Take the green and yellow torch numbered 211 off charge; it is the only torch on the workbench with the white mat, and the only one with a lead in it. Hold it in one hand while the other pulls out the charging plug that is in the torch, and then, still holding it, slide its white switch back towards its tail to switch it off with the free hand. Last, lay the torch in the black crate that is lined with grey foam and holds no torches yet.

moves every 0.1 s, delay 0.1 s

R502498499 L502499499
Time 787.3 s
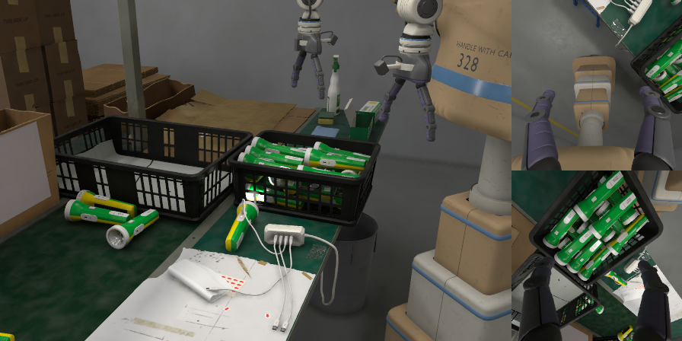C521 R536570584500600500541500409126t500426646i500574647e570479623 L578570499500600500459500591126t500575646i500426647e603491453

R501498500
R499498502499501501500
R495497506497501502500
R491497511496502504500
R488497515494503505500e511509518
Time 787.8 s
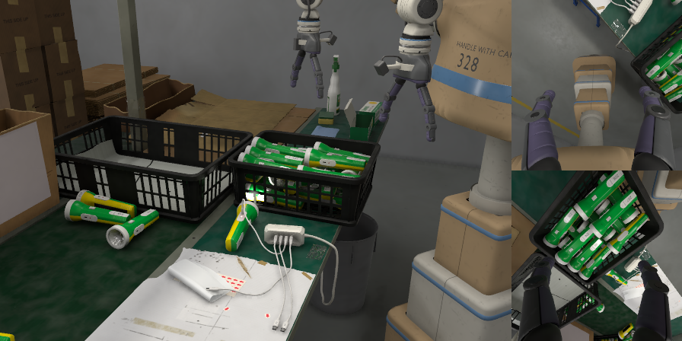C521 R535570585499600498540499408126t500426646i500574647e571480624 L578570499500600500459500591126t500575646i500426647e603491453

R486498518492503505500e513513522
R485500520491503506500e514520525
R484504521490503507500e514528528
R484509519489502507500e513533527
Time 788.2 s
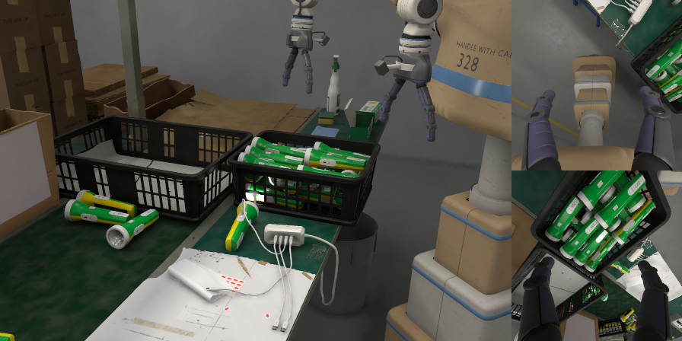C521 R529570593492599488536491407126t500426646i500574647e577486634 L578570499500600500459500591126t500575646i500426647e603491452

R485515515489500507500e510539524
R486522507489497506500e504546519
R486527497489494506500e499548513
R485531486489491506500e492551506
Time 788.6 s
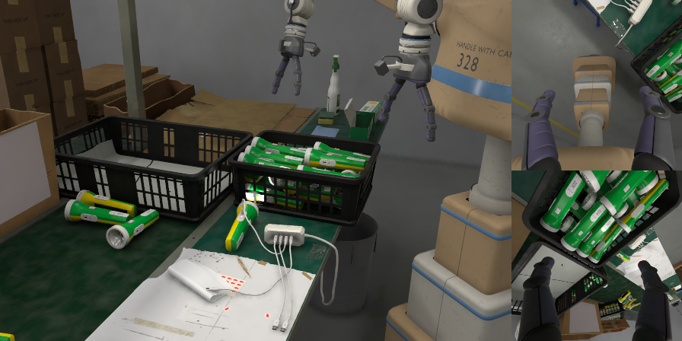C521 R521576599483594471538479410126t500426646i500574647e581502644 L578570499500600500459500591126t500575646i500426647e603491452

R485532475490488507500e485551498
R485531463493485507500e479549490
R485528453495481508500e473543481
R484520446497478510500e469533474
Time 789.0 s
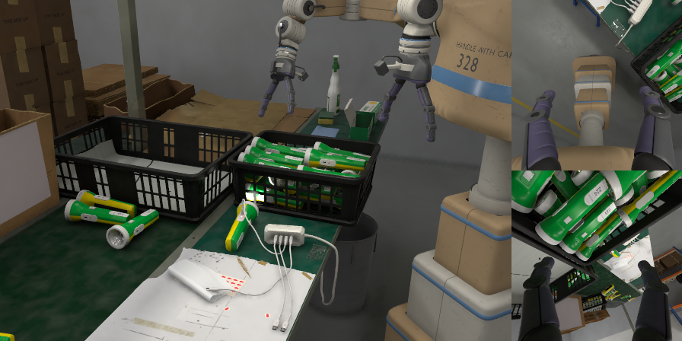C521 R514590589481587455554471421126t500426646i500574647e576523644 L578570499500600500459500591126t500575646i500426647e603491452

R485515443499477511500e465526468
R487509443502477511500e465516464
R487503447504477512500e467506463 L502499500
R487497451506477514500e470499463
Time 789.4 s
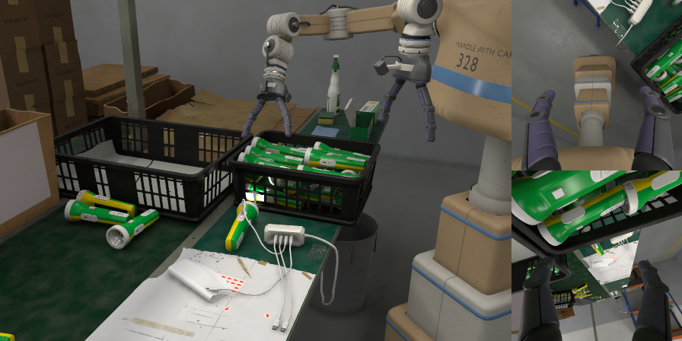C521 R507597567486584448580479444126t500426646i500574647e562534632 L578570499500600500459500591126t500575646i500426647e603491452

R488493459507480514500e474493466
R489491466507482513500e479492469
R489490472507484511500e482488471
R491490478506487510500e486489476
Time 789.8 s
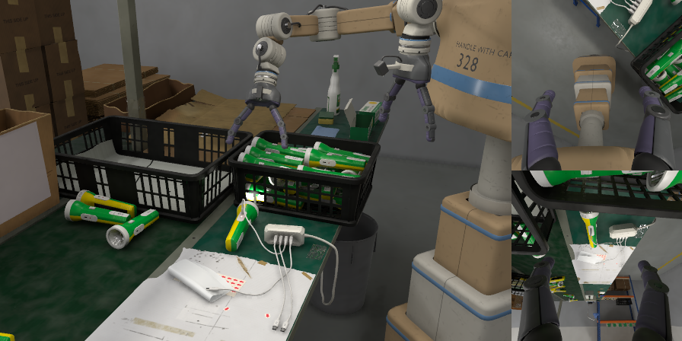C521 R501596549485586452595500470126t500426646i500574647e551532618 L578570499500600500459500591126t500575646i500426647e603490453

R493491484505491508500e491492482
R497493490503495505500e494494488
R499496496502498503500
hold
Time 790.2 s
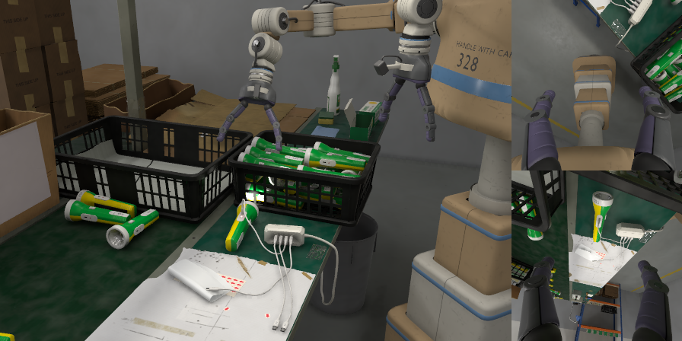C521 R497594542483588456598512485126t500426646i500574647e547528611 L578570499500600500459500591126t500575646i500426647e603490453

hold
R502499499500500500500
hold
R502497498502500499500t500512500i500488500 L500499498502498500500t500488500i500512500
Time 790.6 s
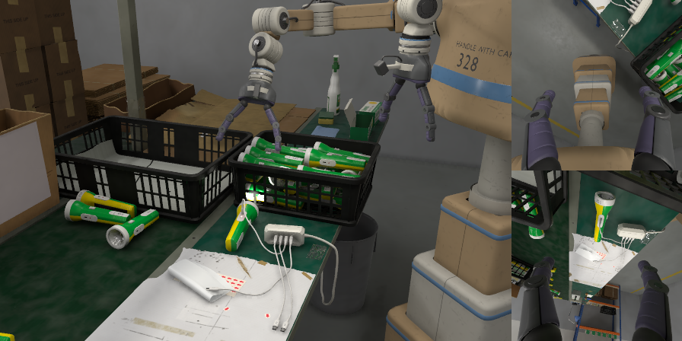C521 R496593542482588457598513485126t500426646i500574647e547527611 L578570499500600500459500591126t500575646i500426647e603490453

R501494496505501498500 L496499497505496500500e501500489
R499492490510503495500t500510499i500490499 L489500494511491501500t500489499i500511499e503498477
R498490484516505492500t500507499i500490499e484474441 L482500490517486501500t500493499i500510499e503505461
R497492481520506491500t500506500i500489500e487466423 L477501487522482501500t500494500i500511500e502518450
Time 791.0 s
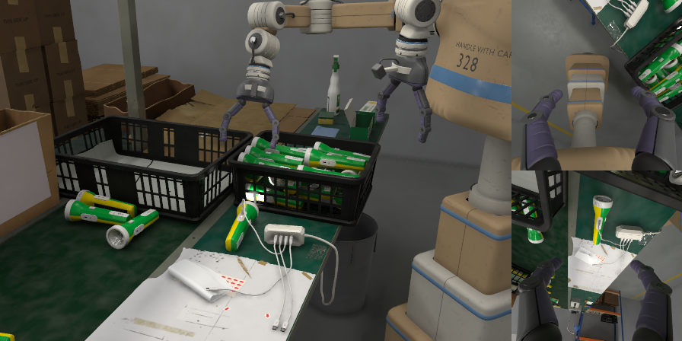C521 R496592540486593465598509484106t500438646i500561647e544525604 L575570498500599510451491587105t500561646i500440647e604490447

R497496482521507491500t500506500i500488500e496470410 L474502487525479501500t500495500i500512500e503529447
R498501487518506492500t500506500i500488500e506484408 L473503488526478501500t500494500i500513500
R500501492513504495500t500507500i500488500e514497419 L473503489527478501500t500493500i500512500
R500497495507502499500t500508500i500488500e514504444 L473502490527478502500t500492500i500512500
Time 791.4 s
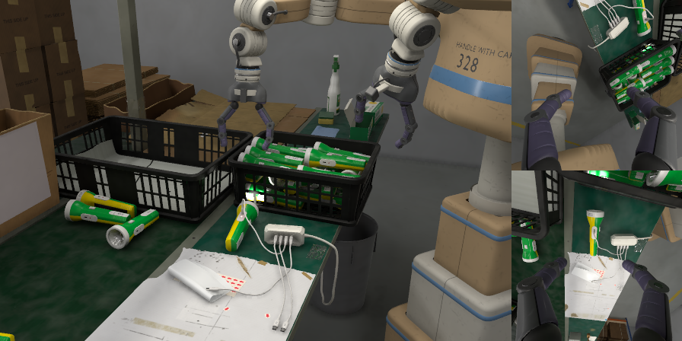C521 R494592534498600492597500477083t500447646i500546647e541514571 L563571494492590543429465561082t500554646i500454646e605500426

R501496498t500508500i500488500 L473502490526478502500t500492500i500512500
Rt500508500i500495500 L474503490525479501500t500492500i500512500
Rt500508500i500495500 L475503491523480501500t500492500i500512500
Rt500508500i500496500 L481502492519484501500t500491500i500512500
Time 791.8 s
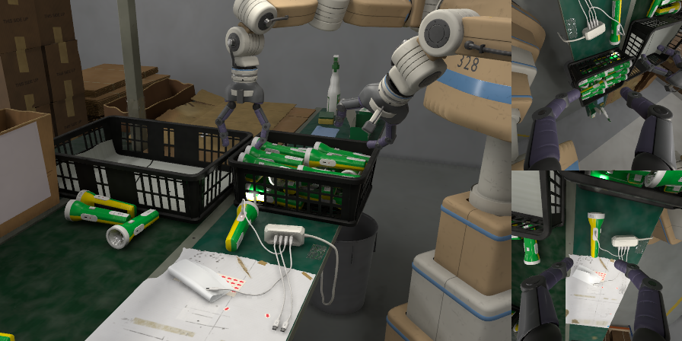C521 R493591533498600495597501476062t500457646i500535647e544514557 L551572491475569567416449521058t500543646i500468647e611518410

Rt500502500i500495499 L488501495513489501500t500488500i500512500
Rt500516497i500475493 L494500497507494501500t500488500i500511500
Rt500505500i500499500 L498499500503497501500t500488500i500505500
Rt500501500i500503501 Lt500488500i500504500
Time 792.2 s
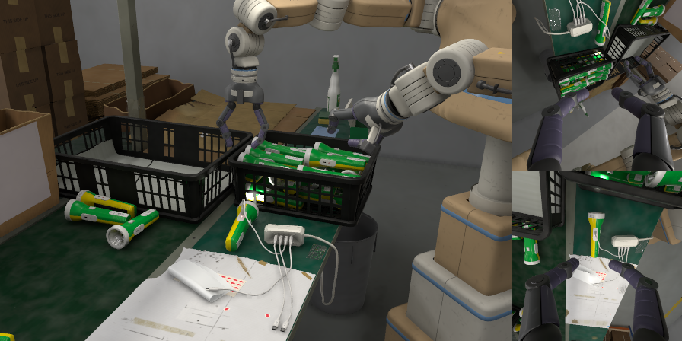C521 R493591533498600495597501476035t500469645i500521644e544515557 L545573489464558573415447501031t500529646i500482647e615528405

R504499501t500498501i500512503 Lt500491500i500501500
Ri500506501 L502499500t500492497i500515494
L502499500t500497500i500501500
Lt500491497i500512495
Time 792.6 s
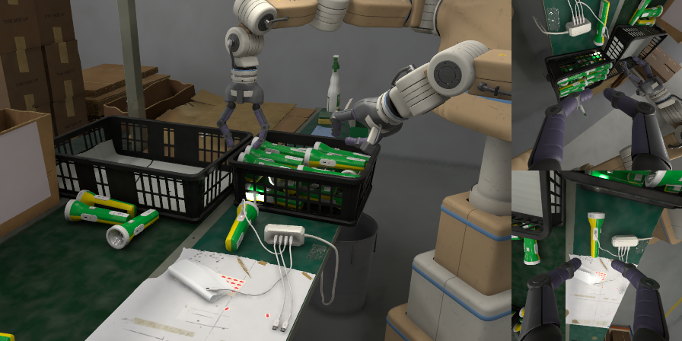C521 R493591533498600495597501476046t500468646i500531646e544515557 L545573489464557573415447500011t500517645i500490644e616529404

Lt500500502i500494503
R505499502 Lt500501501i500494502
L502498501
L503498501
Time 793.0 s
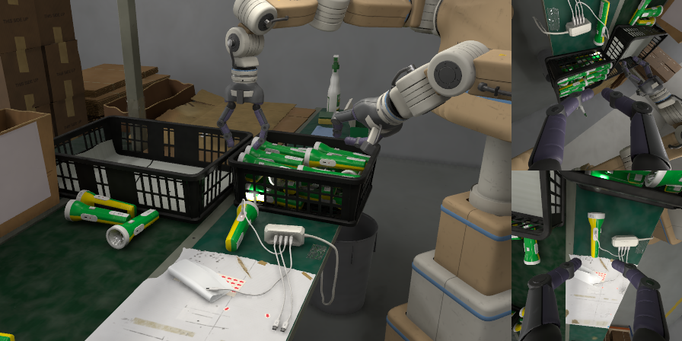C521 R493591533498600495597501476046t500468646i500531646e544515557 L545573489464557573415447500012t500516646i500487646e616529404

L503497501
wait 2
L501499500
hold
R504500502 L501501500
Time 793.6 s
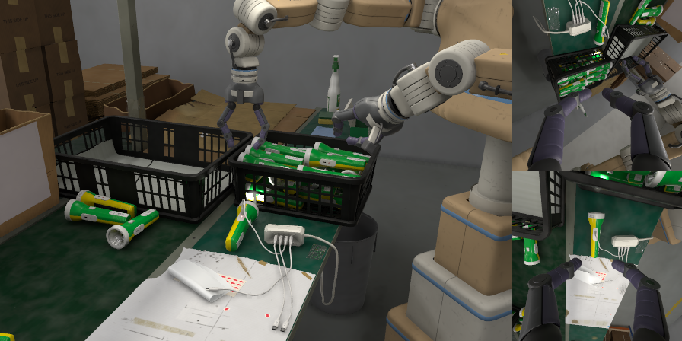C521 R493591533498600495597501476046t500468646i500531646e544515557 L545572489464558573415447500015t500516646i500484646e616529404

R504505502e499506501 L502505500e498510502
R505513501e499513503 L502512501e498520502
R505520501e498520503 L502520501e498527502
R504524501e499524501 L501524500e498530502
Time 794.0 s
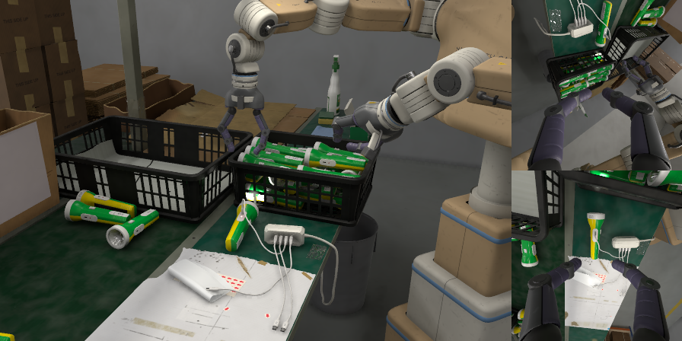C521 R493596533498600495597501476046t500468646i500531646e544517558 L546577489464558573415447500015t500516646i500484646e616533404

R503526502e499526500 L501526500e499531502
R504525502e499526499 L501525500e498530502
R504520501e499523499 L501521500e498525502
R504519501e499521499 L502519500e498523501
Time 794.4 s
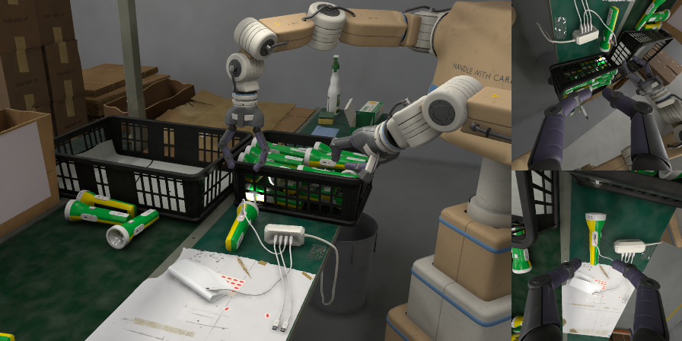C521 R493606533498600495597501476046t500468646i500531646e543526560 L545587489464557573415447500015t500516646i500484646e616545405

R504519501e499521498 L502519500e498523501
R504518502e499520498 L502518500e498522501
R504516502e500519498 L501516501e498520501
R503515501e500518498 L501515501e498519501
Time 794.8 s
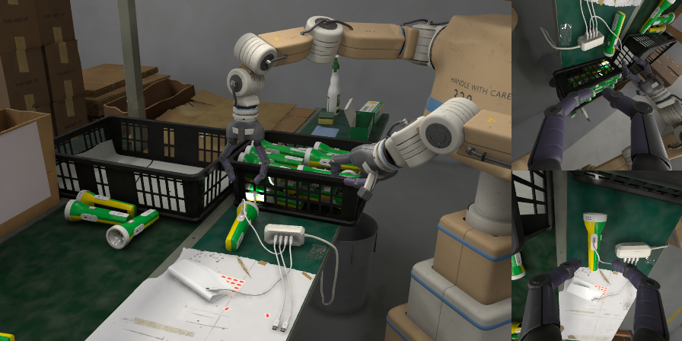C521 R493615533498600496597501476046t500468646i500531646e542534561 L545596489464558573415447500015t500516646i500484646e616555405

R503517501e499520498 L501517500e498522501
R503518501e499522498 L502518500e498524501
R504516501e499522498 L502517500e498524501
R504511501e499518498 L501511500e497520501
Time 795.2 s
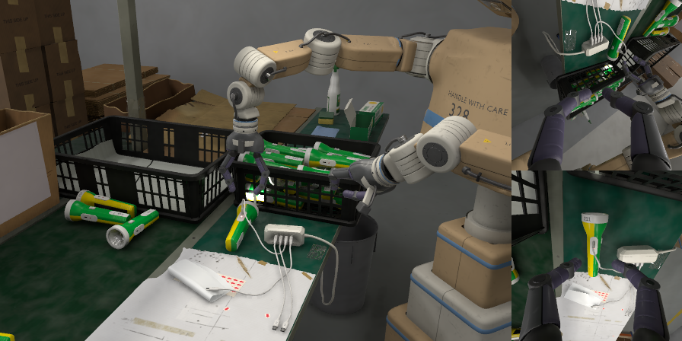C521 R493622533498600495597501476046t500468646i500531646e541542562 L546603489464558573415447500015t500516646i500484646e615563405

Le498512501
R503500501
hold
hold
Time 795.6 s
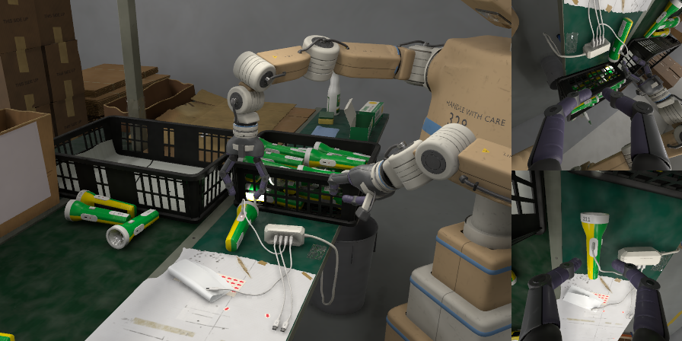C521 R493624533497600495597501476046t500468646i500531646e541546563 L545605489464557573415447500015t500516646i500484646e615569404

hold
R502507502499501500500
R500515503497501500500e497507507
R499525504495501501500e495513516
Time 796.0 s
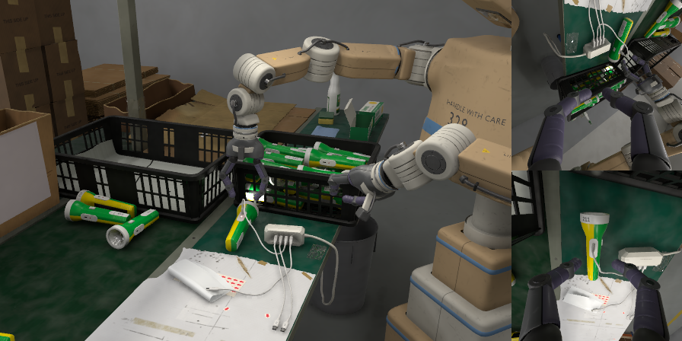C521 R493626533498600494597501475046t500468646i500531646e541547563 L545605489464557573415447500015t500516646i500484646e615569405

R499529503494500501500e496517516
R499529500492500502500
R500527496490500502500
R499520495490501503500
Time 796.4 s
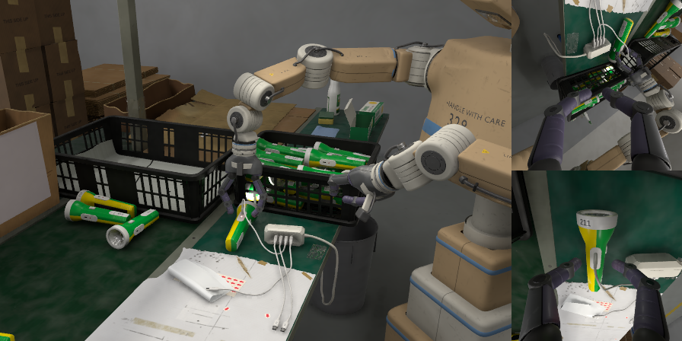C521 R492638533496599485597500475046t500468646i500531646e539552571 L545606489464558573415447500015t500516646i500484646e615569404

R500516495491500503500t500504500i500495500
R501511496494500502500
R502506498496500501500t500504500i500495500
R501502499t500504500i500495500
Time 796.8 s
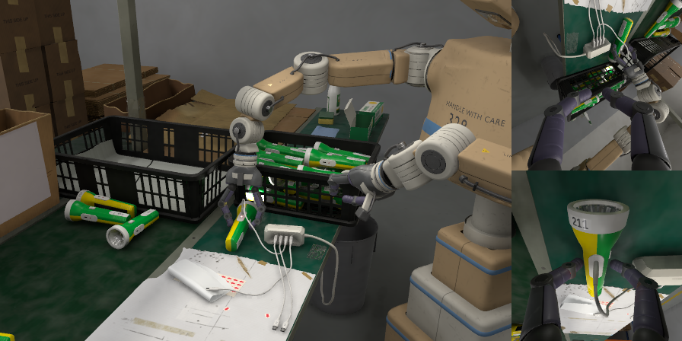C521 R491645531493597475597501475039t500472646i500527646e538558578 L545605489464558573415447500015t500516646i500484646e615569404

R502499499t500504500i500495500
R502498496497500501500t500504500i500495500
R501497494495500501500t500504500i500495500
R500499493494500501500t500501500i500499500
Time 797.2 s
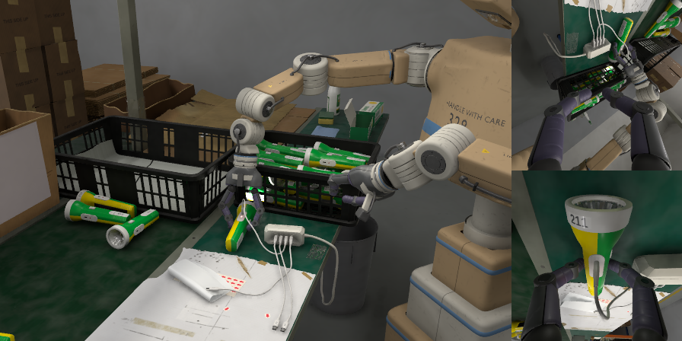C521 R491645530492596472597501474030t500476646i500523647e539559580 L545605489464558573415447500015t500516646i500484646e615569404

R500499493494500501500t500505498i500491497
R501499496t500501499i500497499
Rt500498500i500502500
Rt500497500i500503500
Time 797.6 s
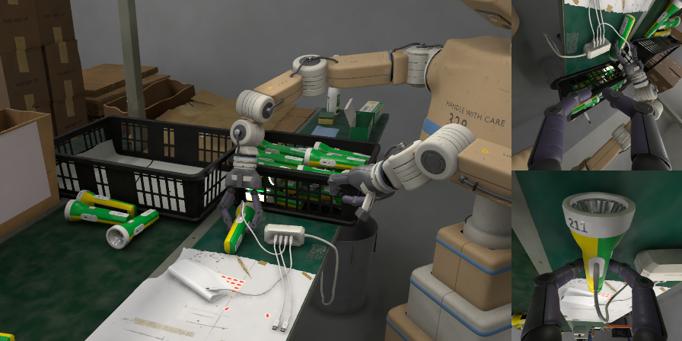C521 R490645527491594466597500474030t500476646i500522646e539561582 L545605489464558573415447500015t500516646i500484646e615569404

hold
R502499500t500499500i500502500
Rt500504500i500495500
Ri500495500
Rt500504500
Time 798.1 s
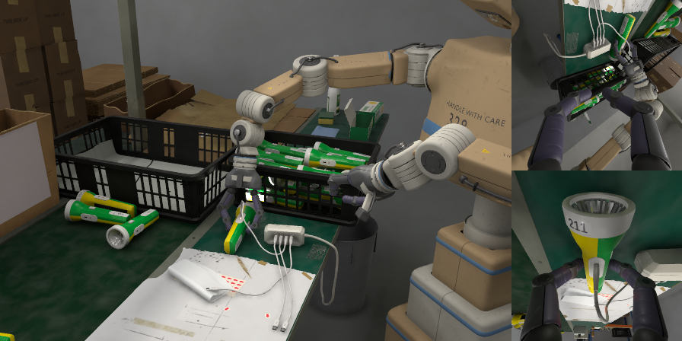C521 R490646527491594466597500474031t500475646i500523647e539561582 L545605489464558573415447500015t500516646i500484646e615569404

Rt500506499i500490497
Rt500522491i500467484
Rt500536480i500451466
Rt500539476i500448460
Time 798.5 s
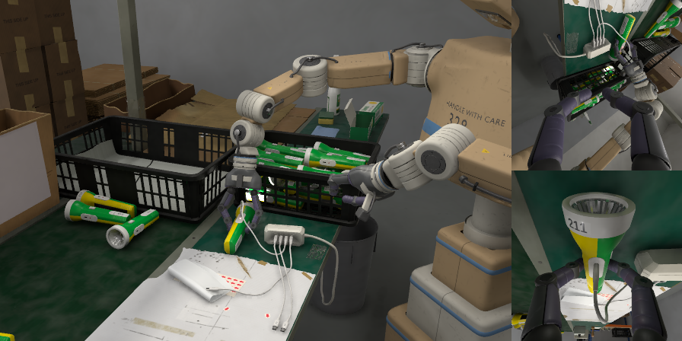C521 R490646527491594466597500474027t500477646i500520646e539561582 L545605489464558573415447500015t500516646i500484646e615569404

Rt500539476i500447460
Rt500538477
hold
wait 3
R503496500
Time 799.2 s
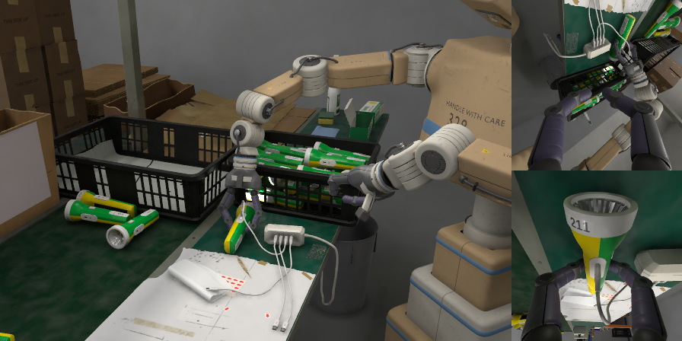C521 R490646527491594466597500474025t500479644i500520646e539561582 L545605489464558573415447500015t500516646i500484646e615569404

R504496500
hold
R502497501
hold
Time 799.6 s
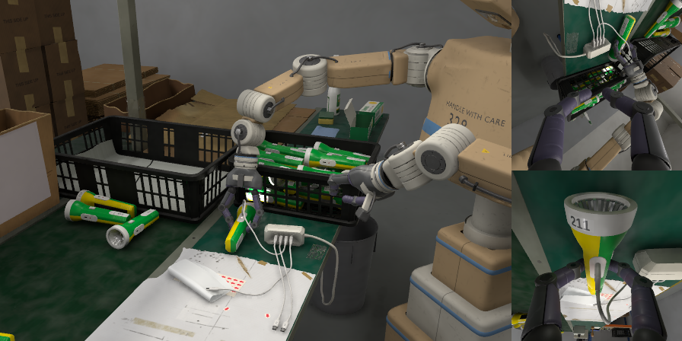C521 R490645527491594466597500474025t500479644i500520646e539560583 L545605489464558573415447500015t500516646i500484646e615569404

hold
R502498500
R502497499 L501498500
R502494499 L498497500502499499500
R502488497500499501500 L493495501504497499500
R505480494500498502500 L487492502507494498500
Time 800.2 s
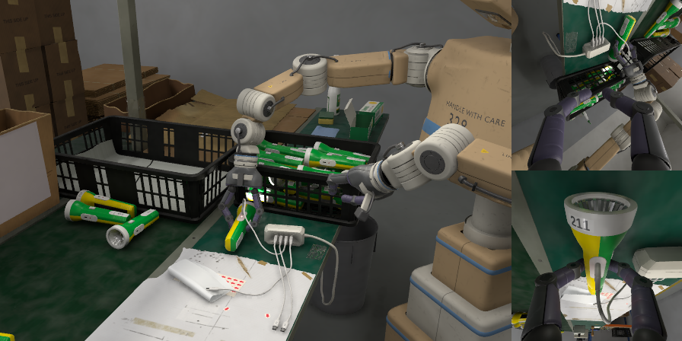C521 R490644527491594466597500475025t500479644i500520646e539560583 L544605489464557574415448498015t500516646i500484646e614569405

R511474489501496505500 L483491504509492497500
R521475485501492509500 L481494507509492497500
R531477481501487512500 L482500509507493498500
R537482480502485514500 L485505512504496499500
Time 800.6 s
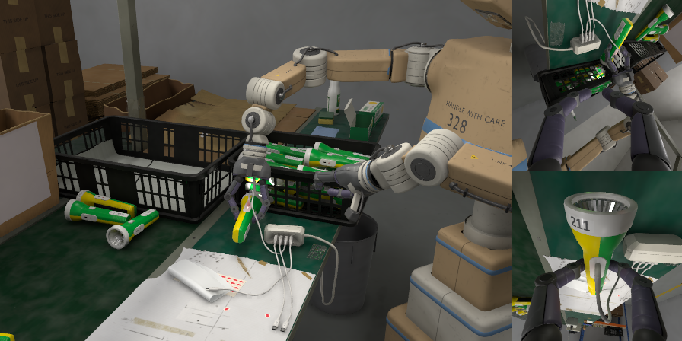C521 R496635522485593466598510483025t500479644i500520646e539555587 L537603492459550576413453484015t500516646i500484646e613572408

R540484478502484516500 L488510513502498500500
R540485477502484516500 L490511513501499500500
R537485478502485515500 L492510512
R534486479502486514500 L492510512
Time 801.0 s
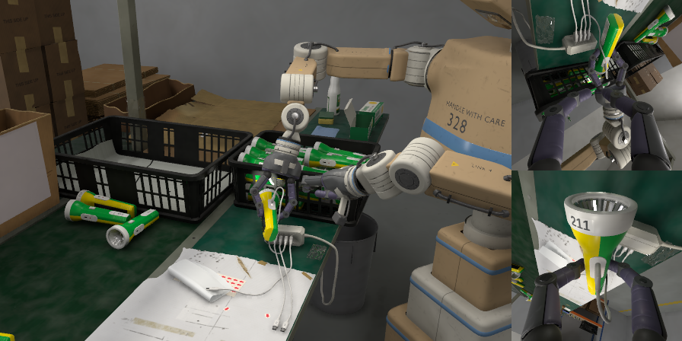C521 R510629513472589464595532505025t500479644i500520646e539553590 L531607497457548577413454480015t500516646i500484646e609574413

R528489482502488511500 L493510511
R519492488501492507500 L494509510
R512495492501495504500 L495506509
R506497497 L497504506
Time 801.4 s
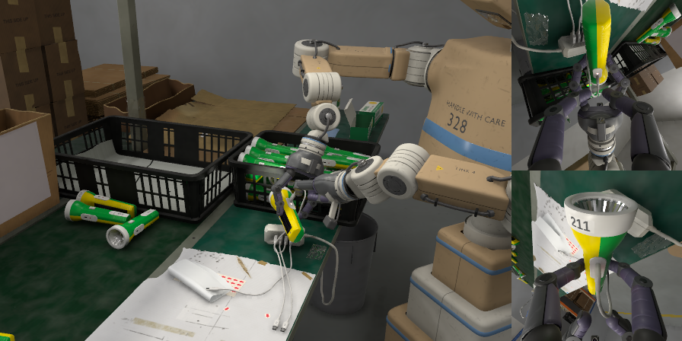C521 R519625506465586462588544519025t500479644i500520646e539550585 L528611502457548577413454480015t500516646i500484646e606576419

Re499496497 L499502503
hold
hold
hold
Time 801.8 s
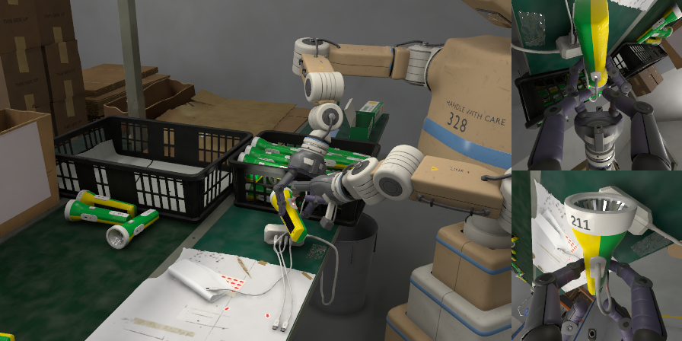C521 R520625506465585462587545520025t500479644i500520646e539549583 L527612503457548576413454480015t500516646i500484646e606576421

hold
hold
hold
R501498500 L501498499
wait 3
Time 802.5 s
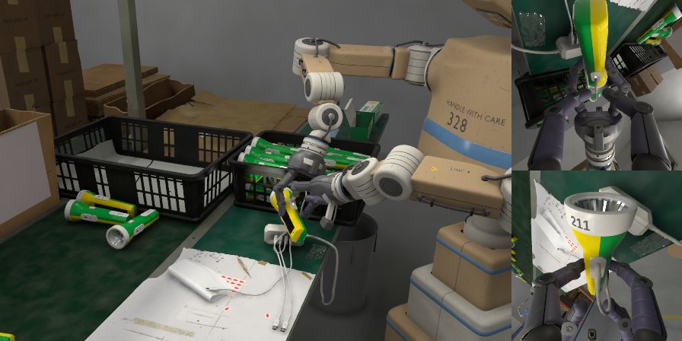C521 R520625506465586462587545520025t500479644i500520646e539549584 L527612503457548576414454480015t500516646i500484646e606576421

L500501503
L498504508
L496507513
L494508515
L494508515
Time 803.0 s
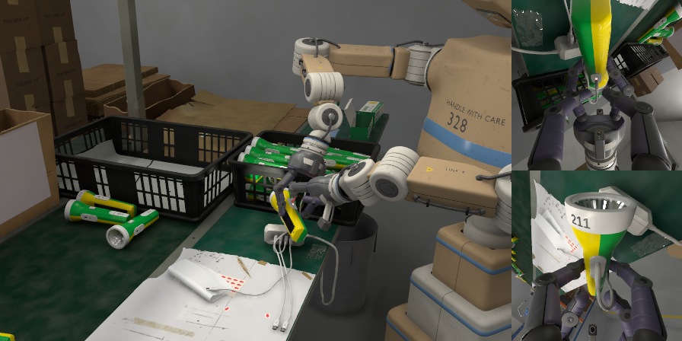C521 R520625506465586462587545520025t500479644i500520646e539549584 L526614506457548576413454480015t500516646i500484646e604577425

R501498499 L495507513
L497504509i500499501
L499503507
Li500496502
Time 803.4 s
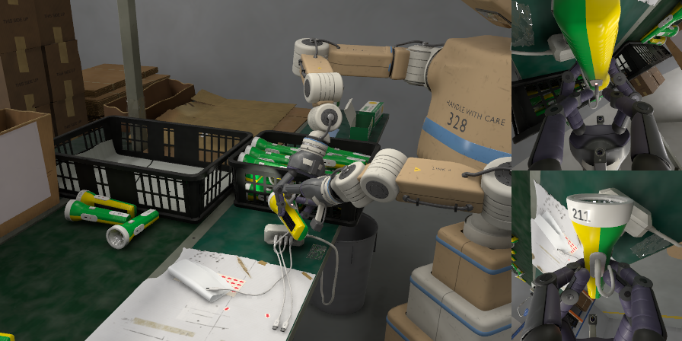C521 R520626506465586462587545521025t500479644i500520646e539549584 L523617511457548576413454480012t500516646i500487645e602577430

L501500503
Lt500496500i500502501
Li500503501
Lt500496501i500503501
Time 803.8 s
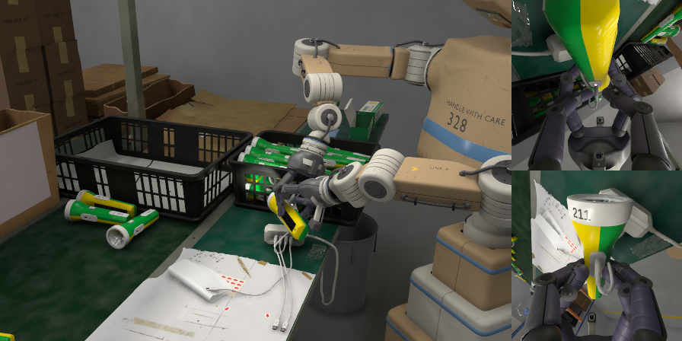C521 R520626506465585461587545521025t500479644i500520646e539549584 L522618511457548576413454481011t500516646i500488646e602577432

Lt500496501i500503501
Lt500495500i500498500
Lt500492497i500510496
Lt500477487i500532481
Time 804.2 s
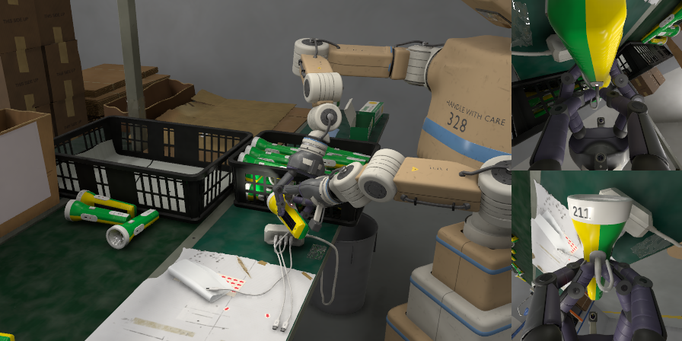C521 R520626506465585461587545521025t500479644i500520646e539549584 L522618511457548576413454480003t500511647i500491647e602577432

Lt500465475i500547462
Lt500462471i500550454
hold
hold
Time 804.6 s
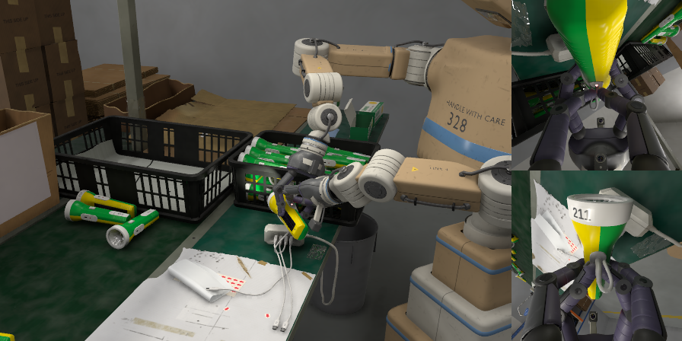C521 R520626506465585461587545521025t500479644i500520646e539549584 L522618512457548576413454480000t500508645i500493645e602577432

R501499498 L503497500505502502500
R501500498 L504496500510505503500
R500501498 L504495500512506503500
R499502498 L505493501511506503500
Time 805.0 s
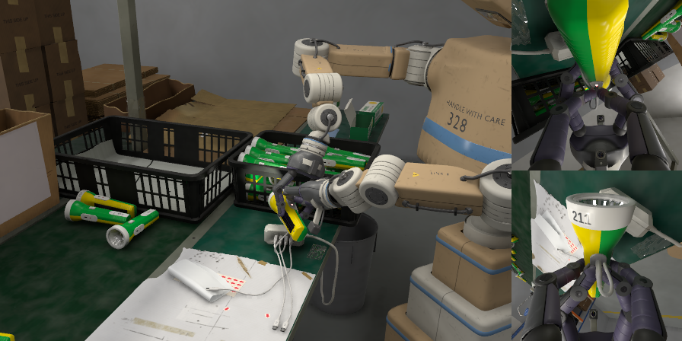C521 R520626506465585461587545521025t500479644i500521646e539550584 L523618511459543580414454480000t500508645i500493645e603579431

R499503498 L505492502511505503500
R499504498 L505491504510505503500
R499505498 L505490504509505503500
R499506498 L506489505508505503500
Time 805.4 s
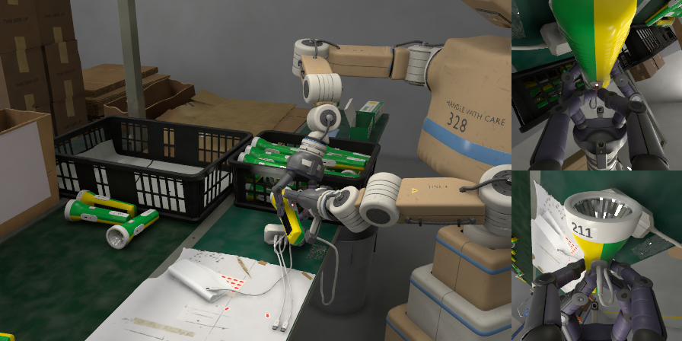C521 R519626506465585462587545520025t500480644i500521646e539550584 L523617510463531588414454479000t500508645i500493645e603581432

R498507498 L506487506508505502500
R498508498 L507486506508505502500
R498508498 L507485506508505503500
R498509498 L507485507508505503500
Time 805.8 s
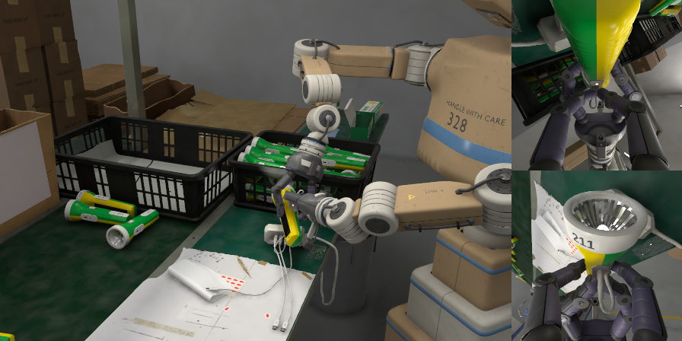C521 R519626506465585462587545520025t500481643i500522645e539550584 L524617510466523591413455479000t500508645i500493645e603582435

R497510498 L507484508508505503500
R497511498 L507484508507504503500
hold
L506485508504503502500
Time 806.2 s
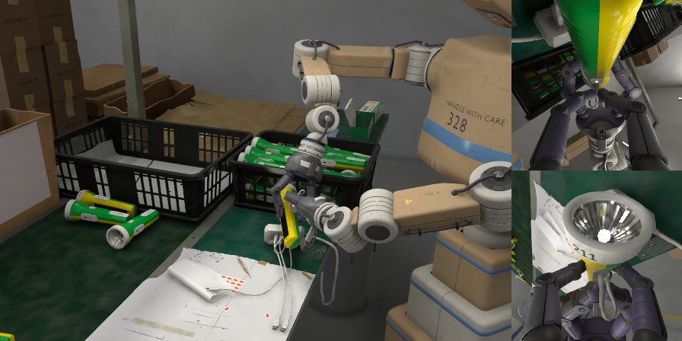C521 R518627506465585462587545520024t500482643i500522645e539550584 L524616509469516594413455479000t500508645i500493645e602582438

L506485508
hold
hold
R499508497 L505488506503502501500
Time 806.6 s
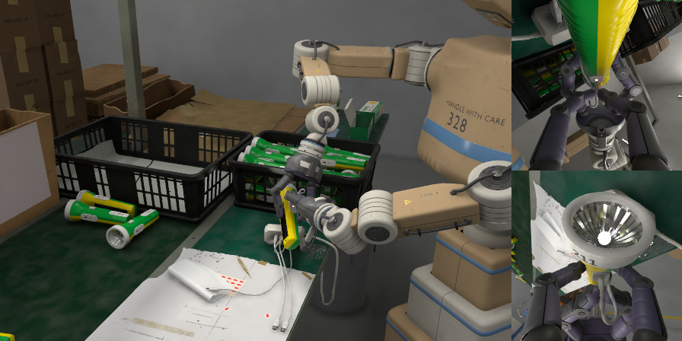C521 R518627506465586462587545520025t500481643i500522646e539551584 L524615510470513595413454479000t500508645i500493645e602582439

R500502498 L504495501504502501500t500467476i500546461
R500502499 L504495502506503501500t500464472i500549455
R500502500 L504494502506503501500
R500502500 L505494502504502501500
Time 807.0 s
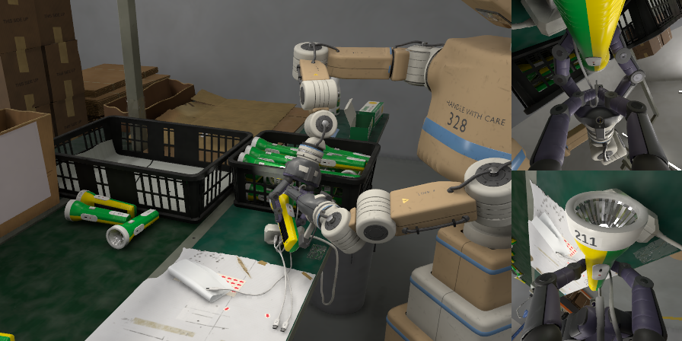C521 R518630506465586462587544521025t500481643i500522646e539552584 L525614511473509596413454480000t500508645i500493645e601581442

L505494501503501501500
hold
hold
R500500500
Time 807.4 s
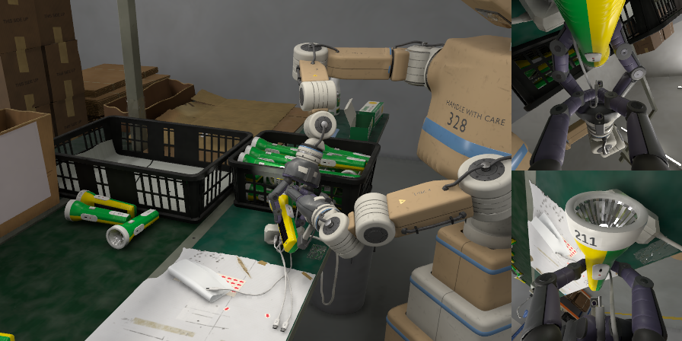C521 R517630506465586461587544520025t500481643i500522646e539553584 L525613511475505597413454480000t500508645i500492645e601581445

R499498505 L505496498
R497496511500501500500 L506496494
R494492519499506497500 L508498485
R490488522498513492500 L509501478499498499500t500468477i500546462
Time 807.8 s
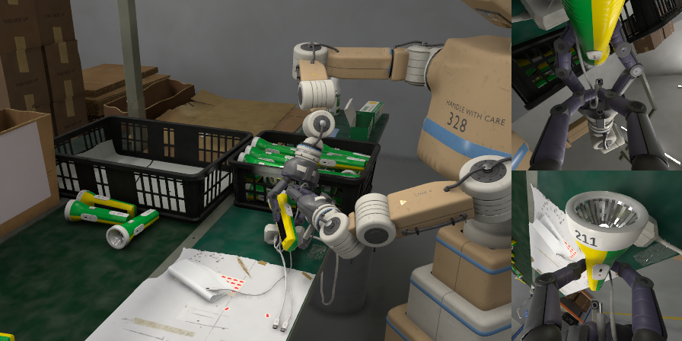C521 R516630508465586462587544520025t500481643i500522646e539552586 L526612510475504597413454480000t500508645i500492645e601582444

R490488514496520487500 L507504472498496496500t500473483i500540471
R492490501494526484500 L504507470496493493500t500478487i500534479
R495492490494528482500 L498511471495489490500t500482491i500528485
R497493486494529482500 L494514472493486488500
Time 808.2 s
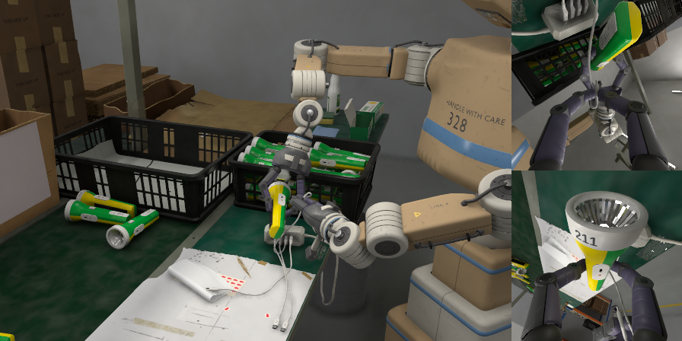C521 R512626513470588464595530494025t500481643i500522646e539551590 L527615500470509595412458476000t500508645i500492646e605584431

R497494485494528482500 L492515473493485487500
R497495486494528482500 L491514475493484487500
R497495485494528482500 L490514476492484487500
R497496484494528482500 L490514476492484486500
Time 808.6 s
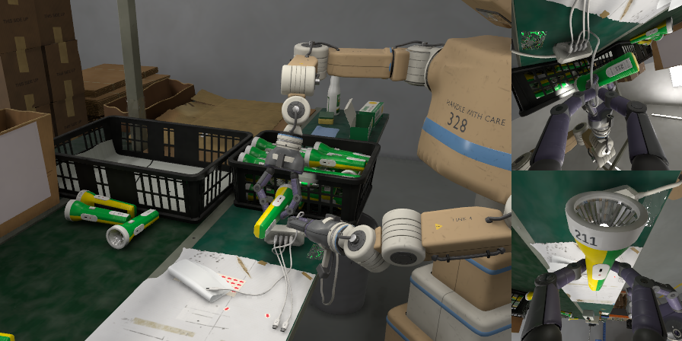C521 R511625508480592466589503454025t500481643i500522646e539552582 L522622488454525585413471461000t500509646i500492646e610587422

R497496483494528482500 L490515476492484486500
R497497483493528482500 L490515476492484487500
R497497483493529482500 L490516476492484487500t500479488i500530481
R497497483494529482500 L489516478493485487500t500475485i500535476
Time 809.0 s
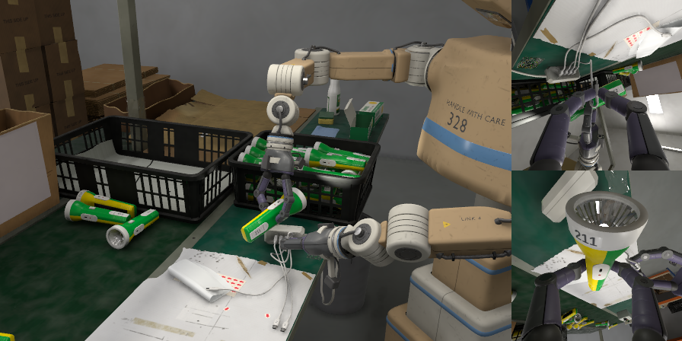C521 R509624501490593464561477424025t500481643i500522646e539554574 L517629478443544569419481445000t500509646i500492646e612586419

R497497483494528483500 L490517483494488490500t500472482i500540471
R497498482493528483500 L493520488495491492500t500469479i500543465
R498499483493528482500 L495520494497495495500i500543466
R498499483493528482500 L496518499499497498500t500475484i500537474
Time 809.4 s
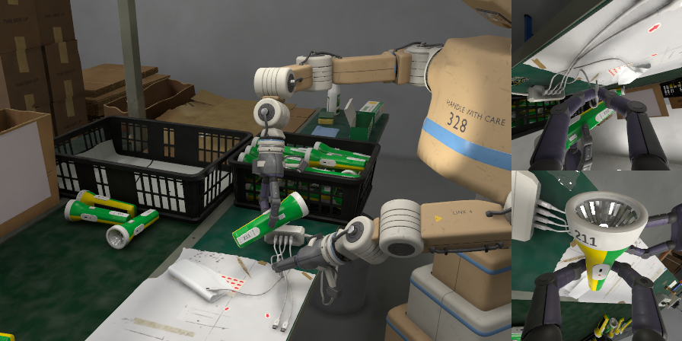C521 R507623493497590457518459411025t500481643i500522646e540556567 L512638470440558555427488433000t500508645i500492646e608584423

R498498484494525484500 L498516501t500480489i500530482
R499499486495522486500 L500513502t500482491i500528484
R500498489496516490500 L501508501
R501498494498510495500 L502505501i500527484
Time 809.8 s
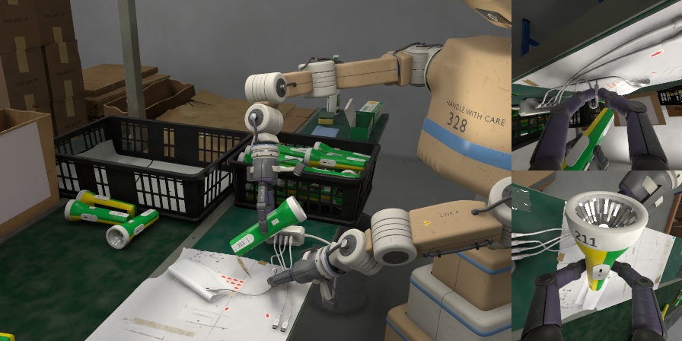C521 R505624486501586450474452416025t500481643i500522646e541559561 L510645470439560553429489431000t500509645i500492646e606585429

R502498498499504498500 Lt500489494i500519490
Lt500502498i500501497
R502499500500500500500 Lt500511500i500489500
Lt500511501i500486502
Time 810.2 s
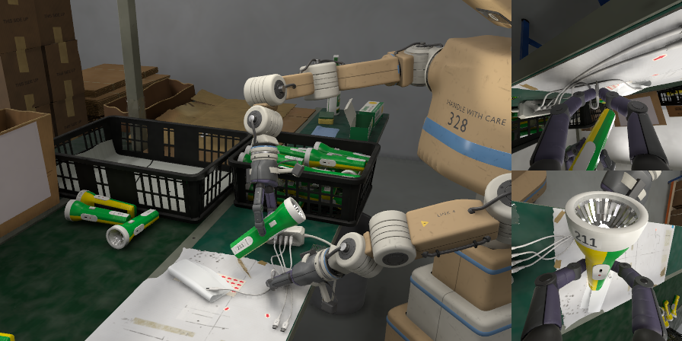C521 R505624484501585448465451420025t500481643i500522646e542560559 L510646470439559553429488431001t500511645i500493645e605585431

R502498501 Lt500510501i500485502
Lt500504501i500489502
L503497501i500492501
Lt500499500
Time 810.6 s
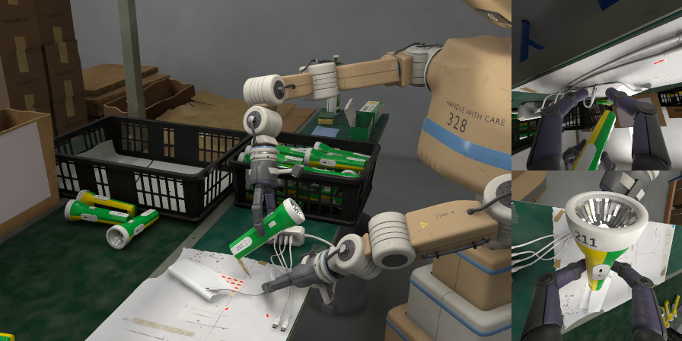C521 R505624484501585448465451420025t500481643i500522646e542560559 L510647470439560552429488431027t500522646i500478647e605585431

Li500498500
hold
Li500502500
Li500504500
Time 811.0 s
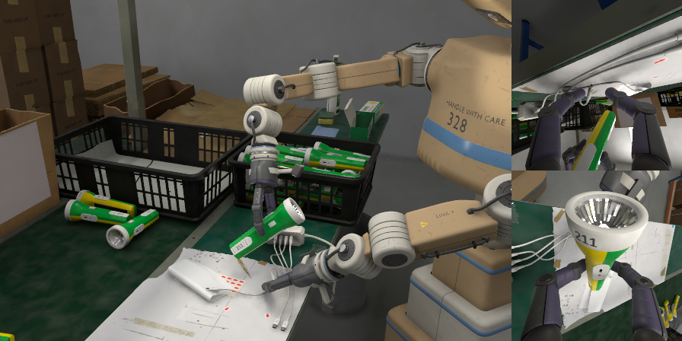C521 R505624484501585448465451420025t500481643i500522646e542560559 L509647470439560552429488431030t500521646i500475647e605585431

Li500504500
hold
R504498502 L504498501
hold
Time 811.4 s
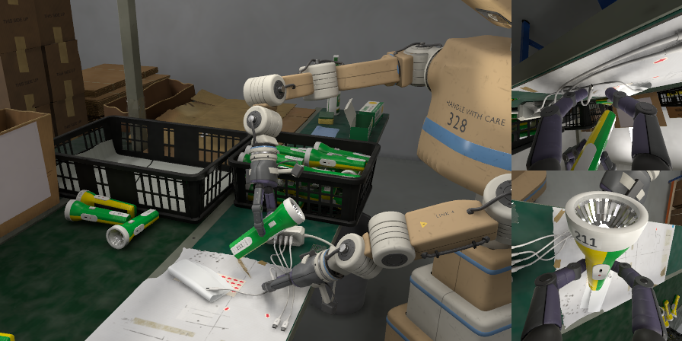C521 R505624484501585448465451420025t500481643i500522646e542560559 L510647470439560552429488431026t500521646i500478647e605585431

L504498501i500501500
hold
hold
hold
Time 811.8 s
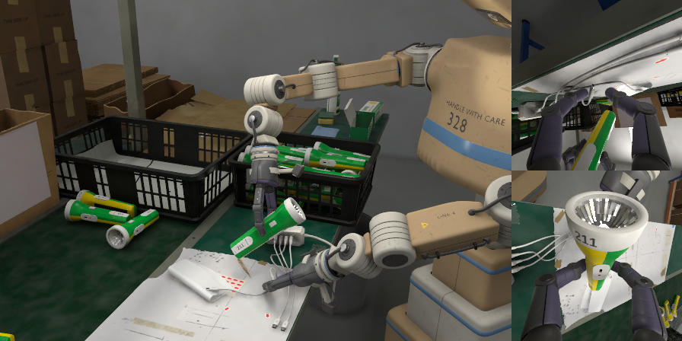C521 R505624484501585448465451420025t500481643i500522646e541560560 L510647470439560552429488431025t500521646i500479647e606585431

L506498498
L511497494
L518497487
L523494483t500506500i500494500
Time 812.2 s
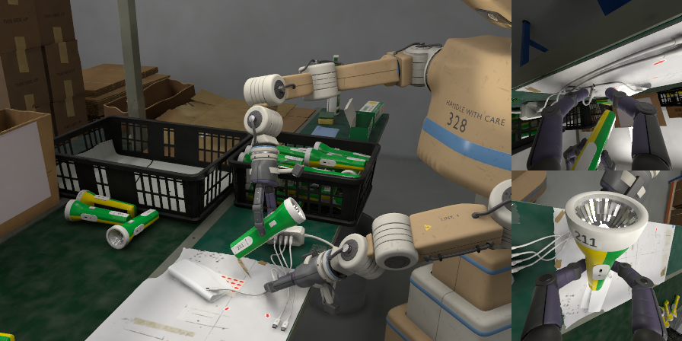C521 R505624485501585448465451420025t500481643i500522646e541560560 L511647469439560552429488431025t500521646i500480647e607586428

L524481483500500500500t500514500i500485500
L523467487500499501500t500513500e522503470
L524461497499496508500e532517475
L526462507498493516500e542528481
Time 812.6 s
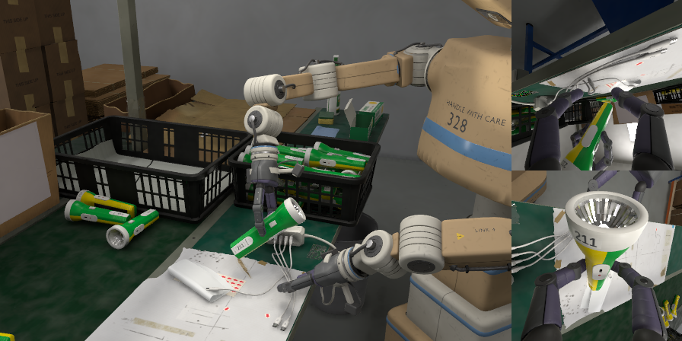C521 R505624484501585448465451420025t500481643i500522646e541560560 L520640462438560551430488430047t500533646i500469647e617589414

L529465516496490524500e550537489
L531469523496488529500
L526475529497486531500
L517478531497486531500
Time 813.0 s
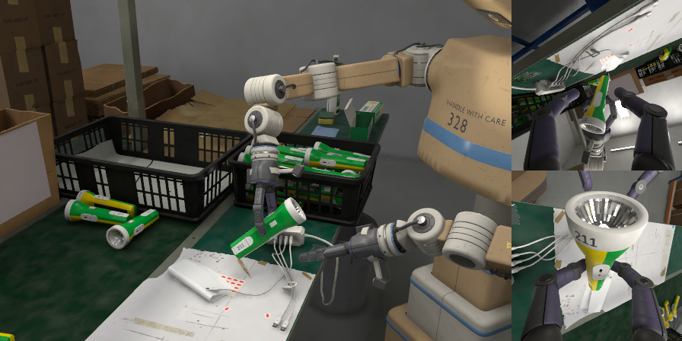C521 R505624484501585448465452420025t500481643i500522646e541560560 L531626467417540540446465423054t500535646i500465647e636603408

L500485526497488523500
L484491518498493513500
L478496512500497505500
L484498507
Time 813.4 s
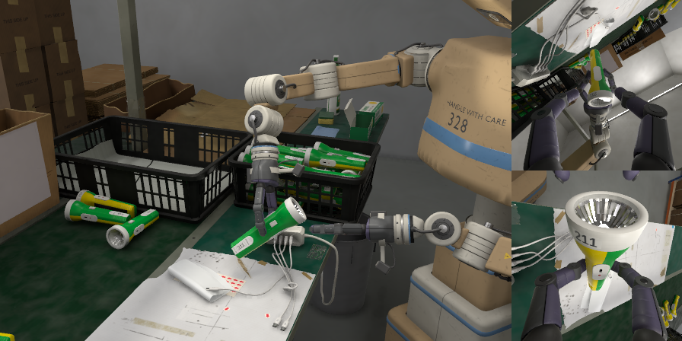C521 R505624484501585448465451420025t500481643i500522646e542560560 L532619477404513526471450418054t500536646i500465647e643616422

L493498503
hold
hold
L501499501
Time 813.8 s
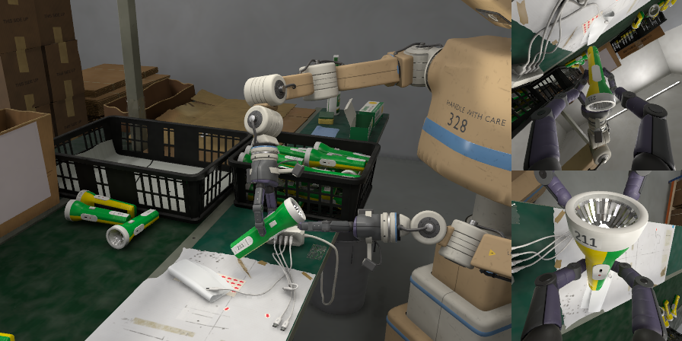C521 R505624484501585448465451420025t500481643i500522646e541560560 L527619478404512525472450418054t500536646i500465647e639616425

hold
hold
hold
hold
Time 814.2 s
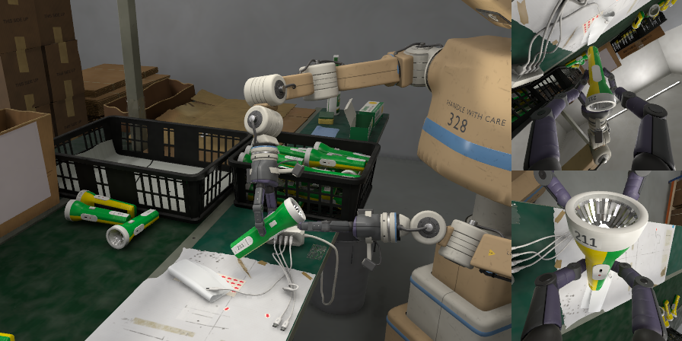C521 R505624485501585448465451420025t500481643i500522646e541560560 L527619479404512525472450418054t500536646i500465647e639616426

hold
hold
hold
L497498501
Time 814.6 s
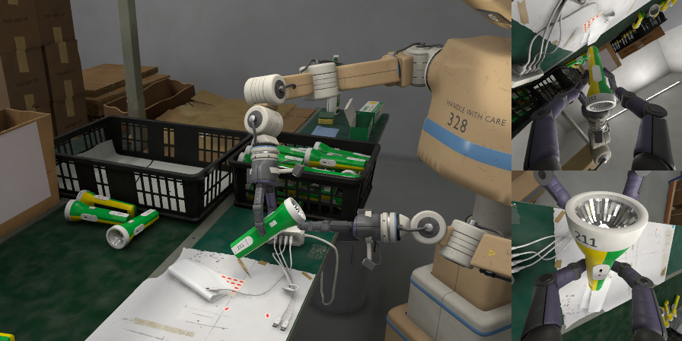C521 R505624485501585448465451420025t500481643i500522646e541560560 L527619479404512525472450418054t500536646i500465647e639616426

L491498503
L484498506499499500500
L480498507
L480498507
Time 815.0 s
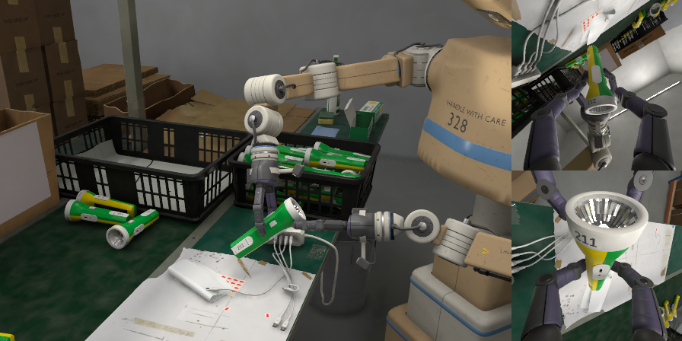C521 R505624484501585448465451420025t500481643i500522646e542560560 L523619480404512525473450418054t500536646i500465647e636615428

L481498506
L485499505
L488499504t500495500i500505500
L492499503
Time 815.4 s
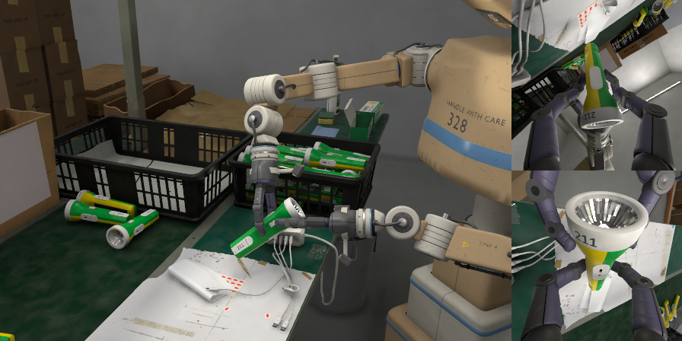C521 R505624484501585448465451420025t500481643i500522646e541560560 L515618483404512524473450418054t500536646i500465647e629613433

L495499502t500495500i500505500
Lt500495500i500506500
Lt500495500i500506500
Lt500495500i500506500
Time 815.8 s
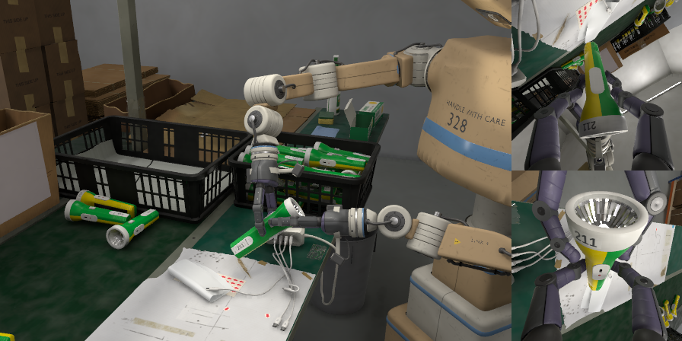C521 R505624485501585448465451420025t500481643i500522646e541560560 L512619484404512524473450418042t500529646i500470647e627612435

Lt500501500i500506500
Lt500501500i500506500
Li500506500
Lt500498499i500502499
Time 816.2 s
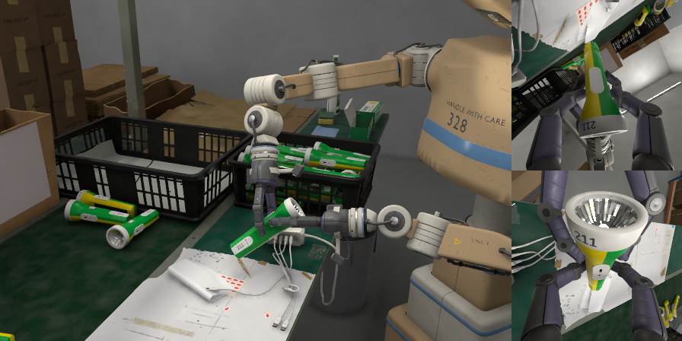C521 R505624485501585448465451420025t500481643i500522646e541560560 L512619484404512524473450418034t500529646i500478647e627612435

Lt500481494i500523490
L500498499t500466485i500543474
L499499499t500458476i500553459
Lt500459477
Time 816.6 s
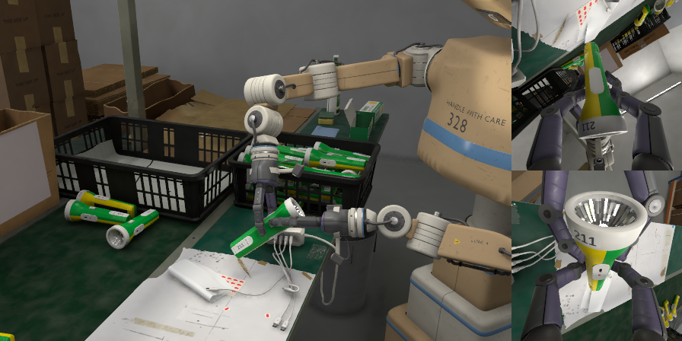C521 R505624484501585448465451420025t500481643i500522646e541560560 L512619483404512524473450418029t500525645i500480646e627612435

Li500553460
hold
Lt500461478
L500499500501501499500
L499499499502503497500
L499500498504505495500
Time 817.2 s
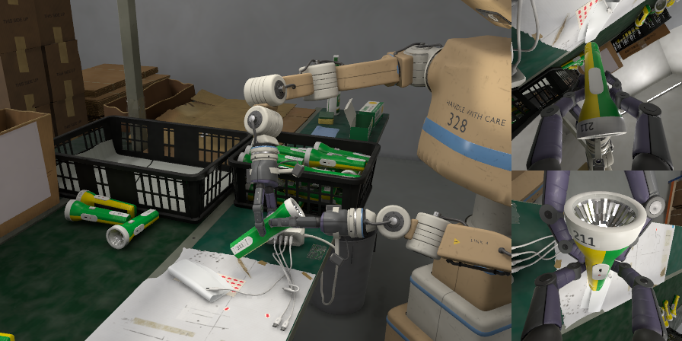C521 R505624485501585448465451420025t500481643i500522646e541560560 L512619483404513525472450418028t500525645i500479646e627612434

L498500498506507494500
L497501498507508493500
L497502498507509493500
L497502498507509492500
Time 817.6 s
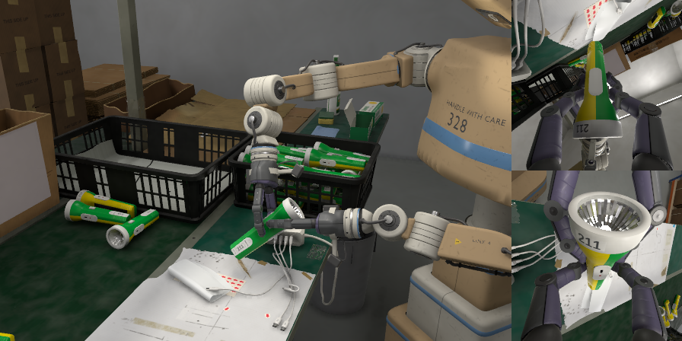C521 R505624485501585448464452420025t500481643i500522646e542560560 L511619483408518534461459418028t500524644i500479646e625609430

L497502499506508492500
L497502499505506494500
R505495499499499500500t500535480i500445458 L499502500t500463480i500554459
R505495499 Lt500480493i500533485
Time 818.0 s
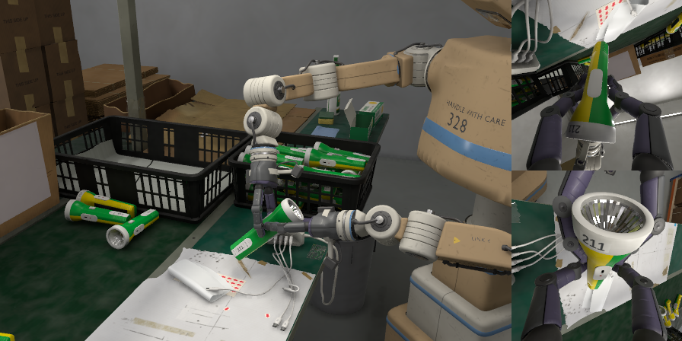C521 R505624485501586449464452420025t500481643i500522647e542560559 L510620483414523545449469419028t500523644i500478646e622605427

Lt500501500i500501500
Lt500503500i500499500
Lt500505501i500498500
Lt500508501i500492499
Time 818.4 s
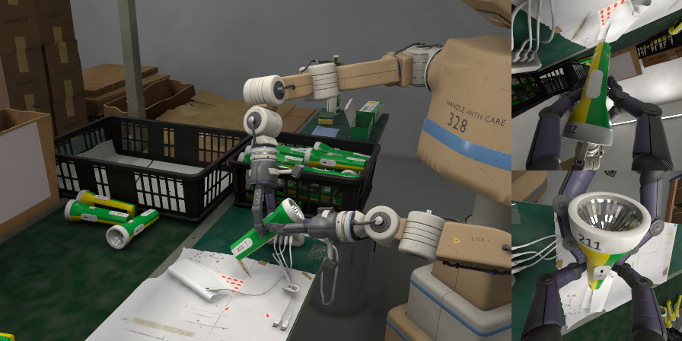C521 R505624485501586448464452420025t500481643i500522647e542560559 L510620483414523546449470419032t500524643i500475647e622605427

Lt500511502i500492499
Lt500513503i500494500
Lt500514503i500498500
L501500499t500519503i500496500
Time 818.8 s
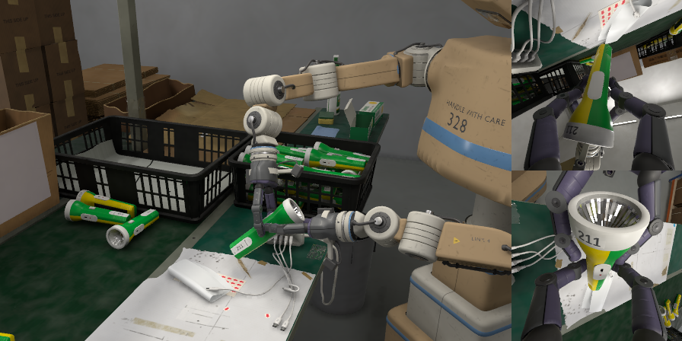C521 R505624485501585448464452420025t500481643i500522647e542560560 L510620483414523546448470420044t500529644i500468646e622605427

L503501497499499501500t500520502i500497500
L508501494498497502500t500519502
L514500492496496504500t500515501
L523500491495495505500t500495500
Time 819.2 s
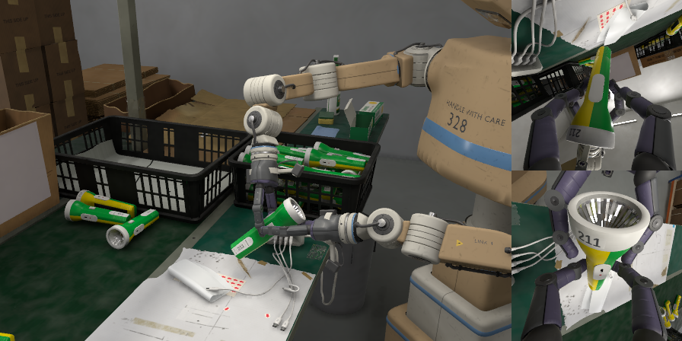C521 R505624484501585448464452420025t500481643i500522647e542560560 L511621482413523544451469419065t500547647i500465647e624606427

L530498490495494506500t500487499
L529496491496494505500t500487499
L523496494497495504500
L513497497498497503500
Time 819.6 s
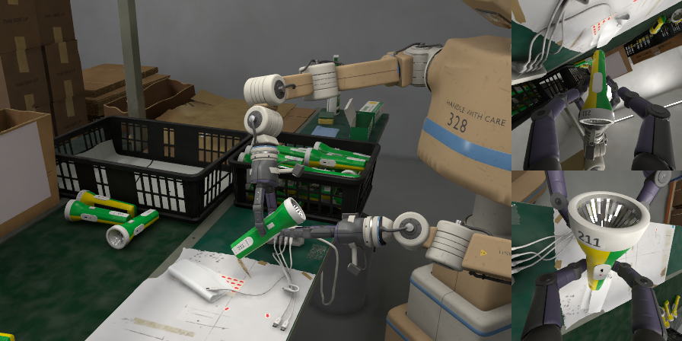C521 R505624484501585448464451420025t500481643i500522647e541560560 L521621477409519536459460418057t500539646i500465647e634612423

hold
hold
hold
hold
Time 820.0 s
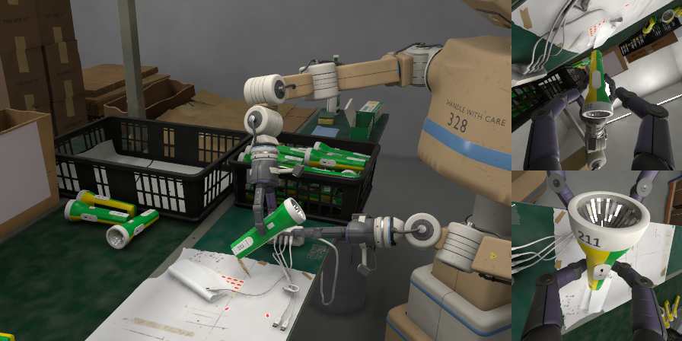C521 R505624484501585448465451420025t500481643i500522647e542560560 L524620476407517533463458417055t500537646i500465647e637613422

hold
L500498501
hold
L501499501
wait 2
R501496506501500501500 L506497499
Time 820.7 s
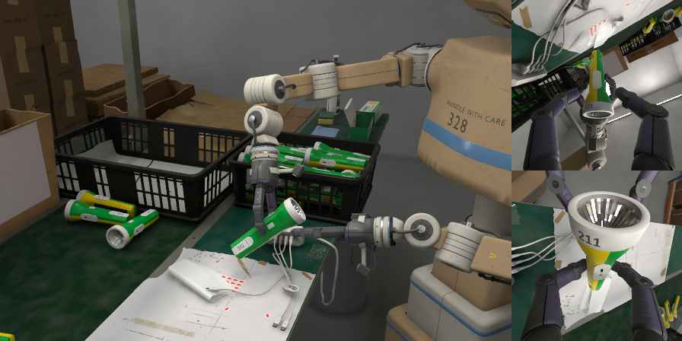C521 R505624484501585448465451420025t500481643i500522647e541560560 L524620477407517533463458418055t500537646i500465647e637613422

R499494512501499502500 L512496496
R497490521502499503500e495493517 L522494491
R495487531504498505500e494489525 L530493485
R491482543505497507500e493483534 L533491479
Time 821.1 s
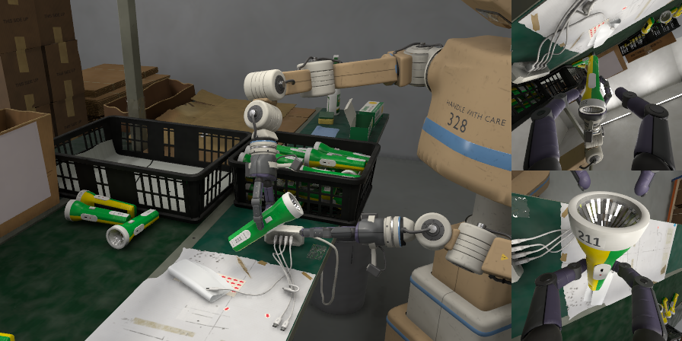C521 R504621490499587450467452419025t500481643i500522647e540559564 L530619474407518533463458417055t500537646i500465647e641614420

R489479551506497508500e495479539 L531491475
R487478556507497509500e498473541 L528491474
R487478556507496509500e501474538 L523492477
R486478558508496509500e504474537 L516494482
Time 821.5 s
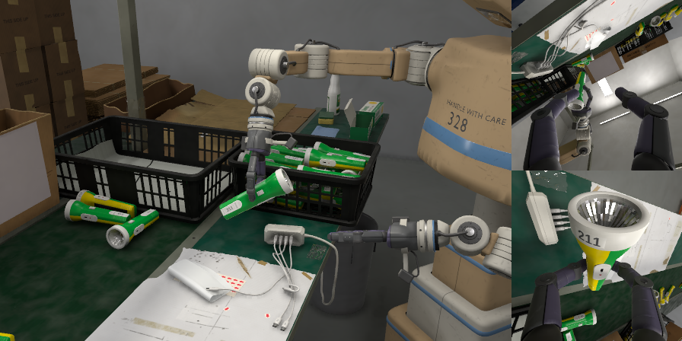C521 R499614512490590458476456413025t500481643i500522647e539551581 L542616464407518533463458418055t500537646i500465647e653611409

R486479557508497509500e507476534 L510496489
R484480558508497509500e509478532
R483481558507496509500e510483530 L502498499
R482483557507496509500e510488527
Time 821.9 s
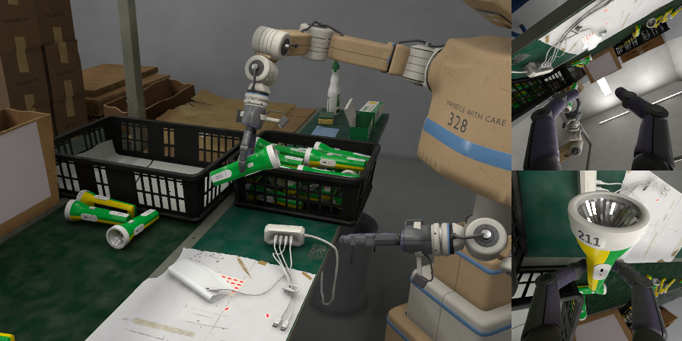C521 R492606536480592466486463408025t500481643i500522647e542541597 L545615459407517533463458418055t500537646i500465647e658609404

R481485557508497509500e511487524
R479485558508497510500e512489524
R478486557507497510500e511493522
R477489558507497510500e510498520
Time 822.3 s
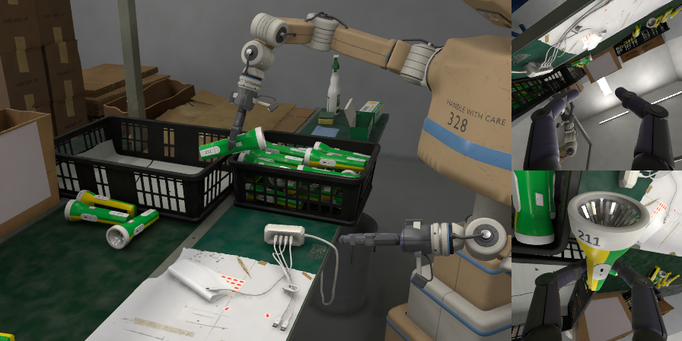C521 R484600560470592474495472404025t500481643i500522647e547536609 L545615459407517533463458418055t500537646i500465647e658608404

R476490557508497509500
R476491556508497509500
R476492555507497510500
R475493556507497510500i500444457
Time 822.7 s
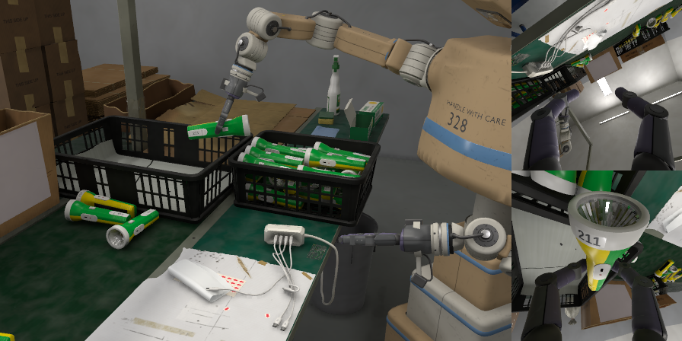C521 R474597584459590482503481402025t500481643i500522647e551536617 L545615460407517533463458418055t500537646i500465647e658608404

R474495555508497510500
R474502552507497509500
R476512545506497508500
R479527534505498506500
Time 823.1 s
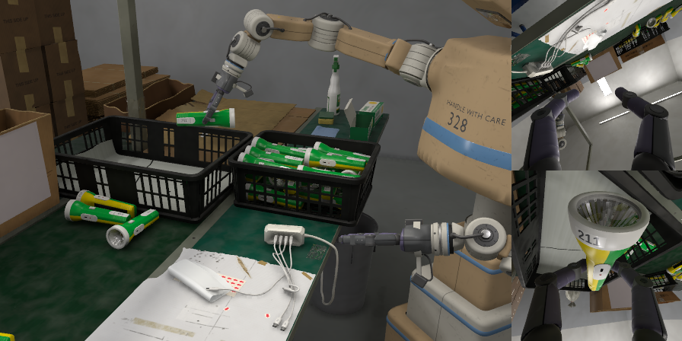C521 R463598607449585488509492401025t500481643i500522647e553538621 L545615460407517533463457418055t500537646i500465647e658608404

R484539520503499504500
R488546508
R491549502
R493549499
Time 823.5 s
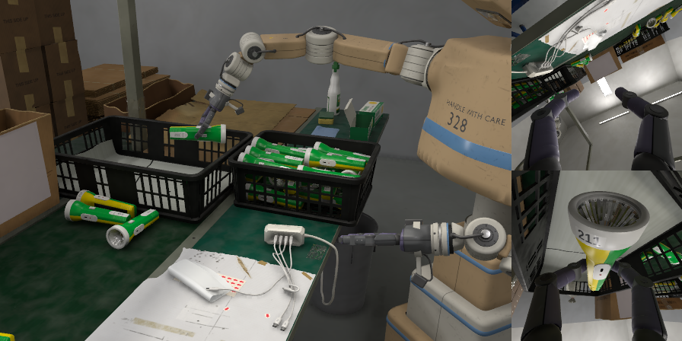C521 R456614616446584490511496401025t500481643i500522647e550546619 L545615460407517533463457418055t500537646i500465647e658608404

R494548498
R496543498
R498537497
R501529497
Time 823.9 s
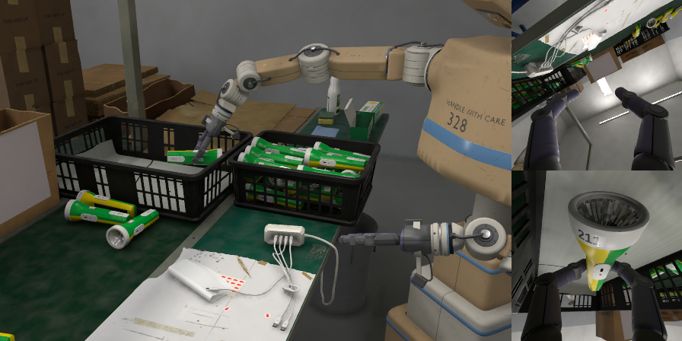C521 R453633616446584490511496401025t500481643i500522647e546558612 L545615459407517533463458418055t500537646i500465647e658608404

R502524498
R502517499500501501500e499517489
R502514498e500514492
R503508498e501511493
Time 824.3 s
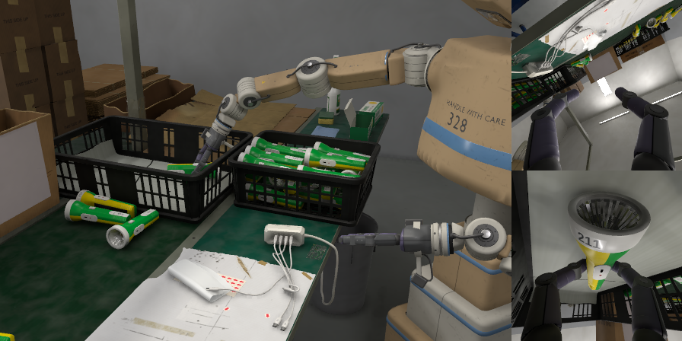C521 R453643616445583491511496401025t500481643i500522647e544567606 L545615459407517533463457418055t500537646i500465647e658608404

R503505498e499509492
hold
L501499500
hold
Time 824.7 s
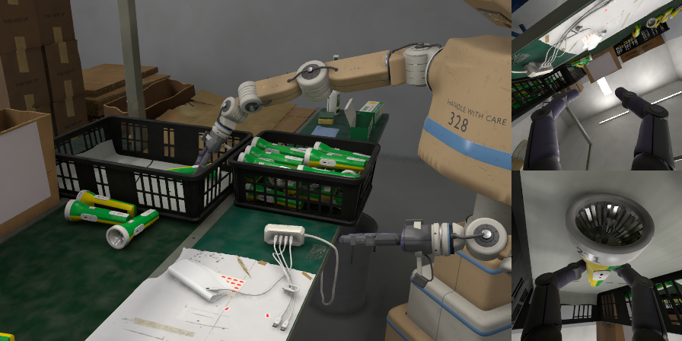C521 R453645616445583491511496401025t500481643i500522647e544569604 L545615459407517533463458418055t500537646i500465647e658608404

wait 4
L501499499
hold
hold
hold
R503503499
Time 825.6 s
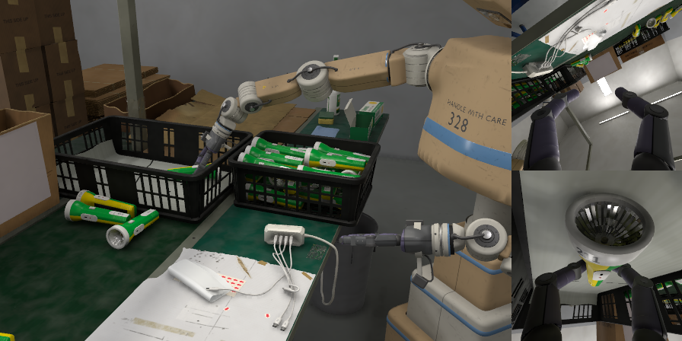C521 R453645616445583491511496401025t500481643i500522647e544569604 L546615459407517533463458418055t500537646i500465647e658608404

R503504499t500527487i500453471
Rt500510497i500481494
Rt500499500i500501500
Rt500497500i500503500
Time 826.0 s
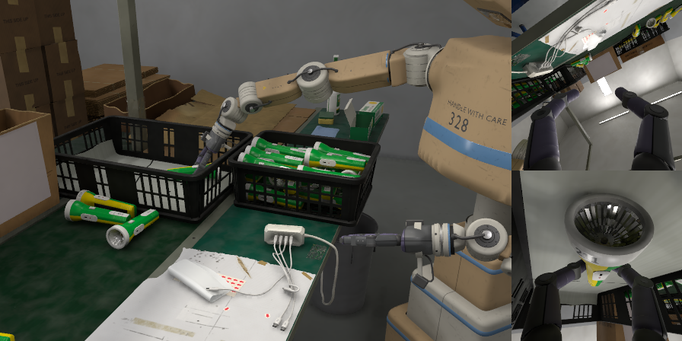C521 R453645616445583491511496401026t500480644i500523647e544570603 L546615459407517533463458418055t500537646i500465647e658608404

Rt500496500i500504500
R503499499t500489501i500510499
Rt500488502i500508500
Rt500493502i500505500
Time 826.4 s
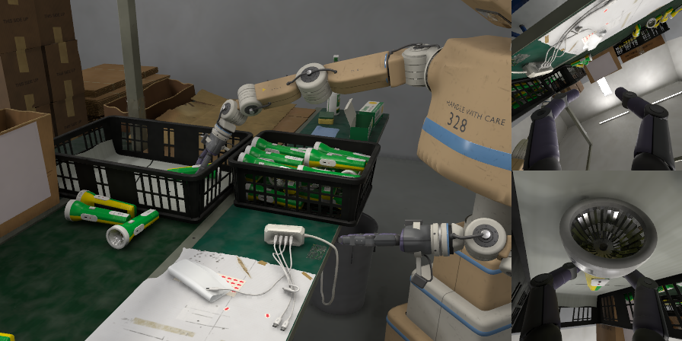C521 R453646616445583491511496401042t500472644i500530647e544571603 L545615459407517533463457418055t500537646i500465647e658608404

R503496499i500501500
R503492499
R503485499
R503475499
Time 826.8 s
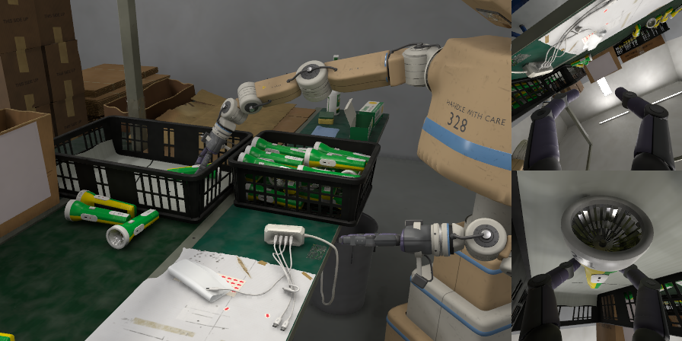C521 R453645616445583491511496401049t500467646i500532647e544569604 L545615459407517533463457418055t500537646i500465647e658608404

R505465499
R507458498
R509455498
R511453498
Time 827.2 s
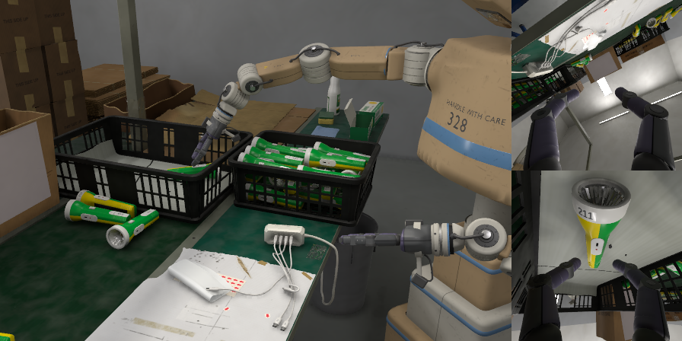C521 R454631616445583491510496401049t500467646i500532647e546558613 L545615459407517533463457418055t500537646i500465647e658608404

R512451498
R513453497
R512455497
R509466498
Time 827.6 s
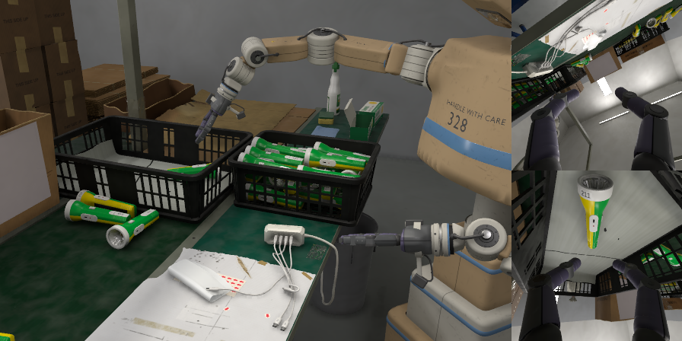C521 R458612615445583491510496401049t500467646i500532647e551547621 L545615459407517533463457418055t500537646i500465647e658608404

R506478499
R504489499
hold
hold
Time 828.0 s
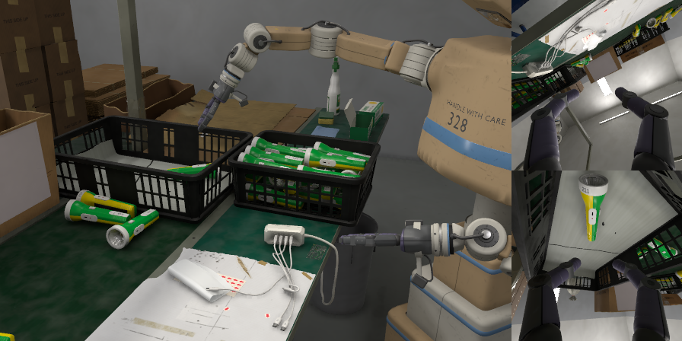C521 R460605614445583491511496401049t500467646i500532647e553543623 L545615459407517533463457418055t500537646i500465647e658608404

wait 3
R501498498
hold
R501498498
hold
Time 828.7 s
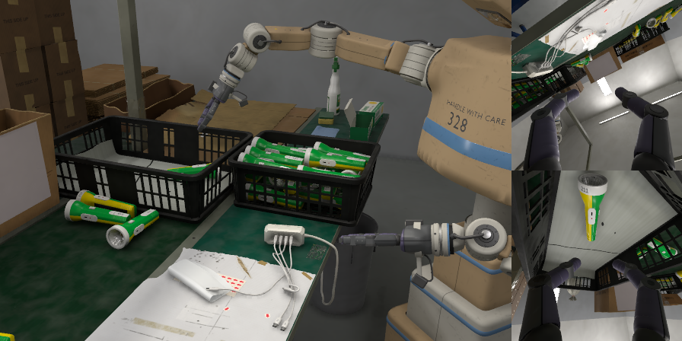C521 R460605614445583491511496401049t500467646i500532647e553543622 L545615459407517533463457418055t500537646i500465647e658608404

hold
hold
hold
hold
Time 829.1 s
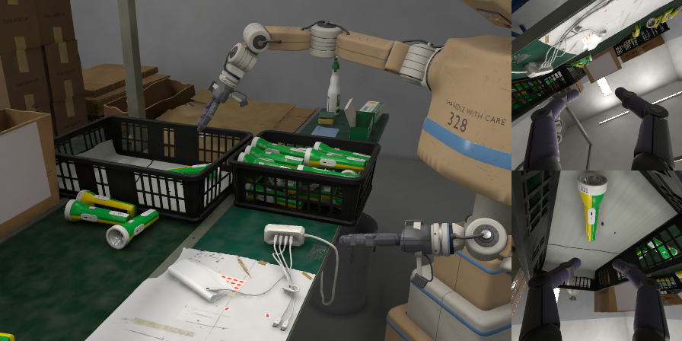C521 R460605614445583491511496401049t500467646i500532647e553543622 L545615459407517533463457418055t500537646i500465647e658608404

hold
hold
hold
hold
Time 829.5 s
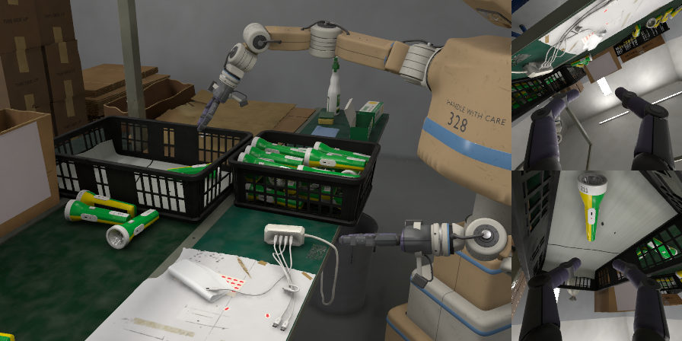C521 R460605614445583491511496401049t500467646i500532647e553543622 L545615459407517533463457418055t500537646i500465647e658608404

done
